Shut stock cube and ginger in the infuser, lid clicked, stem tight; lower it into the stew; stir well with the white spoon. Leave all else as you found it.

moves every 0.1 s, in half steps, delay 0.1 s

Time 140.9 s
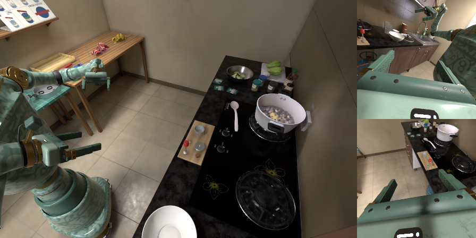C547 R431609330559551563579477444110e388628242 L393636433527507404405483472110e308651483

hold
R498494499e495486493 L498494499
R497482500e487462484 L498482499e499478502
R496464499e481440482 L497464500e497460503
R496450499e483430483 L497450500e497448503
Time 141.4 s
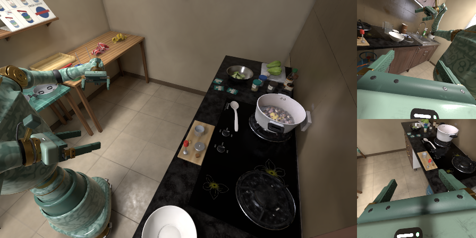C547 R431605330559551562579477443110e386621240 L393632433527507404405483473110e308647484

R497442500e489430491 L497444500e500446503
R500446500e491436495 L500446500e500448503
R500454500e491446495 L500454500e500452500
R500460500e491452495 L500460500e498454499
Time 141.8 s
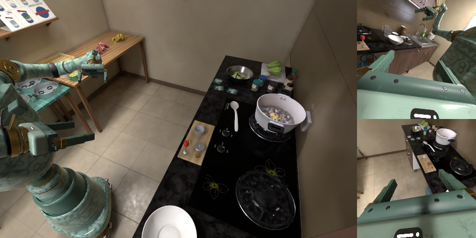C547 R431595330559551563579477443110e384608238 L393622433527507404405483472110e308636484

R500458500e491452495 L500460500e498454499
R500456500e493450496 L500456500e500452500
R500458500e493452496 L500458500e500454500
R500464500e491454495 L500464500e498456499
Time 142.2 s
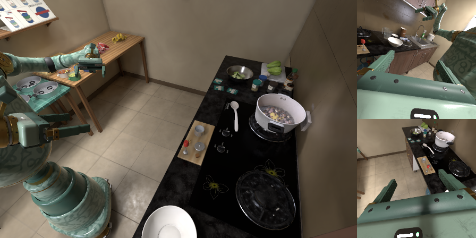C547 R431585330559551562579477443110e383598238 L393612433527507404405483472110e308626484

R500474500e488460493 L500474500e497460497
Re491476495
hold
R500500500
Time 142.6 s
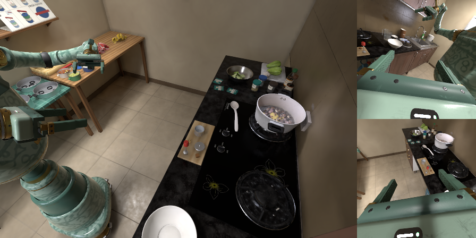C547 R431583330559551562579477443110e381592237 L393610433527507404405483472110e307621484

hold
hold
hold
B501502498
L500498500 B504504494
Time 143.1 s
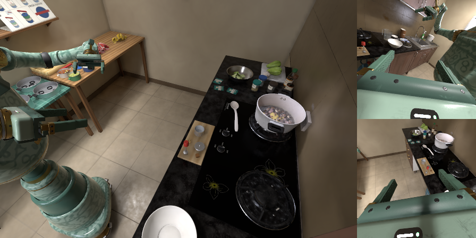C547 R431583330559551562579477443110e381592237 L393610433527507404405483472110e308621484

B507507490
B510511486
B512514483
B515516479
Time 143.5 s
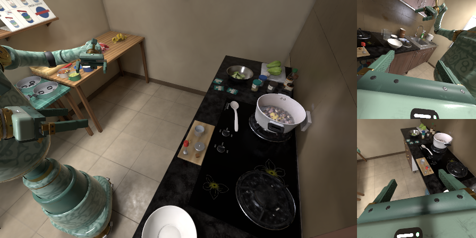C547 R433583331561551561577477441110e379592239 L398610435524507403405483475110e315621489

B517519475
B520522471
B523524468
B525526465
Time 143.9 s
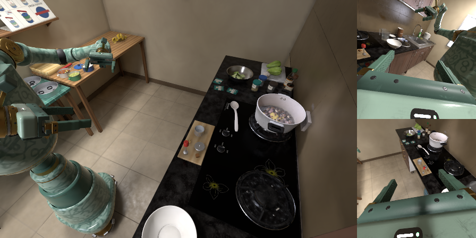C547 R436583331566551555572477434110e376592245 L410610438515507401403483484110e332621498

B527528462
B529530459
B531532457
B532534455
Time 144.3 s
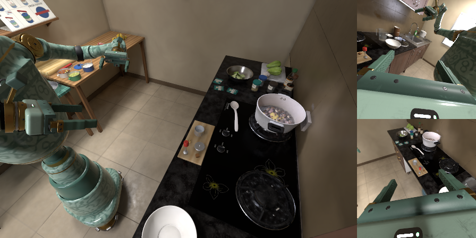C547 R441583332572551548565477427110e371592252 L426610440505507400402483494110e357621510

B533535453
B535536451
B536537450
B536537450
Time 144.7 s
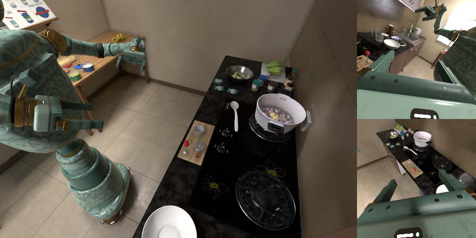C547 R448583331578551536553477418110e367592263 L450610441490507401402483509110e389621519

B537537449
B538538448
B537538449
B536538449
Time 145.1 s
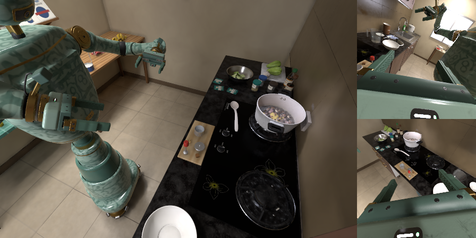C547 R454583330583551524540477411110e364592274 L473610438475507403404483524110e424621525

B535537450
B535536451
B535535452
B533534455
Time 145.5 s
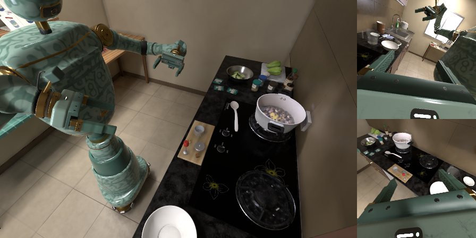C547 R459583328585551514529477407110e363592285 L491610433463507407408483535110e458621525

B532533456
B530531458
B528530460
B525527464
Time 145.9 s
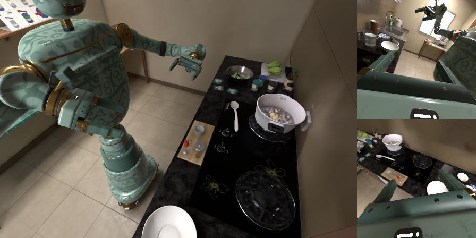C547 R465583325586551502516477404110e364592295 L512610425451507413414483548110e487621521

B524525466
B522523469
B519521473
B516518477
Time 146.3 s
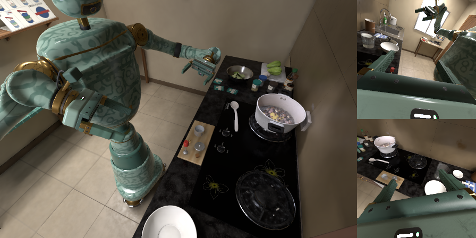C547 R469583323586551494507477403110e365592302 L524610418443507418418483555110e508621516

B514515480
B511512484
B508509488
B506506492
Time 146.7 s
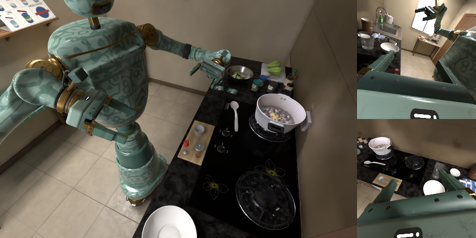C547 R470583322586551490502477403110e365592306 L530610414439507421421483559110e519621512

hold
hold
hold
hold
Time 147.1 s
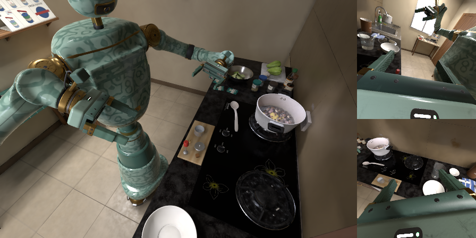C547 R471583321586551489501477403110e366592306 L531610413439507421422483560110e521621512

hold
L495546488509496492490
L486594476517494483481
L482616472521492478500
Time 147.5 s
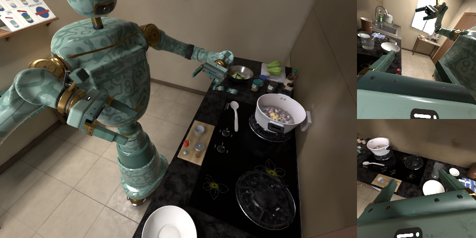C547 R471583321585551489501477403110e366592306 L530616412440513421420484558091e520622512

L483614473524492478490
L483614473524492478500
L485616472524492478490
L486614473522490477500
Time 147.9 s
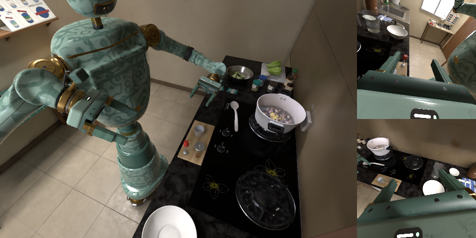C547 R471583321585551489501477403110e366592306 L526640406448534422415488551071e518625511

L486614473522490477491
L485614474524492478500
L486612476524492478492
L488602477521492481500
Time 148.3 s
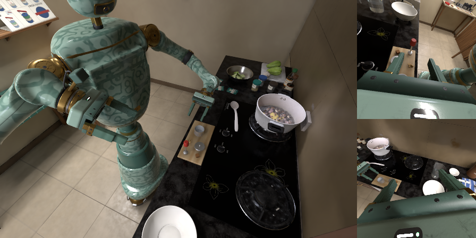C547 R471583321585551489501477403110e366592306 L523664400459553426411494545054e517630506

L488588480517492483500
L493562486513494487500
L495538493508496491500
L498516496504498495500
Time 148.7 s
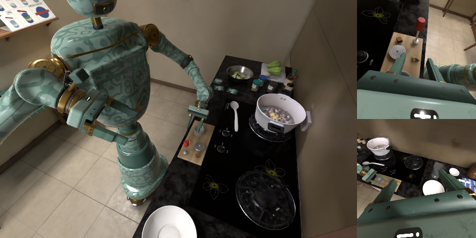C547 R471583321585551489501477403110e366592306 L521681396469565431409499541054e516634502

L497506500503500497497
L502500501501500498497
L502498501e496504499
hold
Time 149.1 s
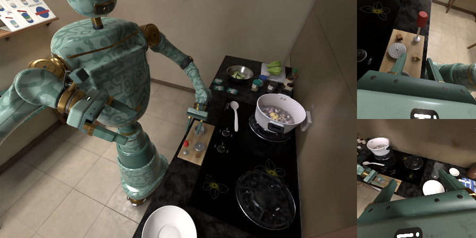C547 R471583321586551489501477403110e366592306 L521682396470566431409501540051e515635502

hold
hold
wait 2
L491510490504512498500
L483522480508522496497
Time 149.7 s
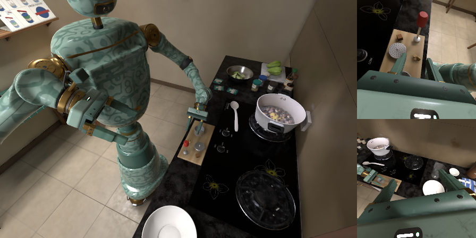C547 R471583321586551489501477403110e366592306 L521682396470566432409500541051e516635500

L481530476512528495500
L482530477511528493500
L485528480509524495500
L487528487507518495500
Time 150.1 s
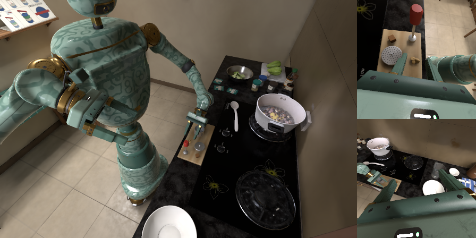C547 R471583321585551489501477403110e366592306 L517688391460572443418500558048e519636489

L492528494
L497526497
L500520500
L502514501
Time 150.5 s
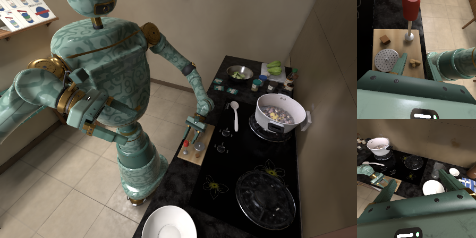C547 R471583321586551489501477403110e366592306 L516695390458574447422500563048e518637486

hold
hold
L499498502502500501486
hold
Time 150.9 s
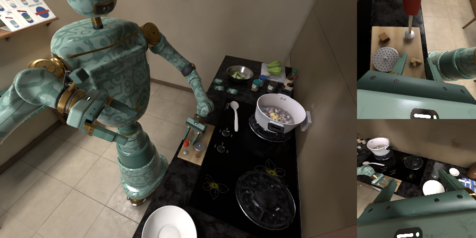C547 R471583321586551489501477403110e366592306 L516695390458574448422500563043e518638485

L500500500500500500500
hold
hold
L500498500500500500488
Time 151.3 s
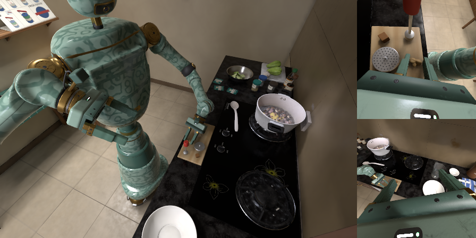C547 R471583321585551489501477403110e366592306 L516695390458574448422500563034e518638485

hold
hold
hold
L499494502
L499468502
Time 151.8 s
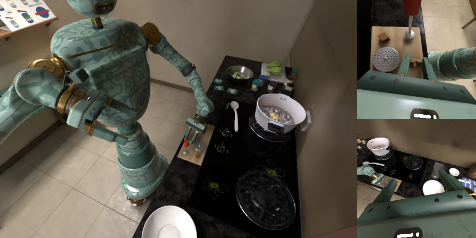C547 R471583321586551489501477403110e366592306 L516695390458574448422499563031e518637485

L502438501
L508432509500496500500
L516442518500488500500
L523464529500478500500
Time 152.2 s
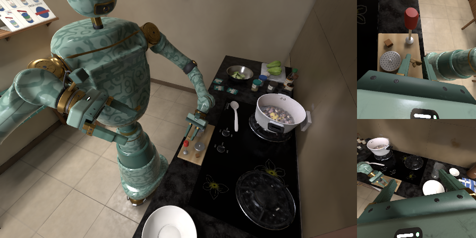C547 R471583321586551489501477403110e366592306 L517684391459574447420500561031e522633490

L532480534499472502500
L536494538499468502500
L538500542500466500500e481496554
L538502542500466500500
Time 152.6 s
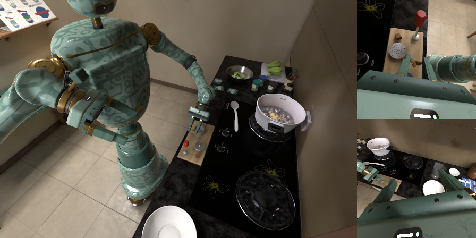C547 R471583321586551489501477403110e366592306 L525680399473574439408500540031e519631501

L538502542500466500500
L536500538500468500500
L532500534500474500500
L522500526500482500500
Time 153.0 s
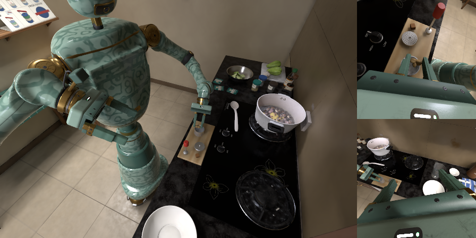C547 R471583321586551489501477403110e366592306 L532681406486574434402499521031e516628510

L513502516500488500500
hold
L502500501
hold
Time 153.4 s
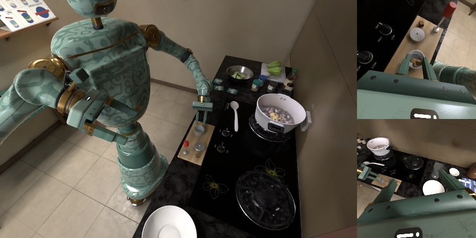C547 R471583321586551489501477403110e366592306 L534681409490574434401499514031e515628512

hold
hold
L497514495501500498500
L495526488
L496524489
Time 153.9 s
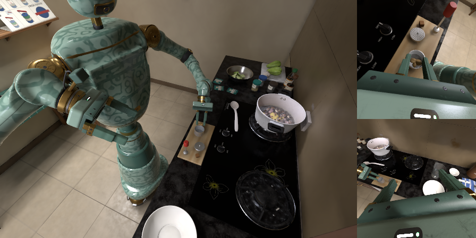C547 R471583321586551489501477403110e366592306 L534683408491574434401500514031e515630511

L500514497500498500510
L500506500500500500508
hold
hold
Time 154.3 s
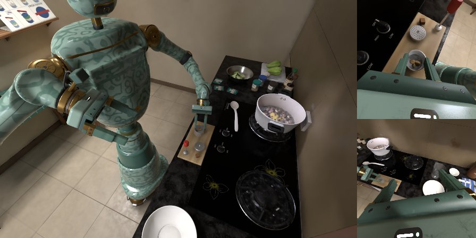C547 R471583321586551489501477403110e366592306 L534685407491575434401500514039e514631510

hold
hold
L500496500
L498476490498496499500
L495460472496494499500
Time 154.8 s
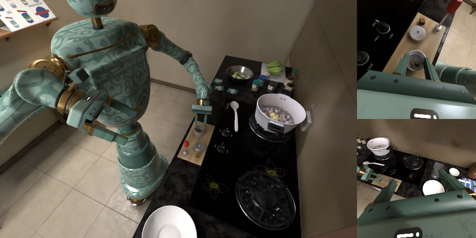C547 R471583321585551489501477403110e366592306 L534684406491574434401500513039e515630510

L488470443492488501500
L484492416487484500500
L483506405486482501500
L483508405486482501503
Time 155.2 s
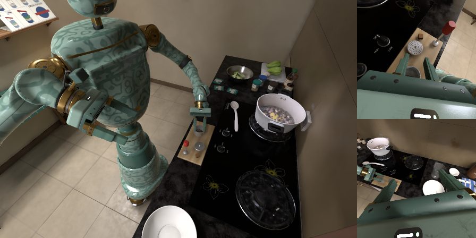C547 R471583321585551489501477403110e366592306 L530681389499568427400500501039e513638501

L484506413487482500500
L485504425488484498500
L489504447491488498500
L493502468494492498500
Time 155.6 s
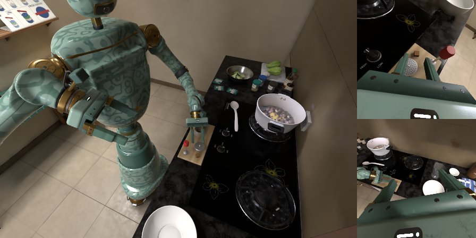C547 R471583321585551489501477403110e366592306 L528682375507563423400500492042e507647488

L496502486
L498500496
hold
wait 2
L503516481499500502500
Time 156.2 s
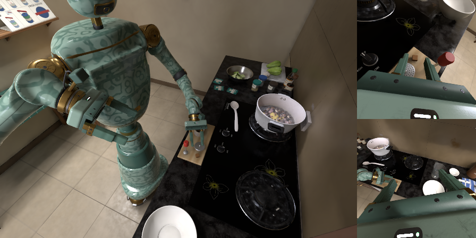C547 R471583321586551489501477403110e366592306 L527682374508562422400501491042e505648487

L504532464
L504540461
L503540471
L500536484
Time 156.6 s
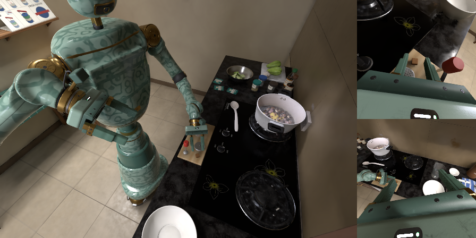C547 R471583321585551489501477403110e366592306 L528689368507562422400500491042e504650479

L499530494500500500500
L500520500
L502512501
hold
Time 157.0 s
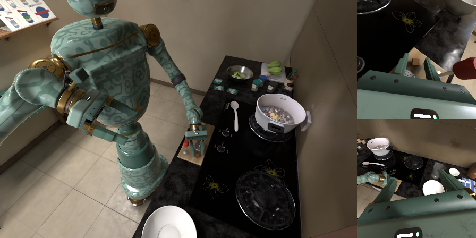C547 R471583321586551489501477403110e366592306 L528694366507562422400500491042e503651478

hold
hold
L500500500500500500480
hold
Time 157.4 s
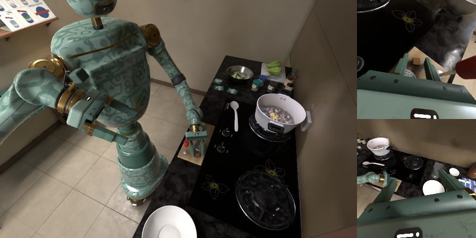C547 R471583321586551489501477403110e366592306 L528695366507562422400500491030e503651477

hold
hold
L499498502500500500492
hold
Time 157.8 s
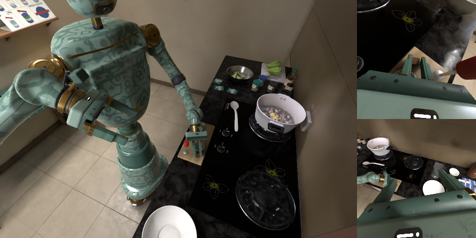C547 R471583321586551489501477403110e366592306 L528695366507562422400500491018e503651477

hold
L500500500
L500500500500500500495
hold
L499480502
L499448502
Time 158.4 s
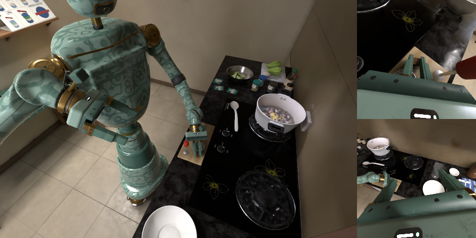C547 R471583321586551489501477403110e366592306 L528692366507562422400500491018e503651478

L501428514
L506432536500498500500
L509450565500494500500
L508476587499492502500
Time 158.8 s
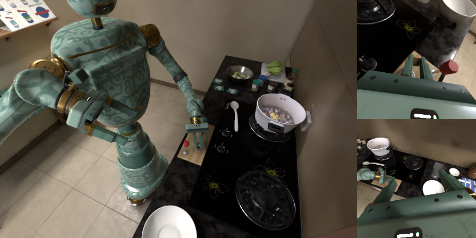C547 R471583321586551489502477403110e366592306 L530680376510562422401500488018e506648486

L511494600499492502500e480484593
L512502604500492500500e477480593
L512502598500490500500e480472590
L511502587500492500500e485468581
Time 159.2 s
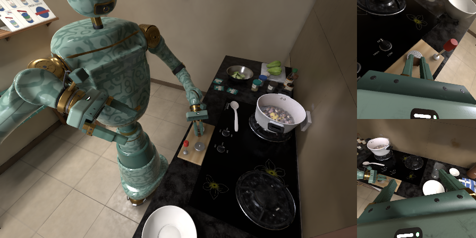C547 R471583321586551489502477403110e365592306 L532680394513562423402499482018e502643505

L509500570500494500500
L506500546500496500500
L502500525
hold
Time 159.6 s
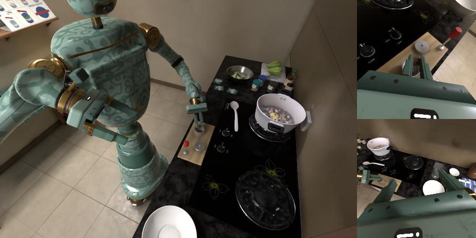C547 R471583321586551489501477403110e365592306 L533680405516562423402500479018e501639515

hold
hold
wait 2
R512536526503498500496 L502510494
R526574550507496498492 L503520490
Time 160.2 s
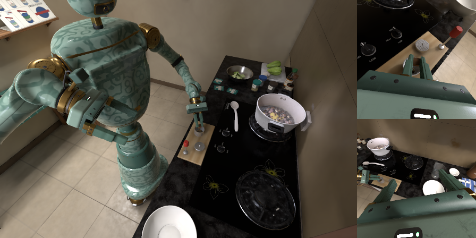C547 R471583321586551489501477403108e366593306 L533680405516562423402500479018e501639514

R534594562508494496500 L502522491500498500500
R534594562508494496496 L501518496
R533594564507494498500 L498512499
R533592561507494498496 L500508500501500498510
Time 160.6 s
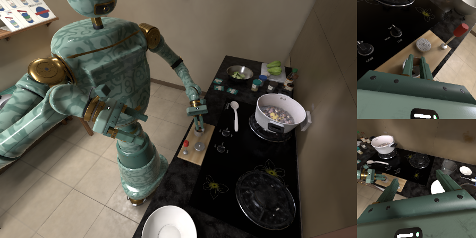C547 R478602334587550495505482402098e372606308 L534684403517562423402500479018e499641512

R534592562507492498500 L500504500500500500507
R534592562510494498496e532588537 L500500500500500500500
R533592561510494498500e527590546
R531592562507494498496 L499494502
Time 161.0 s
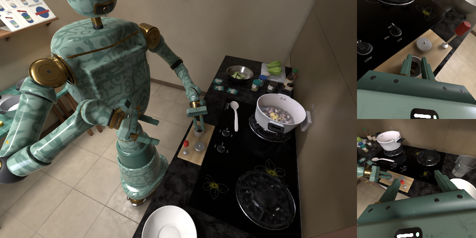C547 R486625348587548503510489401090e379624315 L534685403517562423402500479025e499641512

R533592561507494498500 L495474496503504500500
R533592561507494498496 L493456489507508498503
R534592559507494498500 L485460480515516494500
R534594559507494498496 L479476472524524494505
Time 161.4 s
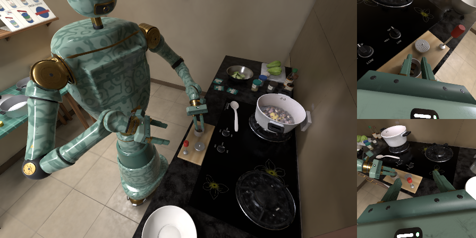C547 R493642359588547509514493401082e383638325 L533679402515565425402502482025e504639511

R534594559507494498500e513554563 L477488468526528493500
R534592559508494496497e513550563 L477490468526528493507
R529584556507496498500 L474490468528528492500
R524572546506496499500 L476488470528528492503
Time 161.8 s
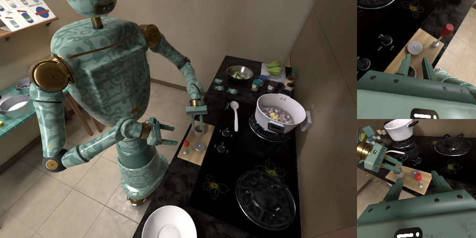C547 R501663373588545515518498402075e386648338 L527677394504579438401509505032e515636500

R517552533506496499500 L477488468526528493500
R512532517 L477488468526528493500
R505516507 L477488468528528492500
L476488470528528492505
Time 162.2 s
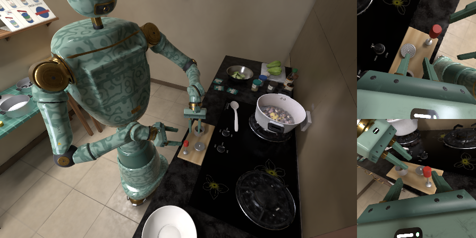C547 R504671378588544518520500402075e388651342 L523675388499588452404512524035e523632485

L476488470526528493500e538460420
L477486471526528493500e538450417
L480486471528526492500e533442413
L480486471528526492504e523444413
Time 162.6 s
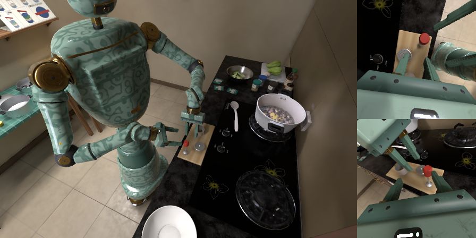C547 R504671378588544518520500402075e388651342 L518672382496595470411510545040e530623468

L480486471528528492500
L480486471526528493500
L482486472524524494500
L485488477521520494503
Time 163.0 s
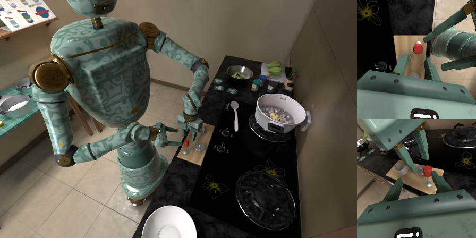C547 R504671378588544518520500402075e388651342 L514669375498600492423504564044e531614450

L489490485517516496500
L492494491510510498500
L497496495
hold
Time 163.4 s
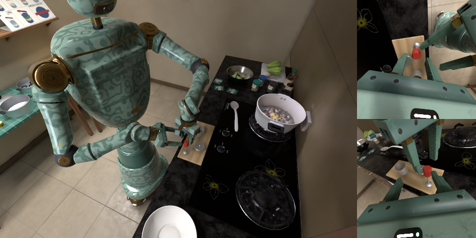C547 R504671378588544518520500402075e388651342 L512668373500600500429500570047e530610443

L500498500500500500500
hold
hold
L497518500
L497536500500502500500e495508496
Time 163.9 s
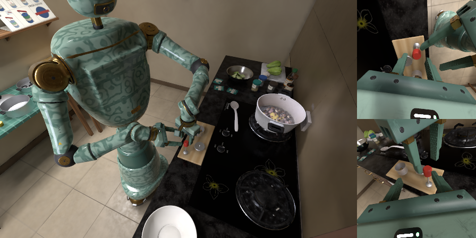C547 R504671378588544518520500402075e388651342 L513668372500600500429500570047e530610443

L498540499e496508499
L501528498
L499518502
L499510502
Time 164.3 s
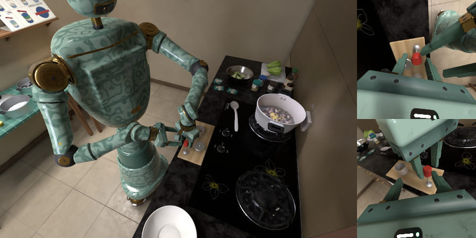C547 R504671378588544518520500402075e388651342 L512675372500600500429500571047e529612442

hold
L500502500
L500500500500500500482
hold
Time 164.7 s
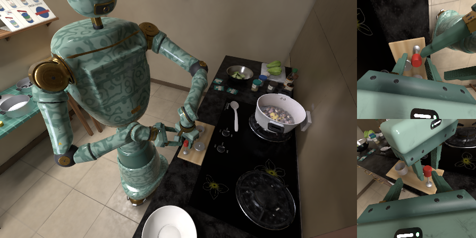C547 R504671378588544518520500402075e388651342 L512676372500600500429500571032e528612442

hold
hold
L499498502500500500484
hold
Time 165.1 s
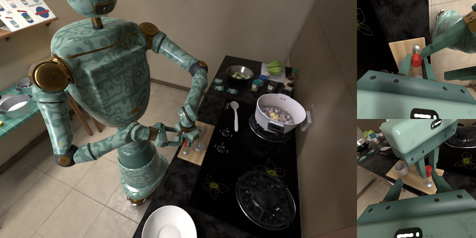C547 R504671378588544518520500402075e388651342 L512676372500600500429500571025e528612442

L500500500
hold
L500494500
L499462502
L499428502
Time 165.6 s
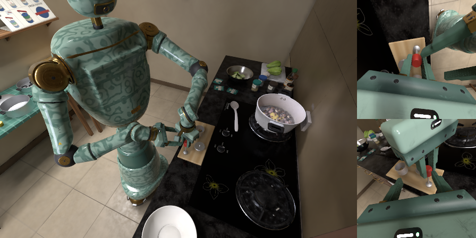C547 R504671378588544518520500402075e388651342 L512676372500600500429500571025e529611442

L502408504
L506412515500498500500
L518434547500490500500
L530460580502480501500
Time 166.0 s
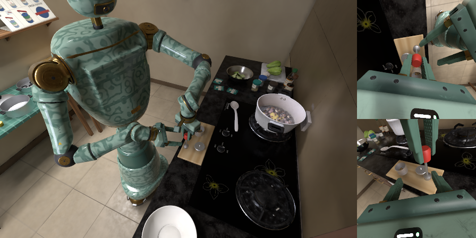C547 R503671378588544518520500402075e388651342 L514657376500600499428501569025e534601446

L538480602502476501500e529498600
R507502504 L541490607502476501500
R543516502 L539496606500476500500
R581532503 L538496607502474501500
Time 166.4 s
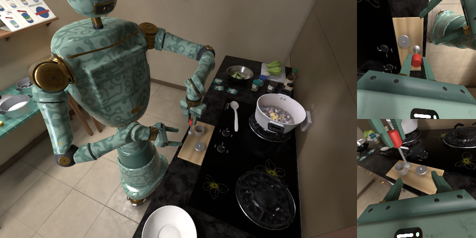C547 R505672378588544518520500402075e391651342 L521654395500600499418500558025e539600468

R596538504 L541498610502474501500
R584536505 L543498608502476501500
R558524502 L540496609503476500500
R534514503e537492505 L538494604503476500500
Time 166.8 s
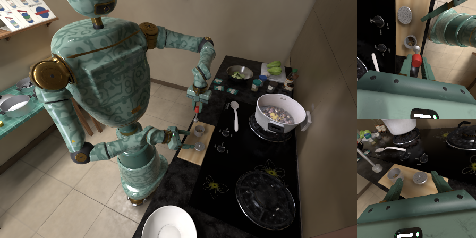C547 R523680378588544518520500402075e407650346 L530653417500600499409500542025e538598491

R516506500e518494500 L534496593500478500500
Re507498498 L530498582500480500500
L523498560501486498500
L513498537503492500500
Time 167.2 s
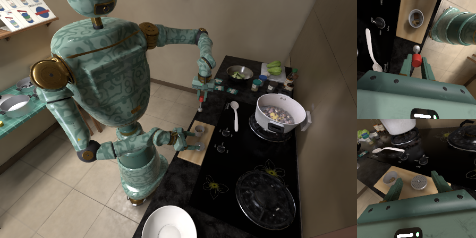C547 R526681378588544518520500402075e410649346 L537653436500600499404500527025e533594508

L506498515
hold
hold
hold
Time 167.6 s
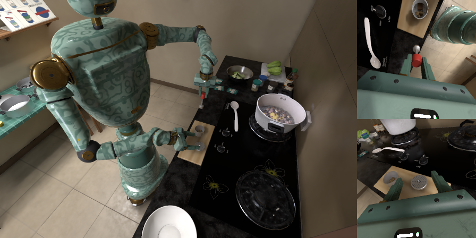C547 R526681378588544518520500402075e410649346 L538653438500600500403500526025e532594510

R515518504 L499498502
R530538507
R535548508
R528546507e535494521
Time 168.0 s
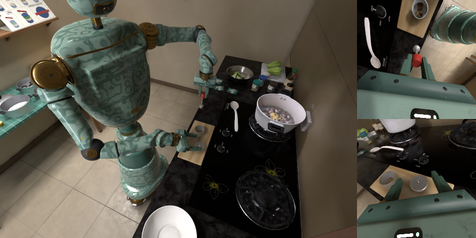C547 R531687379588544518520500402075e415649349 L538652438500600500403500526025e532594510

R516538506e523496516
R506530502e513500513
R500522500e502502510
R500512500e502502507
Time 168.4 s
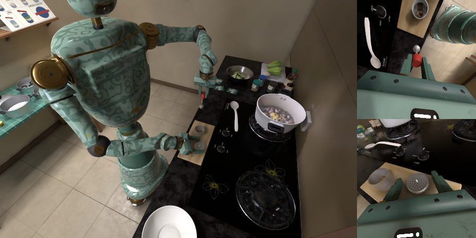C547 R533694380588544518520500402075e418649352 L538652438500600500403500526025e532594510

R500506500e500502503 L500500500
Re499500502
R497500500
R497498500500500500486
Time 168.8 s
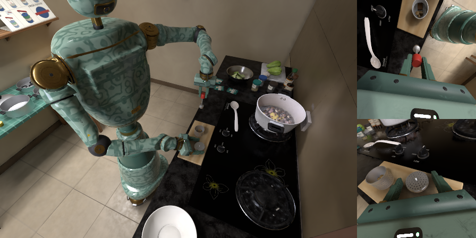C547 R533695380588544518520500402075e418649353 L538652438500600500403500526025e532594510

hold
hold
hold
R500500500500500500483
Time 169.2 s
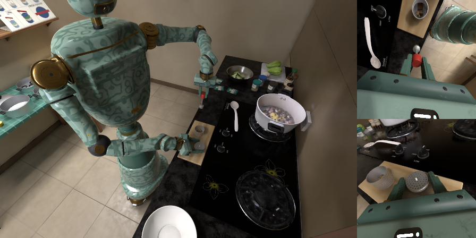C547 R533695380588544518520500402061e418649353 L538653438500600500403500526025e532594510

hold
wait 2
R500494500
R500468500
R499440502
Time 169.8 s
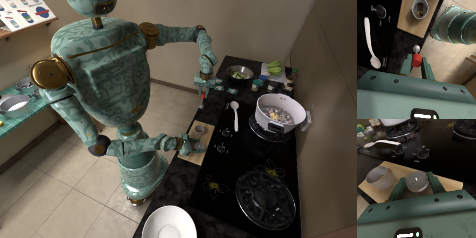C547 R533693380588544518520500402057e418649352 L538653438500600500403500526025e532594510

R492428516501498498500
R483436533501496498500
R474460559500492500500
R469484575500490500500
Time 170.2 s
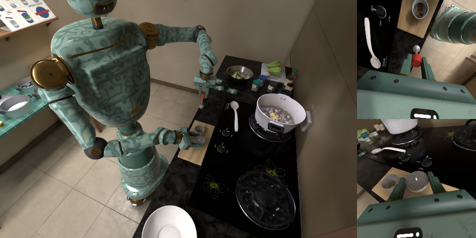C547 R530681386587544520523500403057e416648349 L538653438500600500403500526025e532594510

R466496578500490500500
R469500568501490498500
R479500550
R487500531500496500500
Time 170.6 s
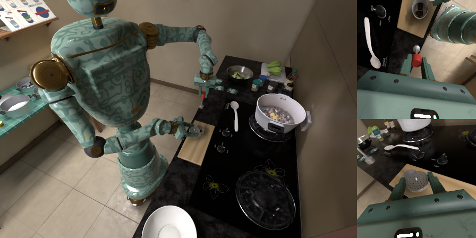C547 R525681399586544526528500404057e413651353 L538653438500600500403500526025e532594510

R494498513
R496500505500498500500
hold
R498500499
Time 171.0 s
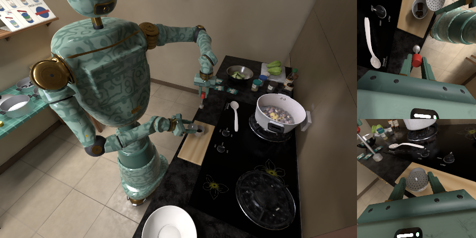C547 R524680402586544527530500405057e413652354 L538653438500600500403500526025e532594510

hold
hold
R522504508
R541510513
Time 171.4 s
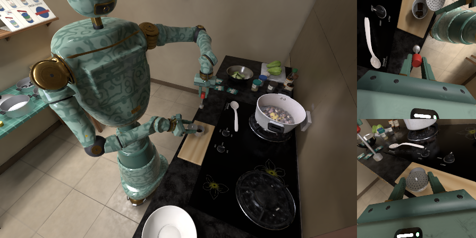C547 R527681403586543527530500405057e414651354 L538652438500600500403500526025e532594510

R547512518
R540510515e535494529
R528506510
R516504506 L498498493
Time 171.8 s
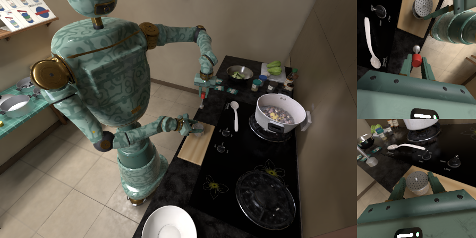C547 R534683406586544527530500405057e422650360 L538653438500600500403500526025e532594510

R507506501 L495500462
R502508501 L490504427
R500510500 L487508409
R498512499 L487508403498500499500
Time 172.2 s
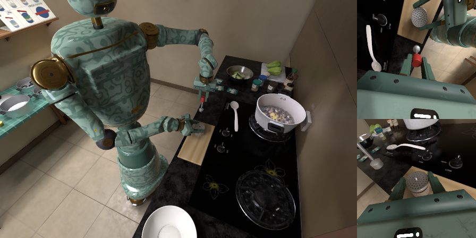C547 R535685406586544527530500405057e423649361 L536654424500600501403499526025e537597498

R498514499 L487506406
R499516502 L488508412
R499518502 L490516437
R497522500499500502500 L495524465497498500500
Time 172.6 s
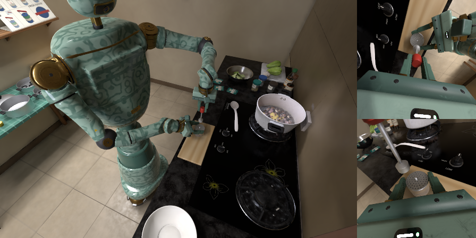C547 R535686406587542527530500405057e423650362 L534656408500600501403500526025e539601480

R497524500 L501524490
R498522499 L503516500
R498514499 L502506501
R498506499
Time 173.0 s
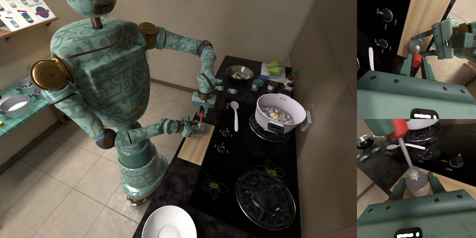C547 R535687406587542527530500405057e423650362 L534659407500600499403500525025e539603480

hold
hold
hold
L500500500500454500500
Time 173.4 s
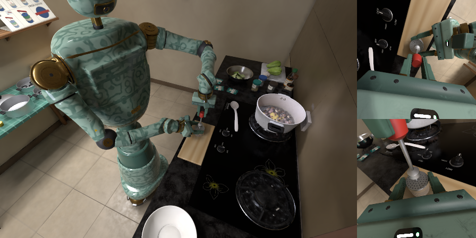C547 R535687406586543527530500405057e423650362 L534659407500600499403500525025e539603480

L500500500502408501500
L500500500502386501500e490532499
L500500500500384500500
L500500500500384500500e494520501
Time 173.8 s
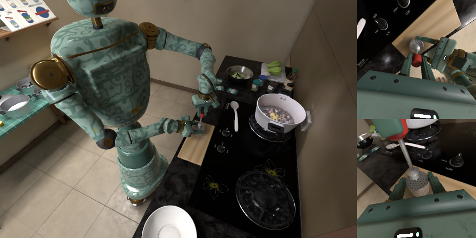C547 R535687406586543527530500405057e423649362 L534660407500600499416500445025e537608480

L500500500500384500500e500504500
L500498500500384500500e500500500
L500498500500384500500e500500500
L500500500500384500500e500498500
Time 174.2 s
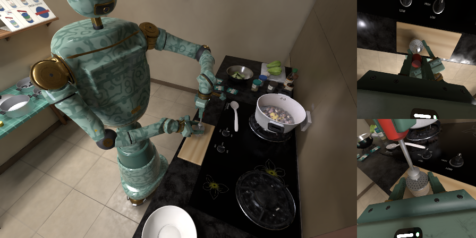C547 R535687406586543527530500405057e423650361 L534659407500600499474499403025e537609480

L500500500502386501500
L500498500500384503500e498504499
L499500502499382502500e502498501
L500498500500384500500e502494501
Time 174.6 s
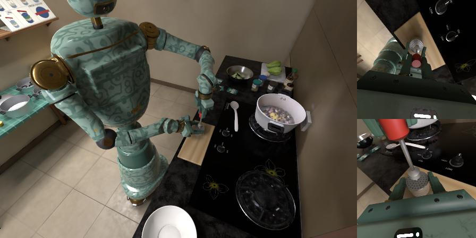C547 R535687406586543527530500405057e423650361 L534659407500600499555500416025e537609480

L500500500500386500500e500500500
L500500500502382501500e498504499
L500500500500382503500
L500498500499384502500
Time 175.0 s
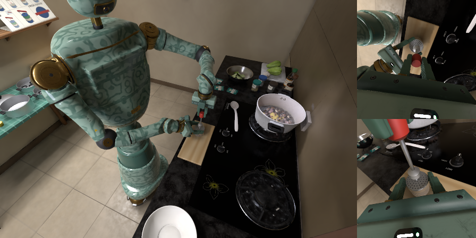C547 R535687406586543527530500405057e423650362 L534659407499600499600501494025e536611479

L500500500500392500500
L500506500501430498500
L502512501
L500512503
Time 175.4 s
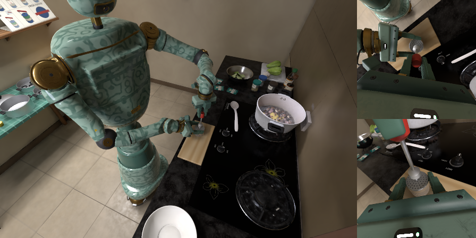C547 R535687406586543527530500405057e423650362 L534661407500600500594500535025e535615479

L500512503500500500500
L500512500
L500518500
L500520500
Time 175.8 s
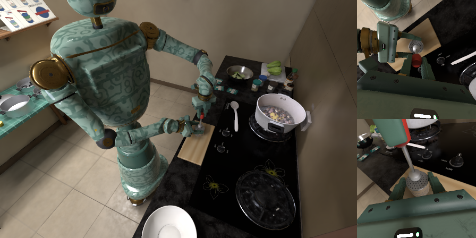C547 R535687406586543527530500405057e423649362 L534663408500600500594500535025e534616479

L502512501
L502510501
hold
hold
L502510501500550500500
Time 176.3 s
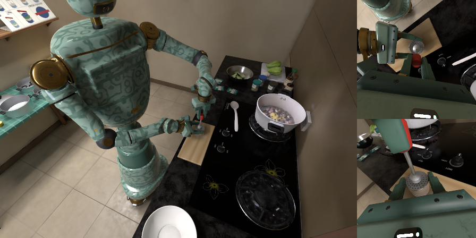C547 R535687406586543527530500405057e423649362 L534663407500600500594500535025e534616479

L502510501501600498500
L502510501501624498500
L502510501501626498500
L503510503501626498500
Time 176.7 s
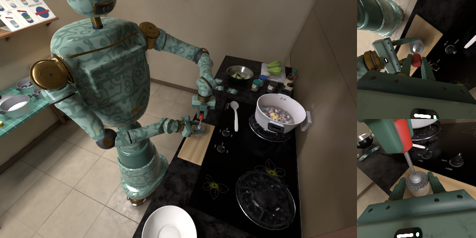C547 R535687406586543527530500405057e423649362 L534663407500600500595500469025e536611480

L502510501501626498500
L502512501501628498500
L502512501501628498500
L502512504501628498500
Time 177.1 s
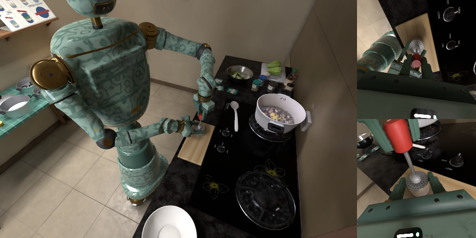C547 R535687406586543527530500405057e423650362 L534663407500600500524500403025e539604479

L502512504500626500500
L502512504500626500500
L500512503501626498500
L500512503501626498500
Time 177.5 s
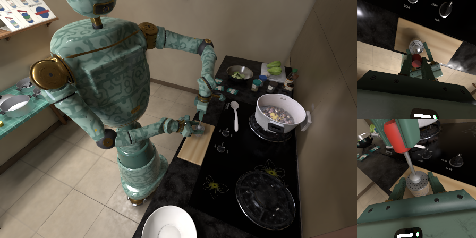C547 R535687406586543527530500405057e423649362 L534663407500600500440500420025e540599479

L502512504501626498500
L502512504500626500500
L502512504500628500500
L502512504501626498500
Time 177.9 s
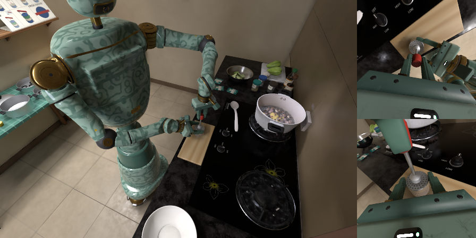C547 R535687406586543527530499405057e423649362 L534663407500600500401500486025e541593478

R498504499 L502512504501626498500
L502512504500626500500
L502512504500626500500
L502512504501628498500
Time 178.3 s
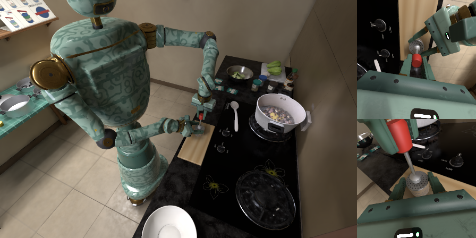C547 R535687406586543527530500405057e423649362 L534663407500600499427500568025e541588476

L502512504501626498500
L502512504501628498500
L503512503501626498500
L503512503503628500500
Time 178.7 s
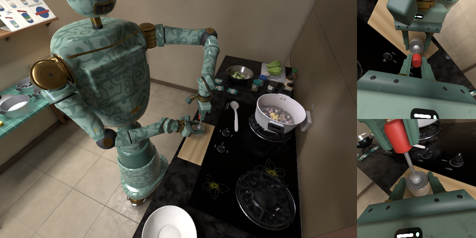C547 R535687406586543527530500405057e423649362 L534663407500600499508501600025e542584475

L503512503503618500500
L502512504500578500500
hold
hold
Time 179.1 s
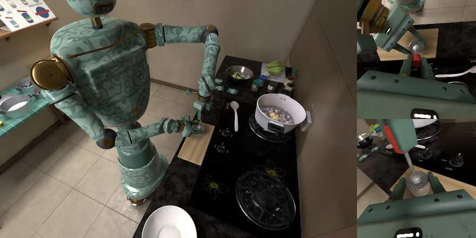C547 R535687406586543527530500405057e423649362 L534663407500600499569501573025e542581474

L503512503503502500500
hold
hold
L502500501500500500500
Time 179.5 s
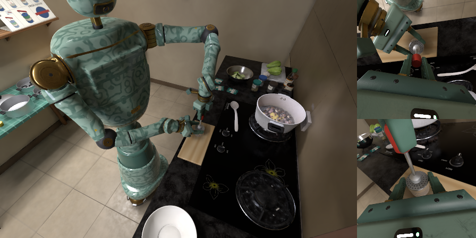C547 R535687406586543527530500405057e423649362 L534663407500600500569500572025e542581474

hold
hold
hold
L500500500
hold
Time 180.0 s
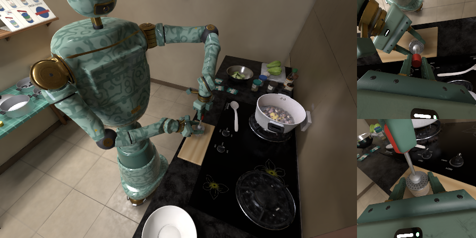C547 R535687406586543527530500405057e423649362 L534663407500600500569500572025e542581474

hold
hold
L500500500500500500510
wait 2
L500502503500468500500
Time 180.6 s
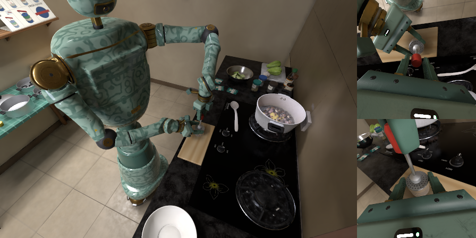C547 R535687406586543527530500405057e423650362 L534663407500600500568500574035e542581474

L500510503501420498500
L500510503501386498500
L502506501500378500500
L500500500500376500500
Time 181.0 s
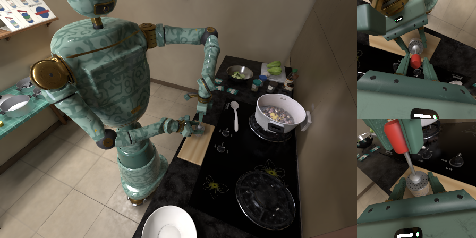C547 R535687406586543527530500405057e423650362 L534665408500600500496500600035e542585475

L500500500500376500500
L500500500500374500500
L500500500500374500500
L500500500498376499500
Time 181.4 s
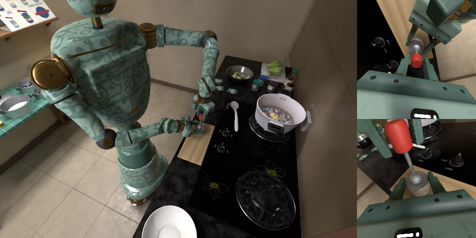C547 R535687406586543527530500405057e423650362 L534665407500600500419499559035e541590476

L500500500498376499500
L499500502500376500500
L498500499500376500500
L498500499500376500500
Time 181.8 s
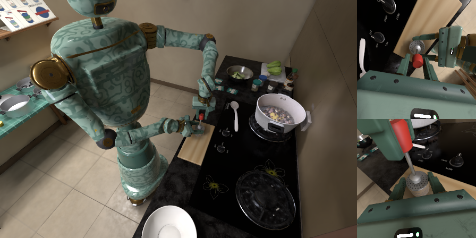C547 R535687406586543527530500405057e423650362 L534665408500600500401500484035e541595478

L500500500500376500500
L500500500500374500500
L500500500500374500500
L500500500500376500500
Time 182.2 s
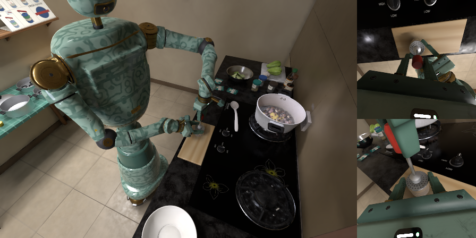C547 R535687406586543527530500405057e423650362 L534665408500600500461500408035e540600479

L500500500501376498500
L498500499501376498500
L498500499500376500500
L500500500500376500500
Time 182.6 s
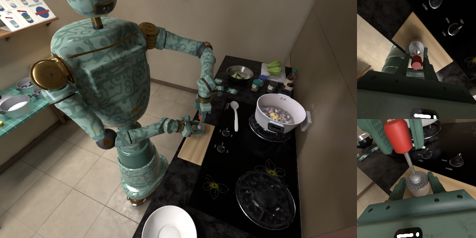C547 R535687406586543527530500405057e423650362 L534665407500600500537500407035e538606479

L500500500500376500478
L500500500500406500500
L500500500500454500500
L500500500
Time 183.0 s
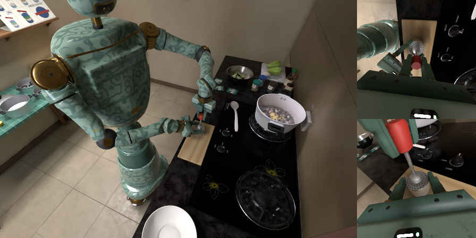C547 R535687406586543527530500405057e423649361 L534665408500600500586500448025e537610480

hold
L500500500500532500500
L500500500500580500500
L500500500500614500500
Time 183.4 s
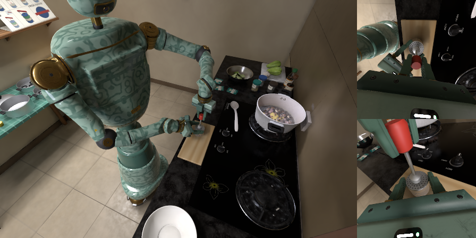C547 R535687406586543527530500405057e423650362 L534665408500600500569500428025e537608480

L500500500500624500500
L499500502500624500500
L499500502500624500500
L499500502503624500500
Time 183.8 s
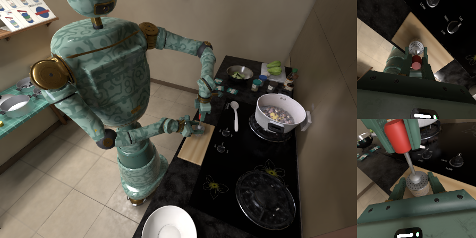C547 R535687406586543527530499405057e423650362 L534665407500600499488499401025e539602479

L499500502503624500500
L499500504501624498500
L499500504500624500500
L499500504501624498500
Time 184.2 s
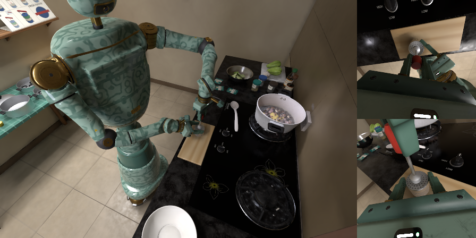C547 R535687406586543527530499405057e423650362 L534665407500600499410499457025e540597478

L500502503501624498500
L502502504501624498500
L502502504501624498500
L502502504501624498500
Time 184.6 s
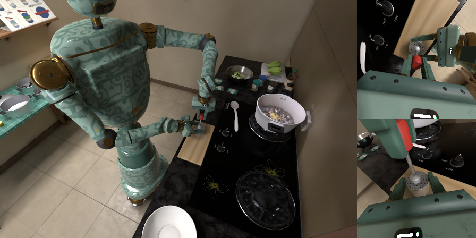C547 R535687406586543527530499405057e423649362 L534665407499600499406499533025e541592477

L502502504503624497500
L503502503501626498500
L503502503501626498500
L503502503501624498500
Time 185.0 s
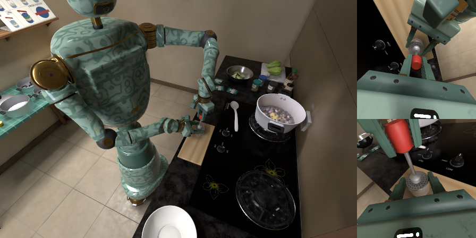C547 R535687406586543527530500405057e423649362 L534665407499600500468500595025e541587476

L503502503500624497500
L503502503500624497500
L504502501500624497500
L503502500501594498500
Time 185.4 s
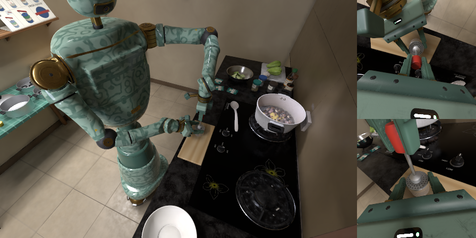C547 R535687406586543527530500405057e423649362 L534665408499600500561501579025e542583474

L503502500501544498500
L503502500500512497500
hold
L500500500500500500500
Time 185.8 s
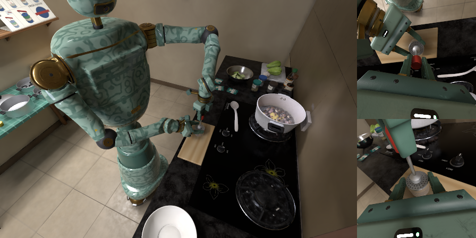C547 R535687406586543527530500405057e423649362 L534665408499600500569501572025e542582474

hold
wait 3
L500500500500500500510
hold
hold
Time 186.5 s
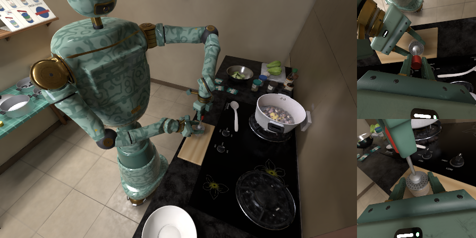C547 R535687406586543527530500405057e423649362 L534665408499600500569501572035e542582474

hold
L500500500501476498500
L501500498501430498500
L501500498501392498500
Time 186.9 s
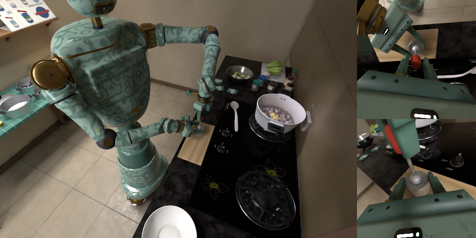C547 R535687406586543527530500405057e423649362 L534665408500600500552500585035e542583474

L503500500498376499500
L500500500498376499500
L500500500500376500500
L498500499500376500500
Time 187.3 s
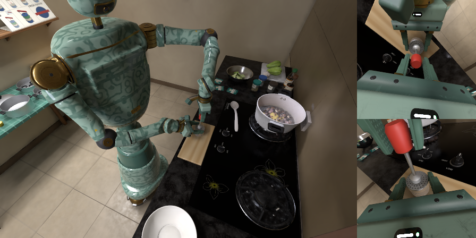C547 R535687406586543527530500405057e423650362 L534665408500600500467500594035e542587475

L498500499500376500500
L500500500500376500500
L500500500500374500500
L499500502500376500500
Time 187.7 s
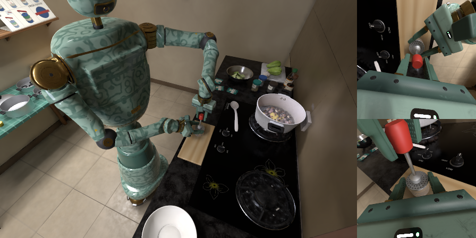C547 R535687406586543527530500405057e423650362 L534665407500600500402499522035e541592477

L499500502500376500500
L500500500500376500500
L500500500501376498500
L500500500501376498500
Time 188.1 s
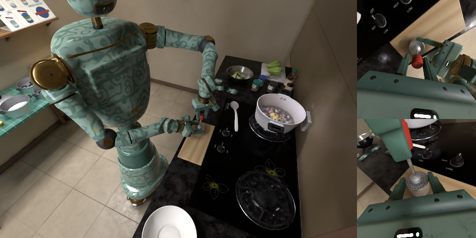C547 R535687406586543527530500405057e423650362 L534665408500600500422500438035e540597478

L498498499500376500500
L498498499500376500500
L500500500500376500500
L500500500501376498500
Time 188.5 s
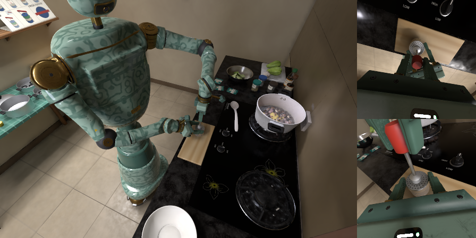C547 R535687406586543527530500405057e423650362 L534665408500600500500500400035e539603479

L500500500501376498500
L498500499500376500500
L498500499500376500500
L500500500500398500478
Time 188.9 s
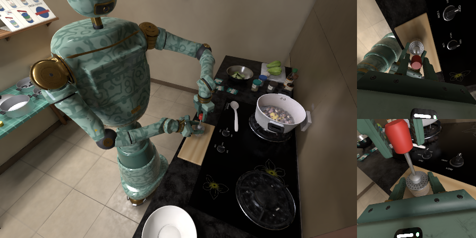C547 R535687406586543527530500405057e423650362 L534665408500600500577500436035e537608480

L500500500500444500500
hold
hold
L500500500500524500500
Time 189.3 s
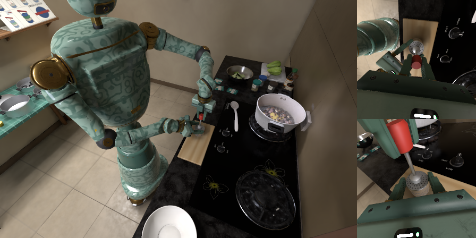C547 R535687406586543527530500405057e423650362 L534665408500600500585500448025e537610480

L500500500500570500500
L500500500500608500500
L500500500500622500500
L500500500500624500500
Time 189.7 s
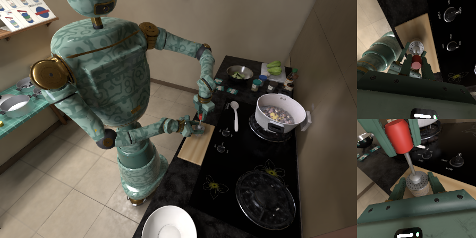C547 R535687406586543527530500405057e423650362 L534665407500600500526500403025e538606479

L499502502501624498500
L499502502501624498500
L500502503501624498500
L500502503500626500500
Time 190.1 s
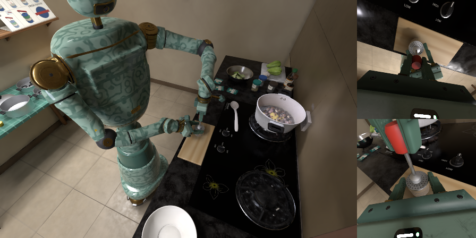C547 R535687406586543527530500405057e423650362 L534665407500600500450500413025e540600479

L500502503501626498500
L500502503501624498500
L500502503501624498500
L502502504501624498500
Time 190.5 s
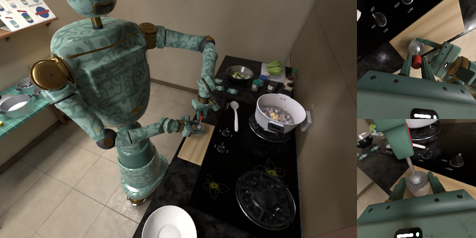C547 R535687406586543527530499405057e423649362 L534665407499600500401499485025e541595478

L502502504501624498500
L502502504501624498500
L503502503501626498500
L503502503501624498500
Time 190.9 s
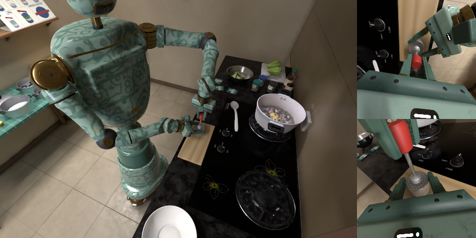C547 R535687406586543527530499405057e423649362 L534665407499600500426500568025e541590476

L503502503501624498500
L503502503500624497500
L503502503500626497500
L503502503501624498500
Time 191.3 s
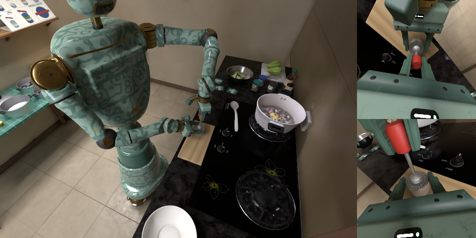C547 R535687406586543527530499405057e423649362 L534665408499600499506501600025e542585475

L503502500501626498500
L503502500501602498500
L502502501501556498500
hold
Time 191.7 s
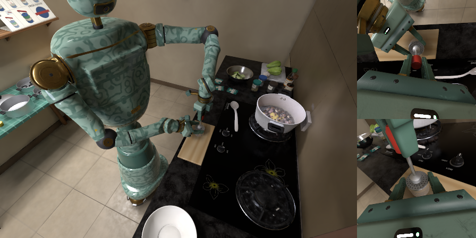C547 R535687406586543527530500405057e423649362 L534665407499600500568501573025e542582474

hold
L500500500500500500500
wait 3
L500500500500500500510
hold
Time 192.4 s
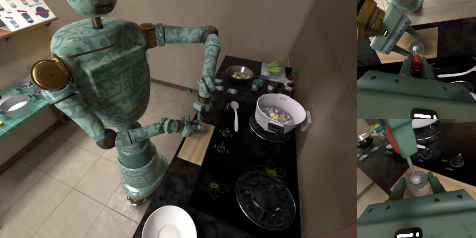C547 R535687406586543527530500405057e423649362 L534665407499600500569501572025e542582474

hold
hold
L500500500500498500500
L500500500501464498500
L500500500501416498500
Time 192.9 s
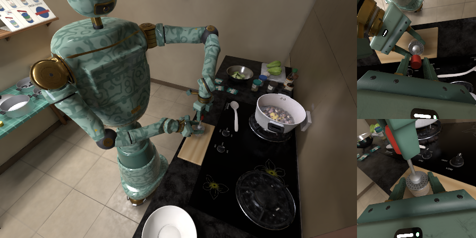C547 R535687406586543527530500405057e423650362 L534665408500600500562500578035e542582474

L500502500500386500500
L502500501500376500500
L500500500500374500500
L500500500498376499500
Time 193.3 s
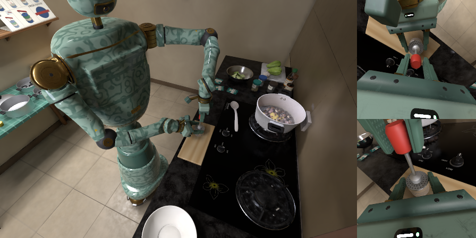C547 R535687406586543527530500405057e423650362 L534666408500600500471500596035e542587475

L500500500498376499500
L500498500500376500500
L498500499500374500500
L498500499500374500500
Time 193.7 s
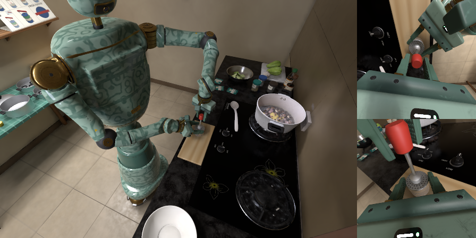C547 R535687406586543527530500405057e423650362 L534666408500600500407500537035e541591477

L500500500500376500500
L500500500500376500500
L500500500500376500500
L498500499500376500500
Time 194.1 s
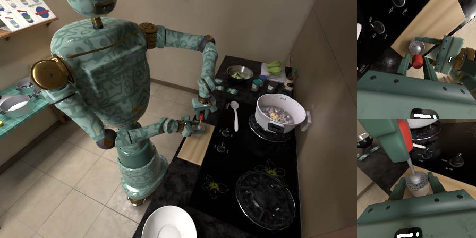C547 R535687406586543527530500405057e423650362 L534666408500600500408500461035e540596478

L500500500500376500500
L500500500500376500500
L500500500500376500500
L498500499500376500500
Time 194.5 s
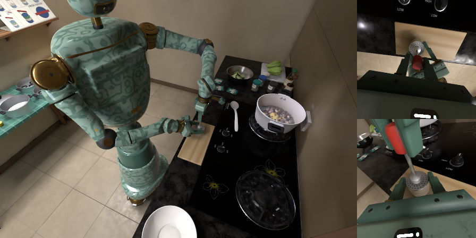C547 R535687406586543527530500405057e423650362 L534666408500600500473500404035e539602479

L498498499500376500500
L500498500500374500500
L500500500502374501500
L500500500502376501478
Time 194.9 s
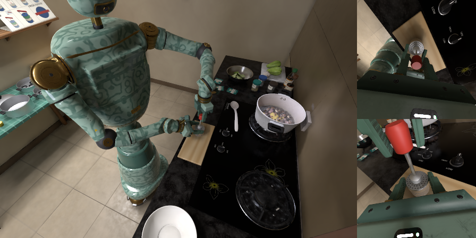C547 R535687406586543527530500405057e423650362 L534666408499600500567500426035e537608480

L500500500500412500500
L500500500501460498500
hold
hold
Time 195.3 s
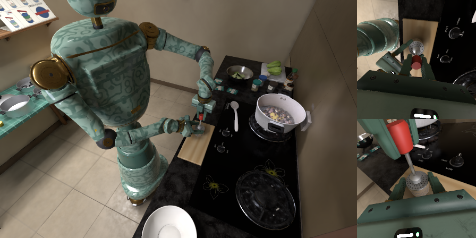C547 R535687406586543527530500405057e423649362 L534666408500600500585500448025e536610479

L500500500500536500500
L500500500500584500500
L500500500500616500500
L500500500500624500500
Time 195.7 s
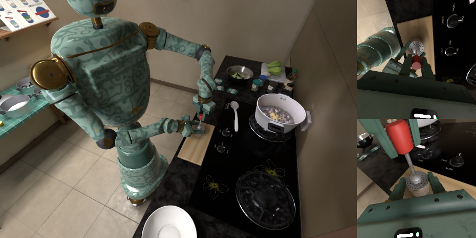C547 R535687406586543527530500405057e423650362 L534666407500600500550500413025e538607479

L499500502500624500500
L499500502500624500500
L499500502501624498500
L499500502501624498500
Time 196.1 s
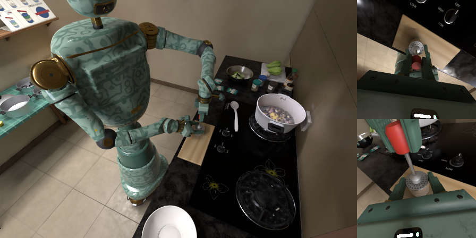C547 R535687406586543527530499405057e423650362 L534666407500600500464500407025e539601479

L500500503501624498500
L500502503500626500500
L500502503501624498500
L500502503501624498500
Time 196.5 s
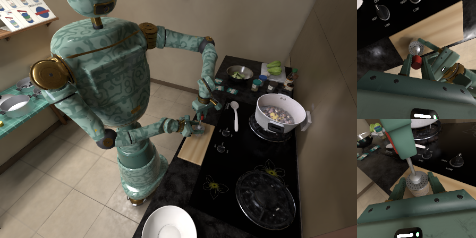C547 R535687406586543527530499405057e423649362 L534666407500600500402499480025e541596478

L502502504501624498500
L502502504501624498500
L502502504501624498500
L502502504501624498500
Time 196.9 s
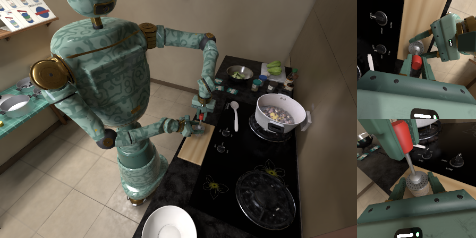C547 R535687406586543527530499405057e423649362 L534666407499600500417500555025e541591476

L502502504501624498500
L503502503501624498500
L503502503501626498500
R500500500500500500500 L500500500500490500500
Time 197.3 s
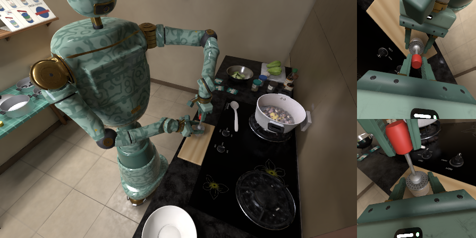C547 R535687406586543526529500404057e423650362 L534666407500600500489500599025e542586475

hold
hold
hold
hold
R500496500500500500521 L498500499499500502516
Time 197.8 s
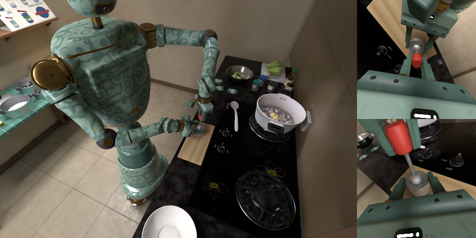C547 R535687406586543527529500404057e423650362 L534666408500600500464500593025e542587475

R496494499 L498500499499492502500
R474488491 L498500499500454500500
R446486481 L498498499500412500500
R429474472 L497498500500388500500
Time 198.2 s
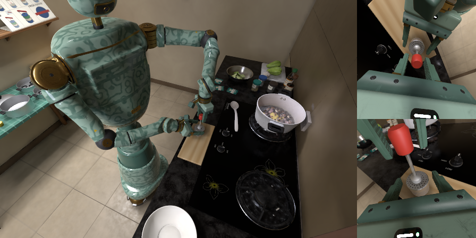C547 R531685405586543527529500404078e418651358 L534666407500600500445500584041e541589476

R426460467 L497500500499390502500
R425446459 L498502499486424504500
R427434450500500500497e433490437 L501502496474462507500
R436428436500506503500 L501502496466482506500
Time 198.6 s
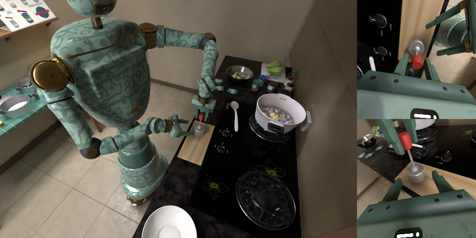C547 R516676397586543526529500404078e404651346 L534666407499600494406501534041e540594482

R447428422499512504500 L498502496465488507500
R459432409501518506496 L498502496464488506500
R468436401501522508491 L499502494464486506500
R474438397499524510500e475472455 L499502494465486507500
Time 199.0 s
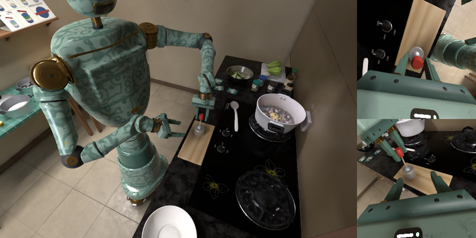C547 R504660378587547516518501402066e395646335 L534666406496594466403503522041e537598495

R478440398499524510496e478470458 L499500494466488506500
R476438397501524508500 L501500496466488506500
R478438396501524508496 L499498494464486506500
R476438397499524510500 L498500496464486506500
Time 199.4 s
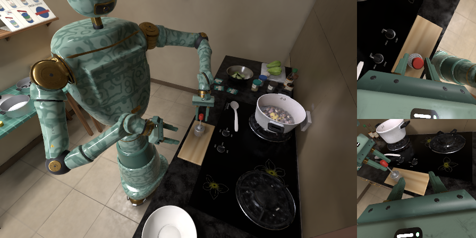C547 R499648357585552502501503400058e390638325 L534667405496583444401503512041e533601505

R476438397499524510495 L500500497465486507500
R475438396499524510500e485450459 L500498497469488506500
R475438396499524510496 L501498498473490504500
R476438397499524510500 L498498499479492503500
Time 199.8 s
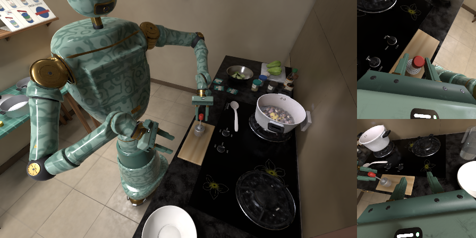C547 R494635336580558488484502401049e387627316 L534666404498569427400501503041e529603511

R475440399498524509497 L500500500487494503472
R477446408499520507500 L498500499494498501500
R480452421499518507500
R486464442501514506500
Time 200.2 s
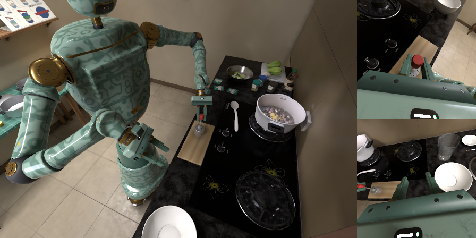C547 R489625319575562478471501404046e384616310 L534666404500564423400500500025e528604513

R491478464500508503500 L500498500
R496490483 L500486500
R498496496499502502500 L500468500
L500436500
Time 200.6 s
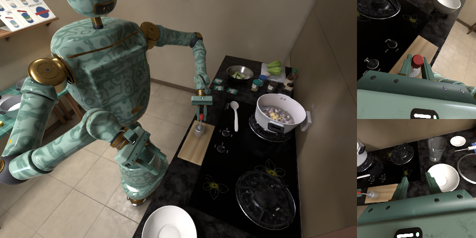C547 R488621312573564474466500406046e383613309 L534664404499564423400500501025e528603513

L501408498
L502396486
L503398469500498500500
L508406447500488500500e525488464
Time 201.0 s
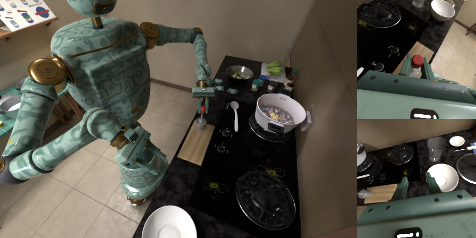C547 R488620313572564473466500406046e384613309 L535644401500565424400499500025e529597514

L514416431498478499500e533496442
L514426418498474499500e538502420
L514434415497476500500
L513442422499478502500
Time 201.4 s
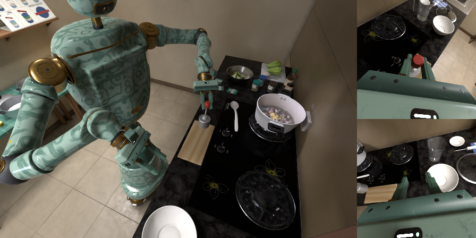C547 R488621313572564473466500406046e384613309 L537629385512564424401499484025e537596499

L509452432500482500500
L507464451498486499500
L504478470498490499500
L502488488
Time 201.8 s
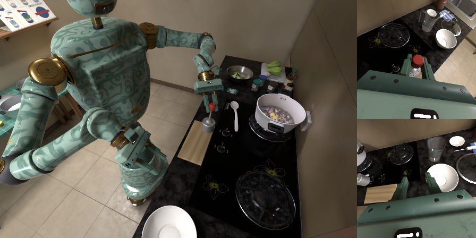C547 R488621313572564473466500406046e384613309 L539621374520564426404499473025e540595486

hold
hold
hold
B501501502
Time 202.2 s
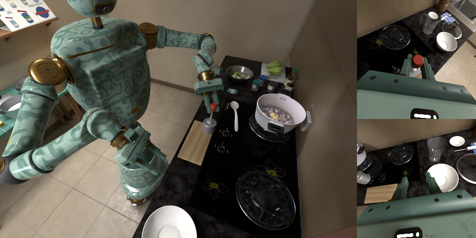C547 R488621313572564473466500406046e384613309 L539621374520564426404499473025e540595485

B504503507
B508506514
B511509521
B515513528
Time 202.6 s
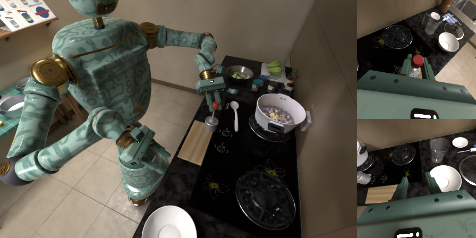C547 R498621316574564477470500405046e392613308 L546621379524564427405499469025e542595489

B519516535
B522518541
B524520546
B526523550
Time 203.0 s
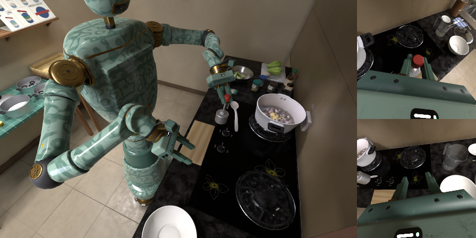C547 R523621327576564486482500402046e418613306 L564621396532564430410499457025e546595503

B528524552
B529524554
B529524554
B529525553
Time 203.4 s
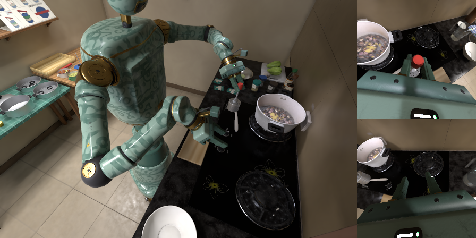C547 R554621345577564498497500400046e452613308 L584621419543564436417499444025e549595523

R497498500 L497498500 B528524552
B525522549
B524520545
B521518539
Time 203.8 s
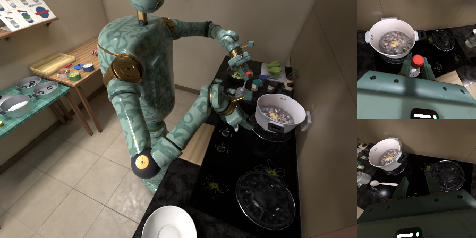C547 R576621363577564507509500400046e484613314 L596621440550564442425499434025e549595541

B518515533
B515512527
B511509521
B507506513
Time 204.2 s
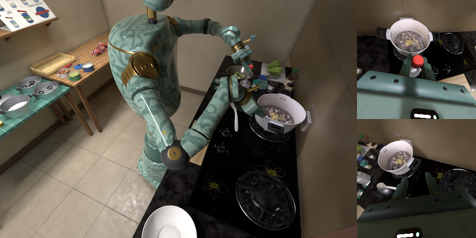C547 R591621377576564514518500402046e502613320 L604621456555564446431499428025e548595551

hold
hold
hold
hold
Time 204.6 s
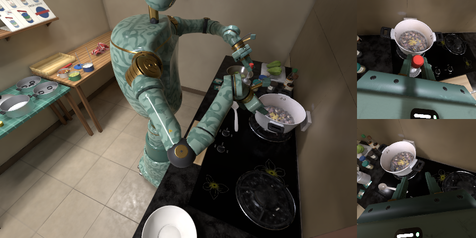C547 R591621377576564514518500402046e504613321 L604621456555564447431499428025e548595553

hold
hold
hold
R499504504501498498500 L504498495
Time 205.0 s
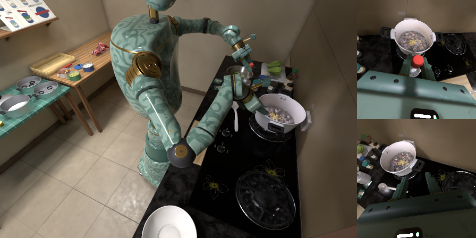C547 R591621378576564514518500402046e504613321 L604621456555564447431499428025e548595552

R504534524505492488500 L535496474500504500500
R508568546509484479500 L571494450500510500500
R511588559512480473500 L589492434501512498500
R511590561513478472500 L592490433501510498500
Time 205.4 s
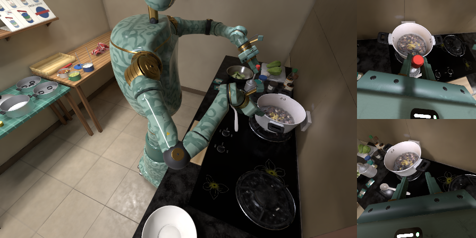C547 R593632385581554524528502404046e498623324 L616620448552564444427499432025e555595542

R508590562514478470500 L589490436500510497500
R507588563513478469500 L589488436500510497500
R507588563513478469500 L589494436500512497500
R507586560512478471500 L585504438501510498500
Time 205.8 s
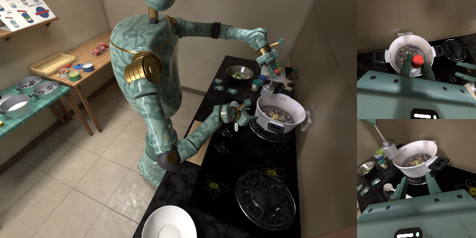C547 R596653400585531543545503411046e492636332 L637619433547564439421500439025e563594522

R505582556512478471500 L564536454500506500500
R503572552512476473500 L537564474498502499500
R497556544502472486500 L515582492
R495542535491470498500 L504580498
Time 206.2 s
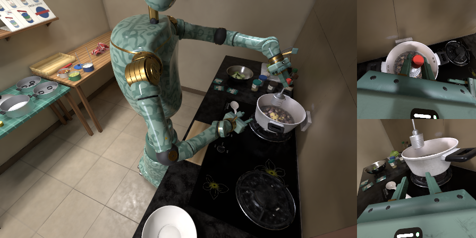C547 R596667409579518559560498420046e493642339 L644632428546564438420500440025e564599509

R495534525484468507500 L500568500
R495532519481468513500 L498550499
R493528515480468515500 L497530500
R491526514478468513500 L499518502
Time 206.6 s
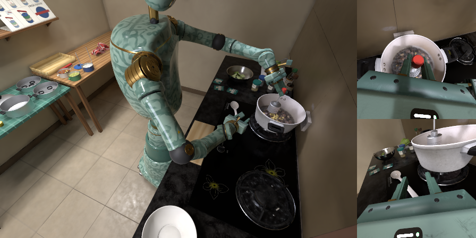C547 R596672413564530570575495434046e509627333 L644642427546564438420500440025e563604507

R491524511478468513500
R491522508478468513500
R491520505478468513500
R492518504477468515500
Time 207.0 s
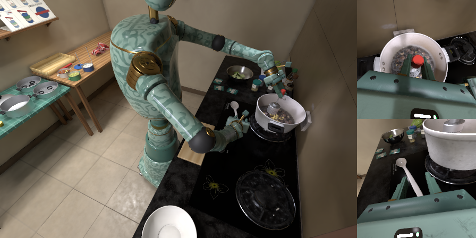C547 R594677415545545577588495452046e524610336 L644643427546564439420500440025e563605507

R493518505478468513500
R493518505478468513500
R493516505480470512500
R495512503482476509500
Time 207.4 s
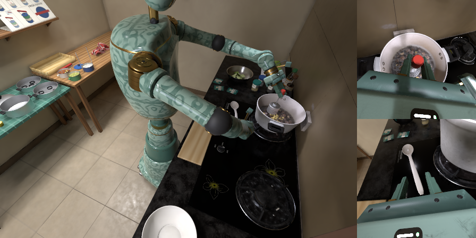C547 R593680416523559578596498473046e536599346 L644643427546564439420500440025e563605507

R495508503488482508500 L497498500
R496504502493488505500
R497502500496494502500e502498507
hold
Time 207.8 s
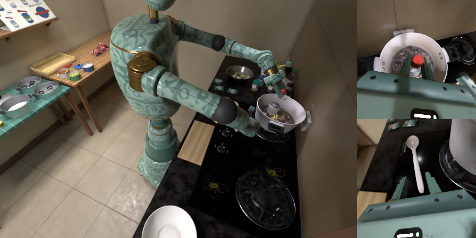C547 R593682416513564576598500483046e539597351 L644643427546564438420500440025e563605507

hold
hold
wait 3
R496498502 L497496500
hold
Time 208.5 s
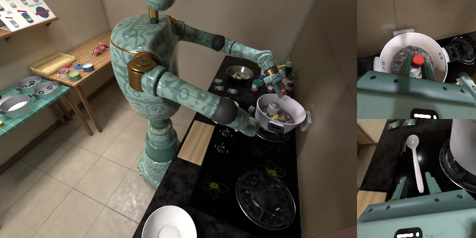C547 R592682417513564575598500483046e539597351 L644643427546564438420500440025e563605507

R499498502
hold
hold
hold
L499502502
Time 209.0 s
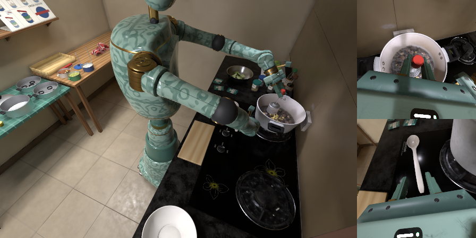C547 R592682417513564575598500483046e539597351 L644643427546564438420500440025e563605507

L499504502500502500500
L499506502
L499506502
L499508502
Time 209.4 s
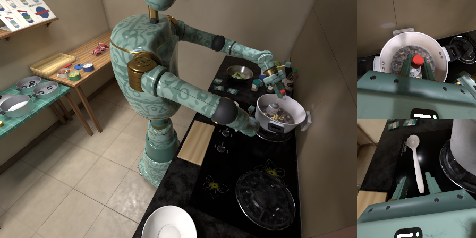C547 R592682417513564575598500483046e539597351 L644644428545564438419500441025e562605507

L499508502
L499510502
L499510502
L499498502
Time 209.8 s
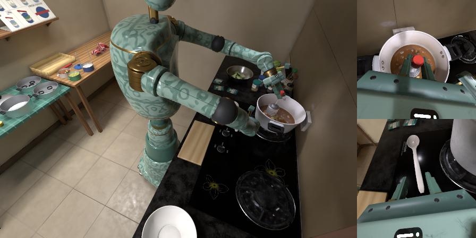C547 R592681417513564575598500483046e539597351 L644645428545564438419500441025e562606506

hold
hold
hold
hold
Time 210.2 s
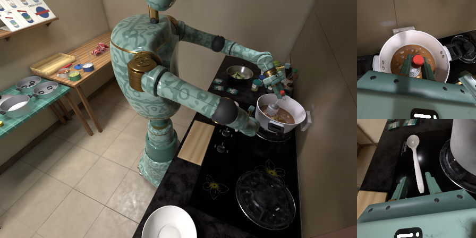C547 R592682417513564575598500483046e539597351 L644645428545564438419500441025e562606507

hold
R504518514 L498500499500500500540
R508538525e501546527 L498500499500500500540
R507548529 L500500500500500500540
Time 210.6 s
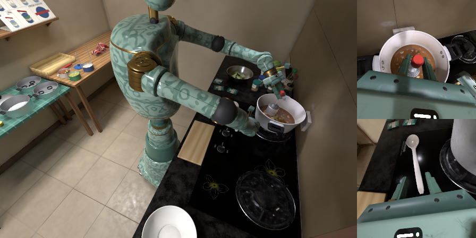C547 R594687420513564575599500483046e539601354 L644645428545564438419500441065e562606506

R506546521 L499498502
R503538513
R501530506 L496496505
R499518502 L483480520
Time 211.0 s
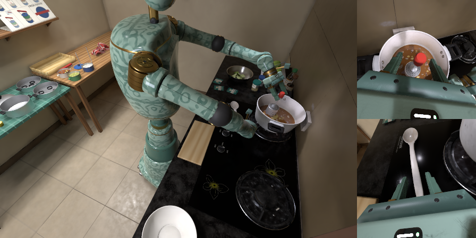C547 R594694422513564575599500483046e539609359 L644645428545564438419500441070e562606507

R500512500500502500478 L471460538
R500504500 L460450548
R497502503500500500471 L456448549502500501500
L449446549503496503500
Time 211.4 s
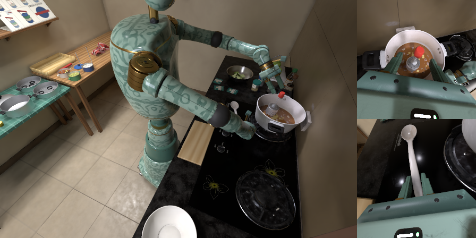C547 R594695422514564575598500482020e538611360 L637636437546564439420500440070e561603522

R498500499 L442444548505492504500
L436442548506492505500
R498494499 L438442547508492506500
R497466500 L441448542508492506500
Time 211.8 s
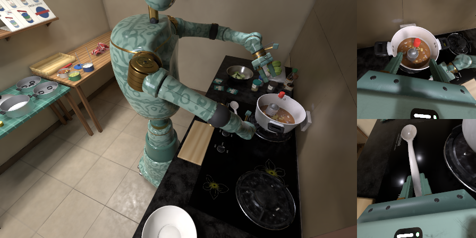C547 R594695422513564575598500482019e538611360 L624623448548568445424501435070e558596536

R493432502 L449456536506492505500
R473406511498498499500 L463468526
R449394520498496499500 L476478516503498503500
R441386524497496497500e498388459 L486490507
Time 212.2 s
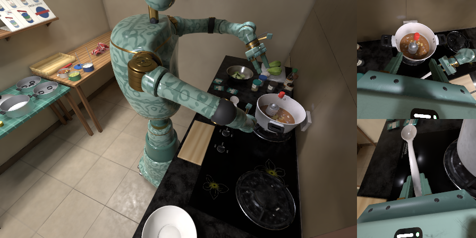C547 R588675425514565574599498483019e539594351 L617617453548571448426501433070e555591543

R444382524497494495500e495380475
R448378522494490492500
R453376518491488492500
R459376515489488491500 L499498502
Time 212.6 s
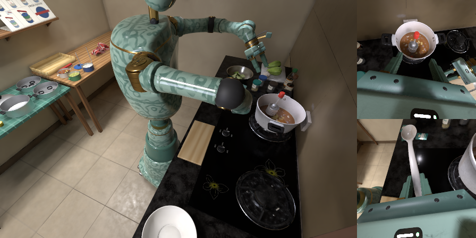C547 R579653429514568572599493488019e537569347 L617617453548571448426501433070e555591543

R460374514487486487500
R466372513484482484500
R471372510481478482500
R482372506476472475500e434372551
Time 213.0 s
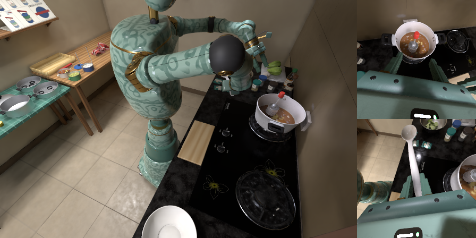C547 R572627432514574566598481501019e528542353 L617617453548571448426501433070e555591543

R493374499472468469500
R509386495464460462500
R526404488461456457500e449444536
R545428480459454455500e476476516
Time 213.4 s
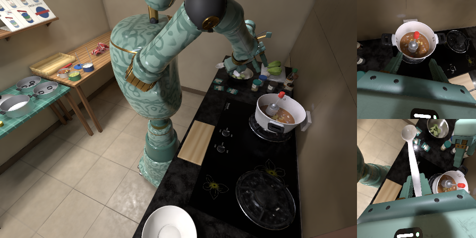C547 R572604431518584551586461533019e514522363 L617617453548571448426501433070e555591543

R563448472460454454500e498496506
R577466467459454453500e514510502
R583480465459454453500e527522496
R592490465459454453500e535532493
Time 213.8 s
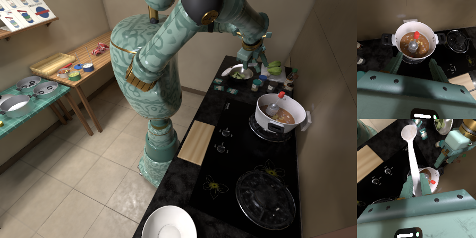C547 R589596423535588531550454574019e516524363 L617617453548571448426501433070e555591543

R600498461460454454500e539536494
R608504457460456454500e541540495
R614506454460456451500e542546491
R618510455460454451500e543554492
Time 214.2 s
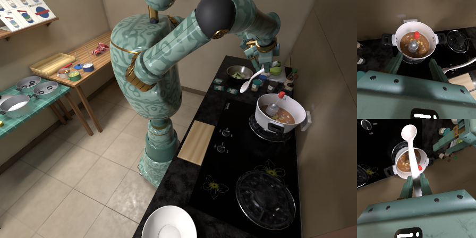C547 R611597414555581520509471595019e525532361 L617617453548571448426501433070e555591543

R620512456460456454500e546564489
R607512459466462459500
R591510466473468467500
R562506476481478476500
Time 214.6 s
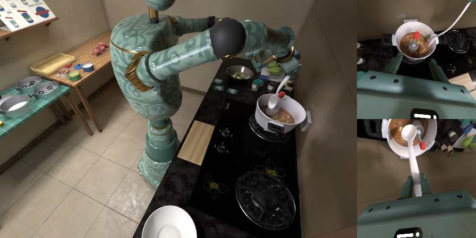C547 R632599405569570518480495598019e533544359 L617617453548571448426501433070e555591543

R538504485487486484500
R518502494
R504500498
hold
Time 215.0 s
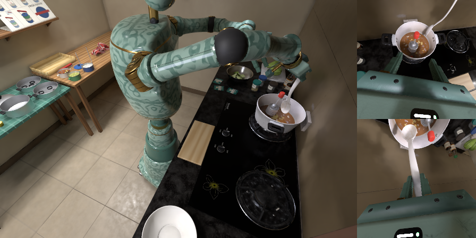C547 R635599404572567518476500597019e534547360 L617617453548571448426501433070e555591543

hold
hold
R504534498e511524496
R507570495e519546490
R509592492e520554491
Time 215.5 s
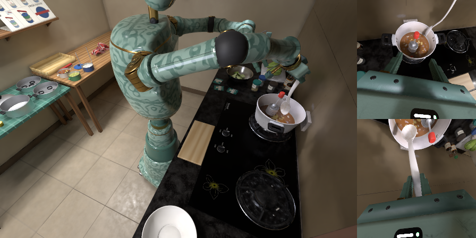C547 R636606404572567518476500597019e536552359 L617617453548571448426501433070e555591543

R508584494501498498500e519550495
R503564497e514540496
R500538500e508530494
R497528500e505520497
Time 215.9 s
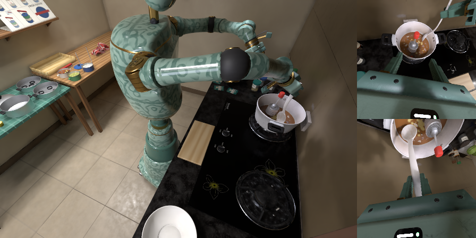C547 R637620403572567519475500597019e539560357 L617617453548571448426501433070e555591543

R497526500e503516497
R489518501e499510492
R481504505e497504487
R483498520e498502496
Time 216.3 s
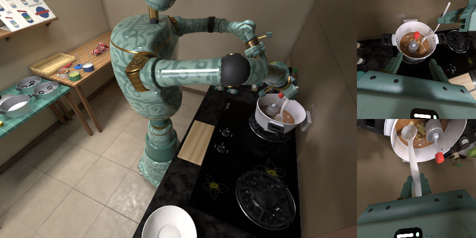C547 R636624403572567519475500597019e539563356 L617617453548571448426501433070e555591543

R492498535e507506514
R509500533
R521500515
R525498489
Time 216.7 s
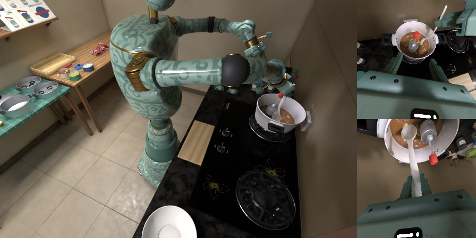C547 R637624408572567519475500597019e541564360 L617617453548571448426501433070e555591543

R518498466
R503498459
R490498465
R478498489
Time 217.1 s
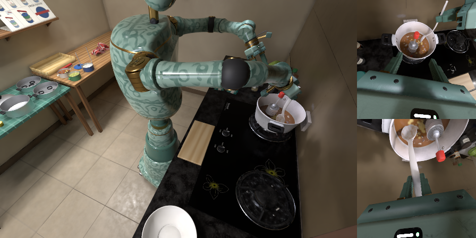C547 R638624401572567519475500597019e540565356 L617617453548571448426501433070e555591543

R473498511
R480498533
R492498540
R509500533
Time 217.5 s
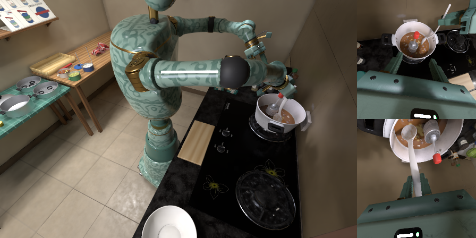C547 R635624406572567519475500597019e540563357 L617617453548571448426501433070e555591543

R520500514
R523498488
R518498466
R505498460
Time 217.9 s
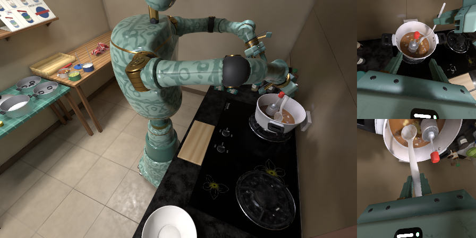C547 R639624405572567519475500597019e541565359 L617617453548571448426501433070e555591543

R490500465
R478498489
R471498513
R479498535
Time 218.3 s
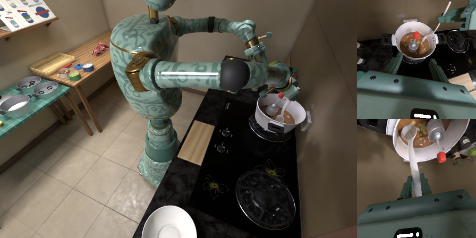C547 R636624402572567519475500597019e539564355 L617617453548571448426501433070e555591543

R492498540
R510500532
R521500512
R523498488
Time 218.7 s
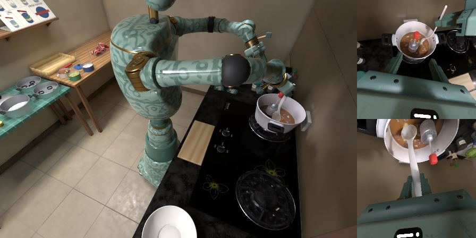C547 R637624408572567519475500597019e541565359 L617617453548571448426501433070e555591543

R517498467
R503498459
R490498465
R478498489
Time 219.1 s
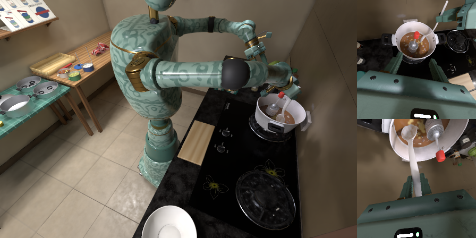C547 R638624401572567519475500597019e540565356 L617617453548571448426501433070e555591543

R474500512
R480498533
R492498540
R507500532
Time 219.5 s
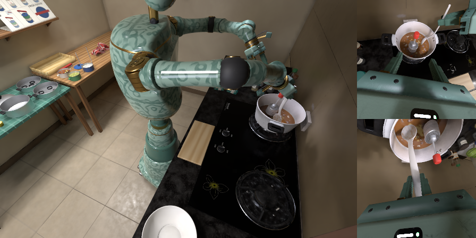C547 R635624407572567519475500597019e540564357 L617617453548571448426501433070e555591543

R520500514
R523498488
R520498467
R505498460
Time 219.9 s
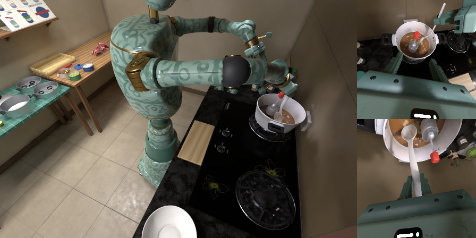C547 R639624404572567519475500597019e541566359 L617617453548571448426501433070e555591543

R491498464
R488498480
R494498492
hold
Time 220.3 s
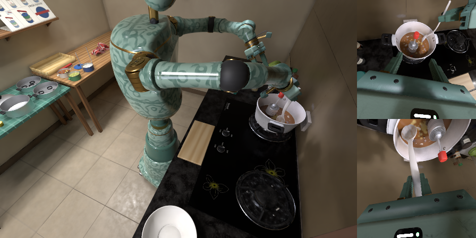C547 R638624400572567519475500597019e540565355 L617617453548571448426501433070e555591543

hold
R487502510
R476504519
R480504533
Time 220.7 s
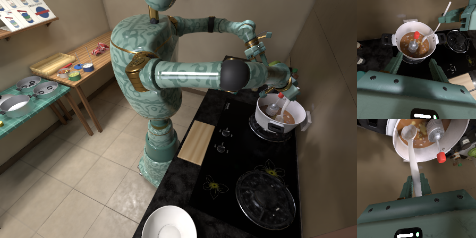C547 R635625403572567519475500597019e539564355 L617617453548571448426501433070e555591543

R492500540
R509500533
R520498514
R523498488
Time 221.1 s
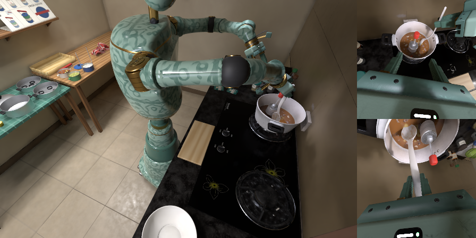C547 R637625409572567519475500597019e541565359 L617617453548571448426501433070e555591543

R518498466
R503498459
R490498465
R478498489
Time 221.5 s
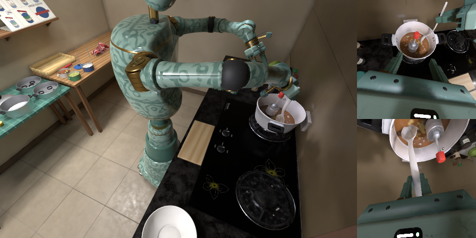C547 R638625401572567519475500597019e540566356 L617617453548571448426501433070e555591543

R474498512
R480500533
R492500540
R507500532
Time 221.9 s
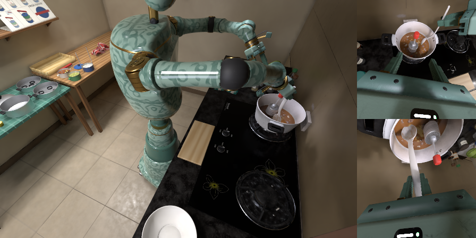C547 R635625408572567519475500597019e540564357 L617617453548571448426501433070e555591543

R520498514
R523498488
R520498467
R505498460
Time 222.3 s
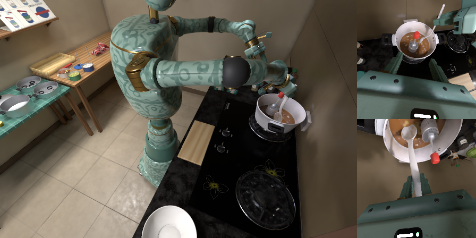C547 R639625404572567519475500597019e541566359 L617617453548571448426501433070e555591543

R488498467
R476498488
R473498511
R480500533e501484514
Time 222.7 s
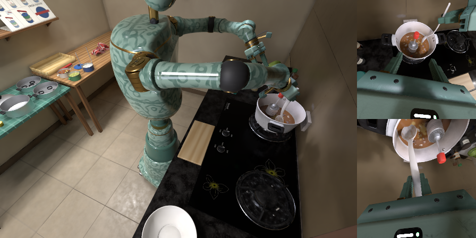C547 R635625402572567519475500597019e539565354 L617617453548571448426501433070e555591543

R494500542
R510498532
R520500514
R524498486
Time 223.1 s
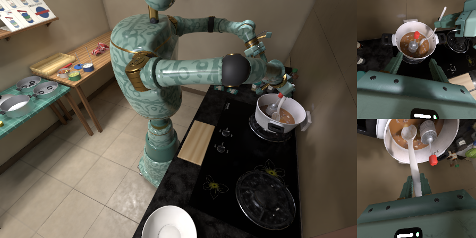C547 R638625408572567519475500597019e541564360 L617617453548571448426501433070e555591543

R518498466
R503498459
R488498467
R478498489
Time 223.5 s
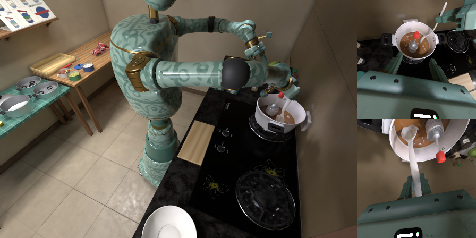C547 R638625401572567519475500597019e540565356 L617617453548571448426501433070e555591543

R474498512
R480498533
R492498540
R507500532
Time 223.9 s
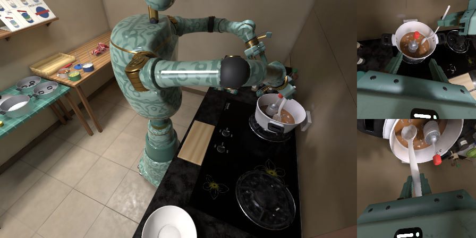C547 R635625407572567519475500597019e540563357 L617617453548571448426501433070e555591543

R520500514
R523498488
R520498467
R505498460
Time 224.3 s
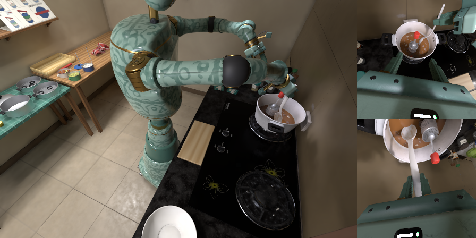C547 R639625404572567519475500597019e541566359 L617617453548571448426501433070e555591543

R488498467
R476498488
R473498511
R480500533
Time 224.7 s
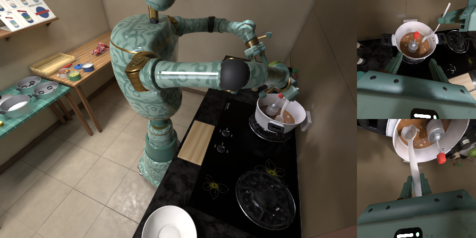C547 R635625402572567519475500597019e539564355 L617617453548571448426501433070e555591543

R494500542
R509500533
R520498514
R523498488
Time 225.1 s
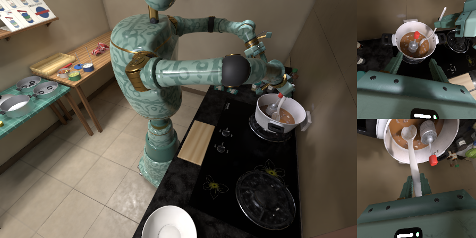C547 R637625408572567519475500597019e541565360 L617617453548571448426501433070e555591543

R520498470
R510498472
R503498487
hold
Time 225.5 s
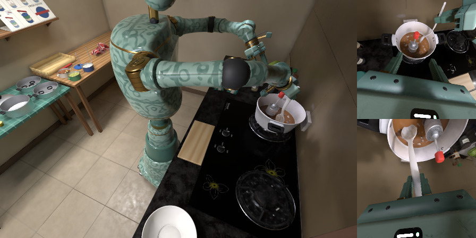C547 R640625404572567519475500597019e541566358 L617617453548571448426501433070e555591543

hold
R492498488
R484498476
R476498488
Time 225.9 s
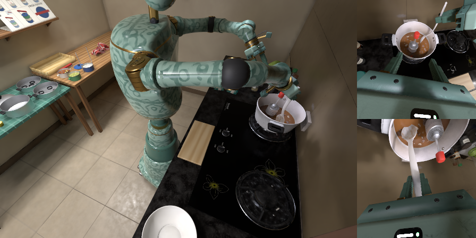C547 R638625401572567518475500597019e540565356 L617617453548571448426501433070e555591543

R473500511
R480500533
R494498542
R509498533
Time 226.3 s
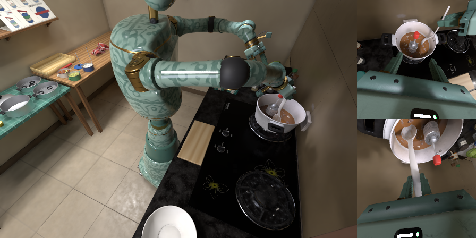C547 R635625408572567519475500597019e540564357 L617617453548571448426501433070e555591543

R518494515
R516468503
R505436497
R496402489
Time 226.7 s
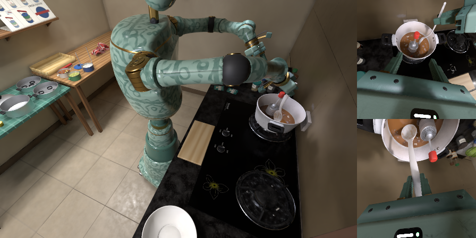C547 R638619408572567519475500597019e541562360 L617617453548571448426501433070e555591543

R487388484502502501500
R461396494509512510500
R431420511519524524500
R404450527527532533500
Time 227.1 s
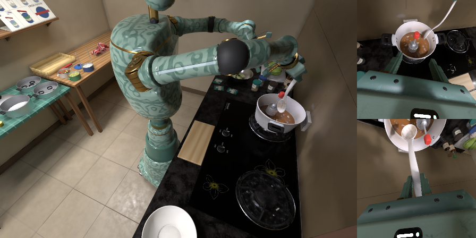C547 R628597408567572518486488598019e534550356 L617617453548571448426501433070e555591543

R387474539534538541500e467448493
R382486542537542544500
R385490542538544545500
R390494538538544545500
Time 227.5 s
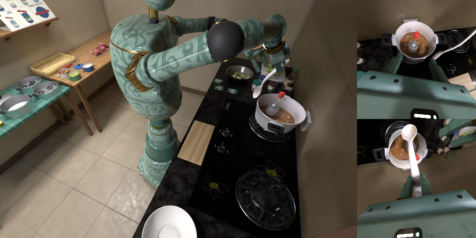C547 R607594417552583521517466592019e528541354 L617617453548571448426501433070e555591543

R396498538538542545500
R402500536537542544500
R407506537538542545500
R414512535539542543500
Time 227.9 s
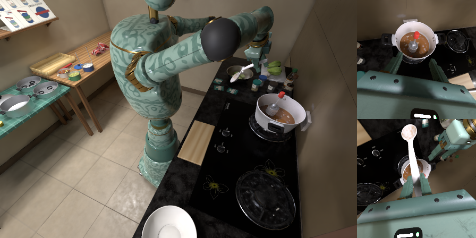C547 R587594425534588532554453570019e525540350 L617617453548571448426501433070e555591543

R422522531539542543500e496520471
R433534527538542545500
R444548524538542545500
R458572519539542543500
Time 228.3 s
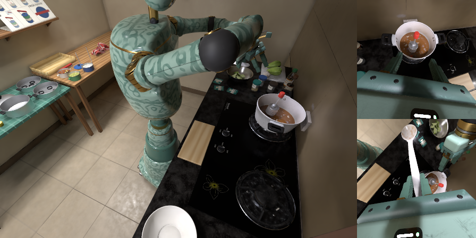C547 R573602431519584551587461532019e525546344 L617617453548571448426501433070e555591543

R473592514538542542500
R489608507533536538500
R503618500528530531500
R514622496524524525500e517590483
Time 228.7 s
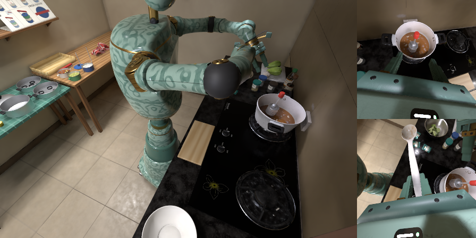C547 R572625432513575565598480502019e528562337 L617617453548571448426501433070e555591543

R522622492519522521500
R527622489516518516500
R531622487513514513500
R536620485511512512500
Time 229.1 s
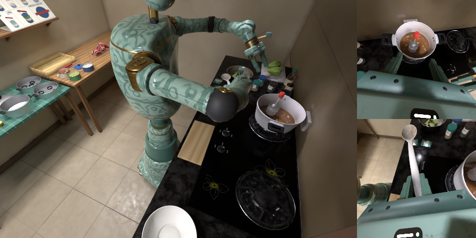C547 R578650430512569571599493490019e531582337 L617617453548571448426501433070e555591543

R538620485509512510500
R543616483508510506500
R548616480506508505500
R556612476505506504500
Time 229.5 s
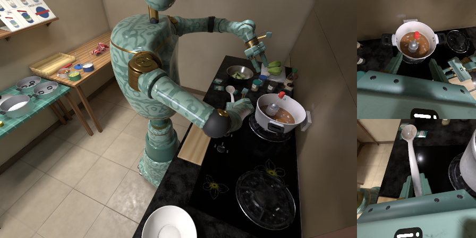C547 R586671427513566574599499484019e531604341 L617617453548571448426501433070e555591543

R559606473
R542578481500504500500
R522552489
R508528496
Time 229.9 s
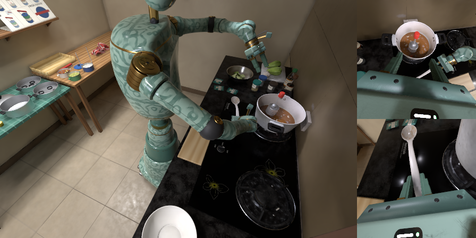C547 R594688422513565575598500482019e531617351 L617617453548571448426501433070e555591543

R500518500
hold
hold
hold
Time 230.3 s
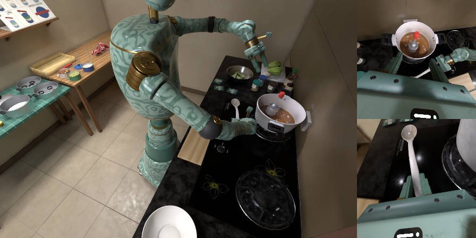C547 R594690422514565574598500482019e531619352 L617617453548571448426501433070e555591543

hold
hold
R500514500503500500500
R500528500506500499500
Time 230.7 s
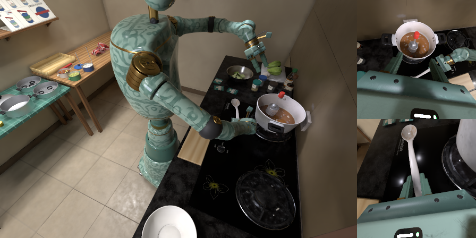C547 R595690422514565575598500482019e531620353 L617617453548571448426501433070e555591543

R499530502
R499522502501502498526
R499512502
hold
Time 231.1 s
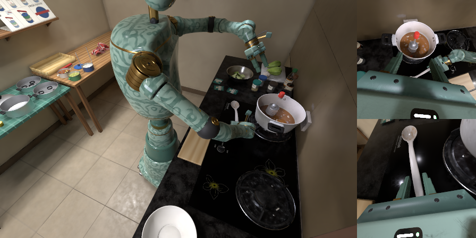C547 R594696423514563576598500482045e530624356 L617617453548571448426501433070e555591543

hold
hold
hold
R498494499
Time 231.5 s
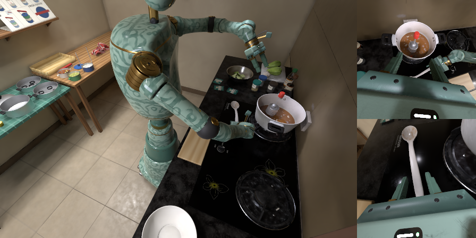C547 R594696423514564576598500481045e530624356 L617617453548571448426501433070e555591543

R498468490
R496438483
R488420483
R481418489e500438443
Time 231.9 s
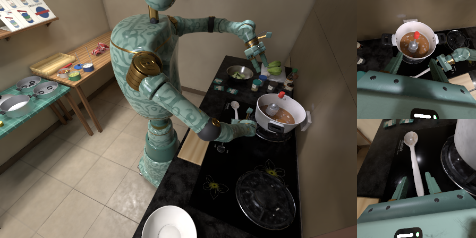C547 R593683420515564576598499481045e529617348 L617617453548571448426501433070e555591543

R467416499e498436446
R455414507
R444414514
R442416517
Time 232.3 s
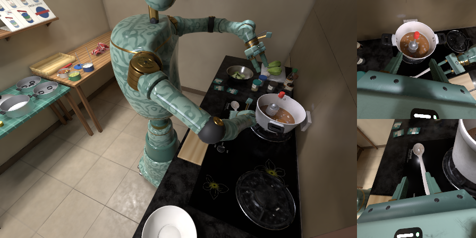C547 R586668421515564576598499481045e527604336 L617617453548571448426501433070e555591543

R446424518
R453438516
R465454510
R479470506499498502500
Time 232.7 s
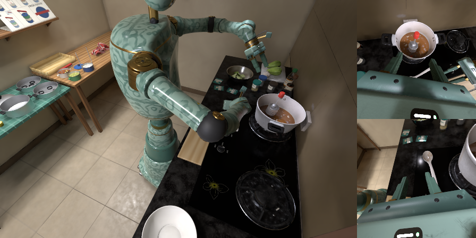C547 R576654424515563576598499481045e526593331 L617617453548571448426501433070e555591543

R489486504
hold
hold
hold
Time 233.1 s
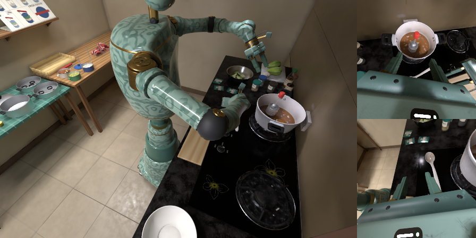C547 R575653425514564576598500481045e526591331 L617617453548571448426501433070e555591543

hold
hold
hold
hold
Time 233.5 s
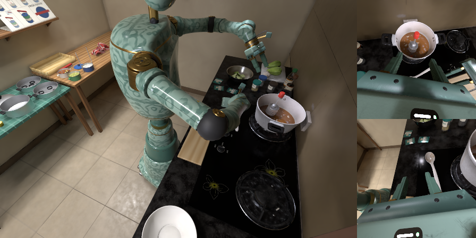C547 R575653425514564576598500482045e526591331 L617617453548571448426501433070e555591543

hold
hold
hold
hold
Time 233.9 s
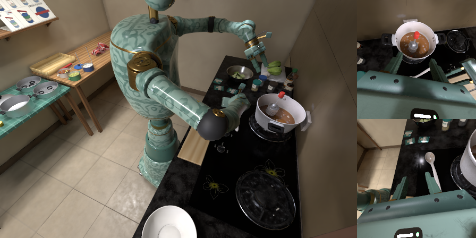C547 R575653425514564576598500482045e526591331 L617617453548571448426501433070e555591543

hold
hold
hold
hold
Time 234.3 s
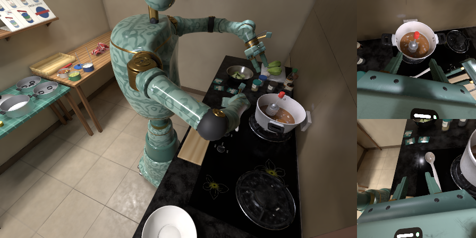C547 R575653425514564576598500482045e526591331 L617617453548571448426501433070e555591543

done
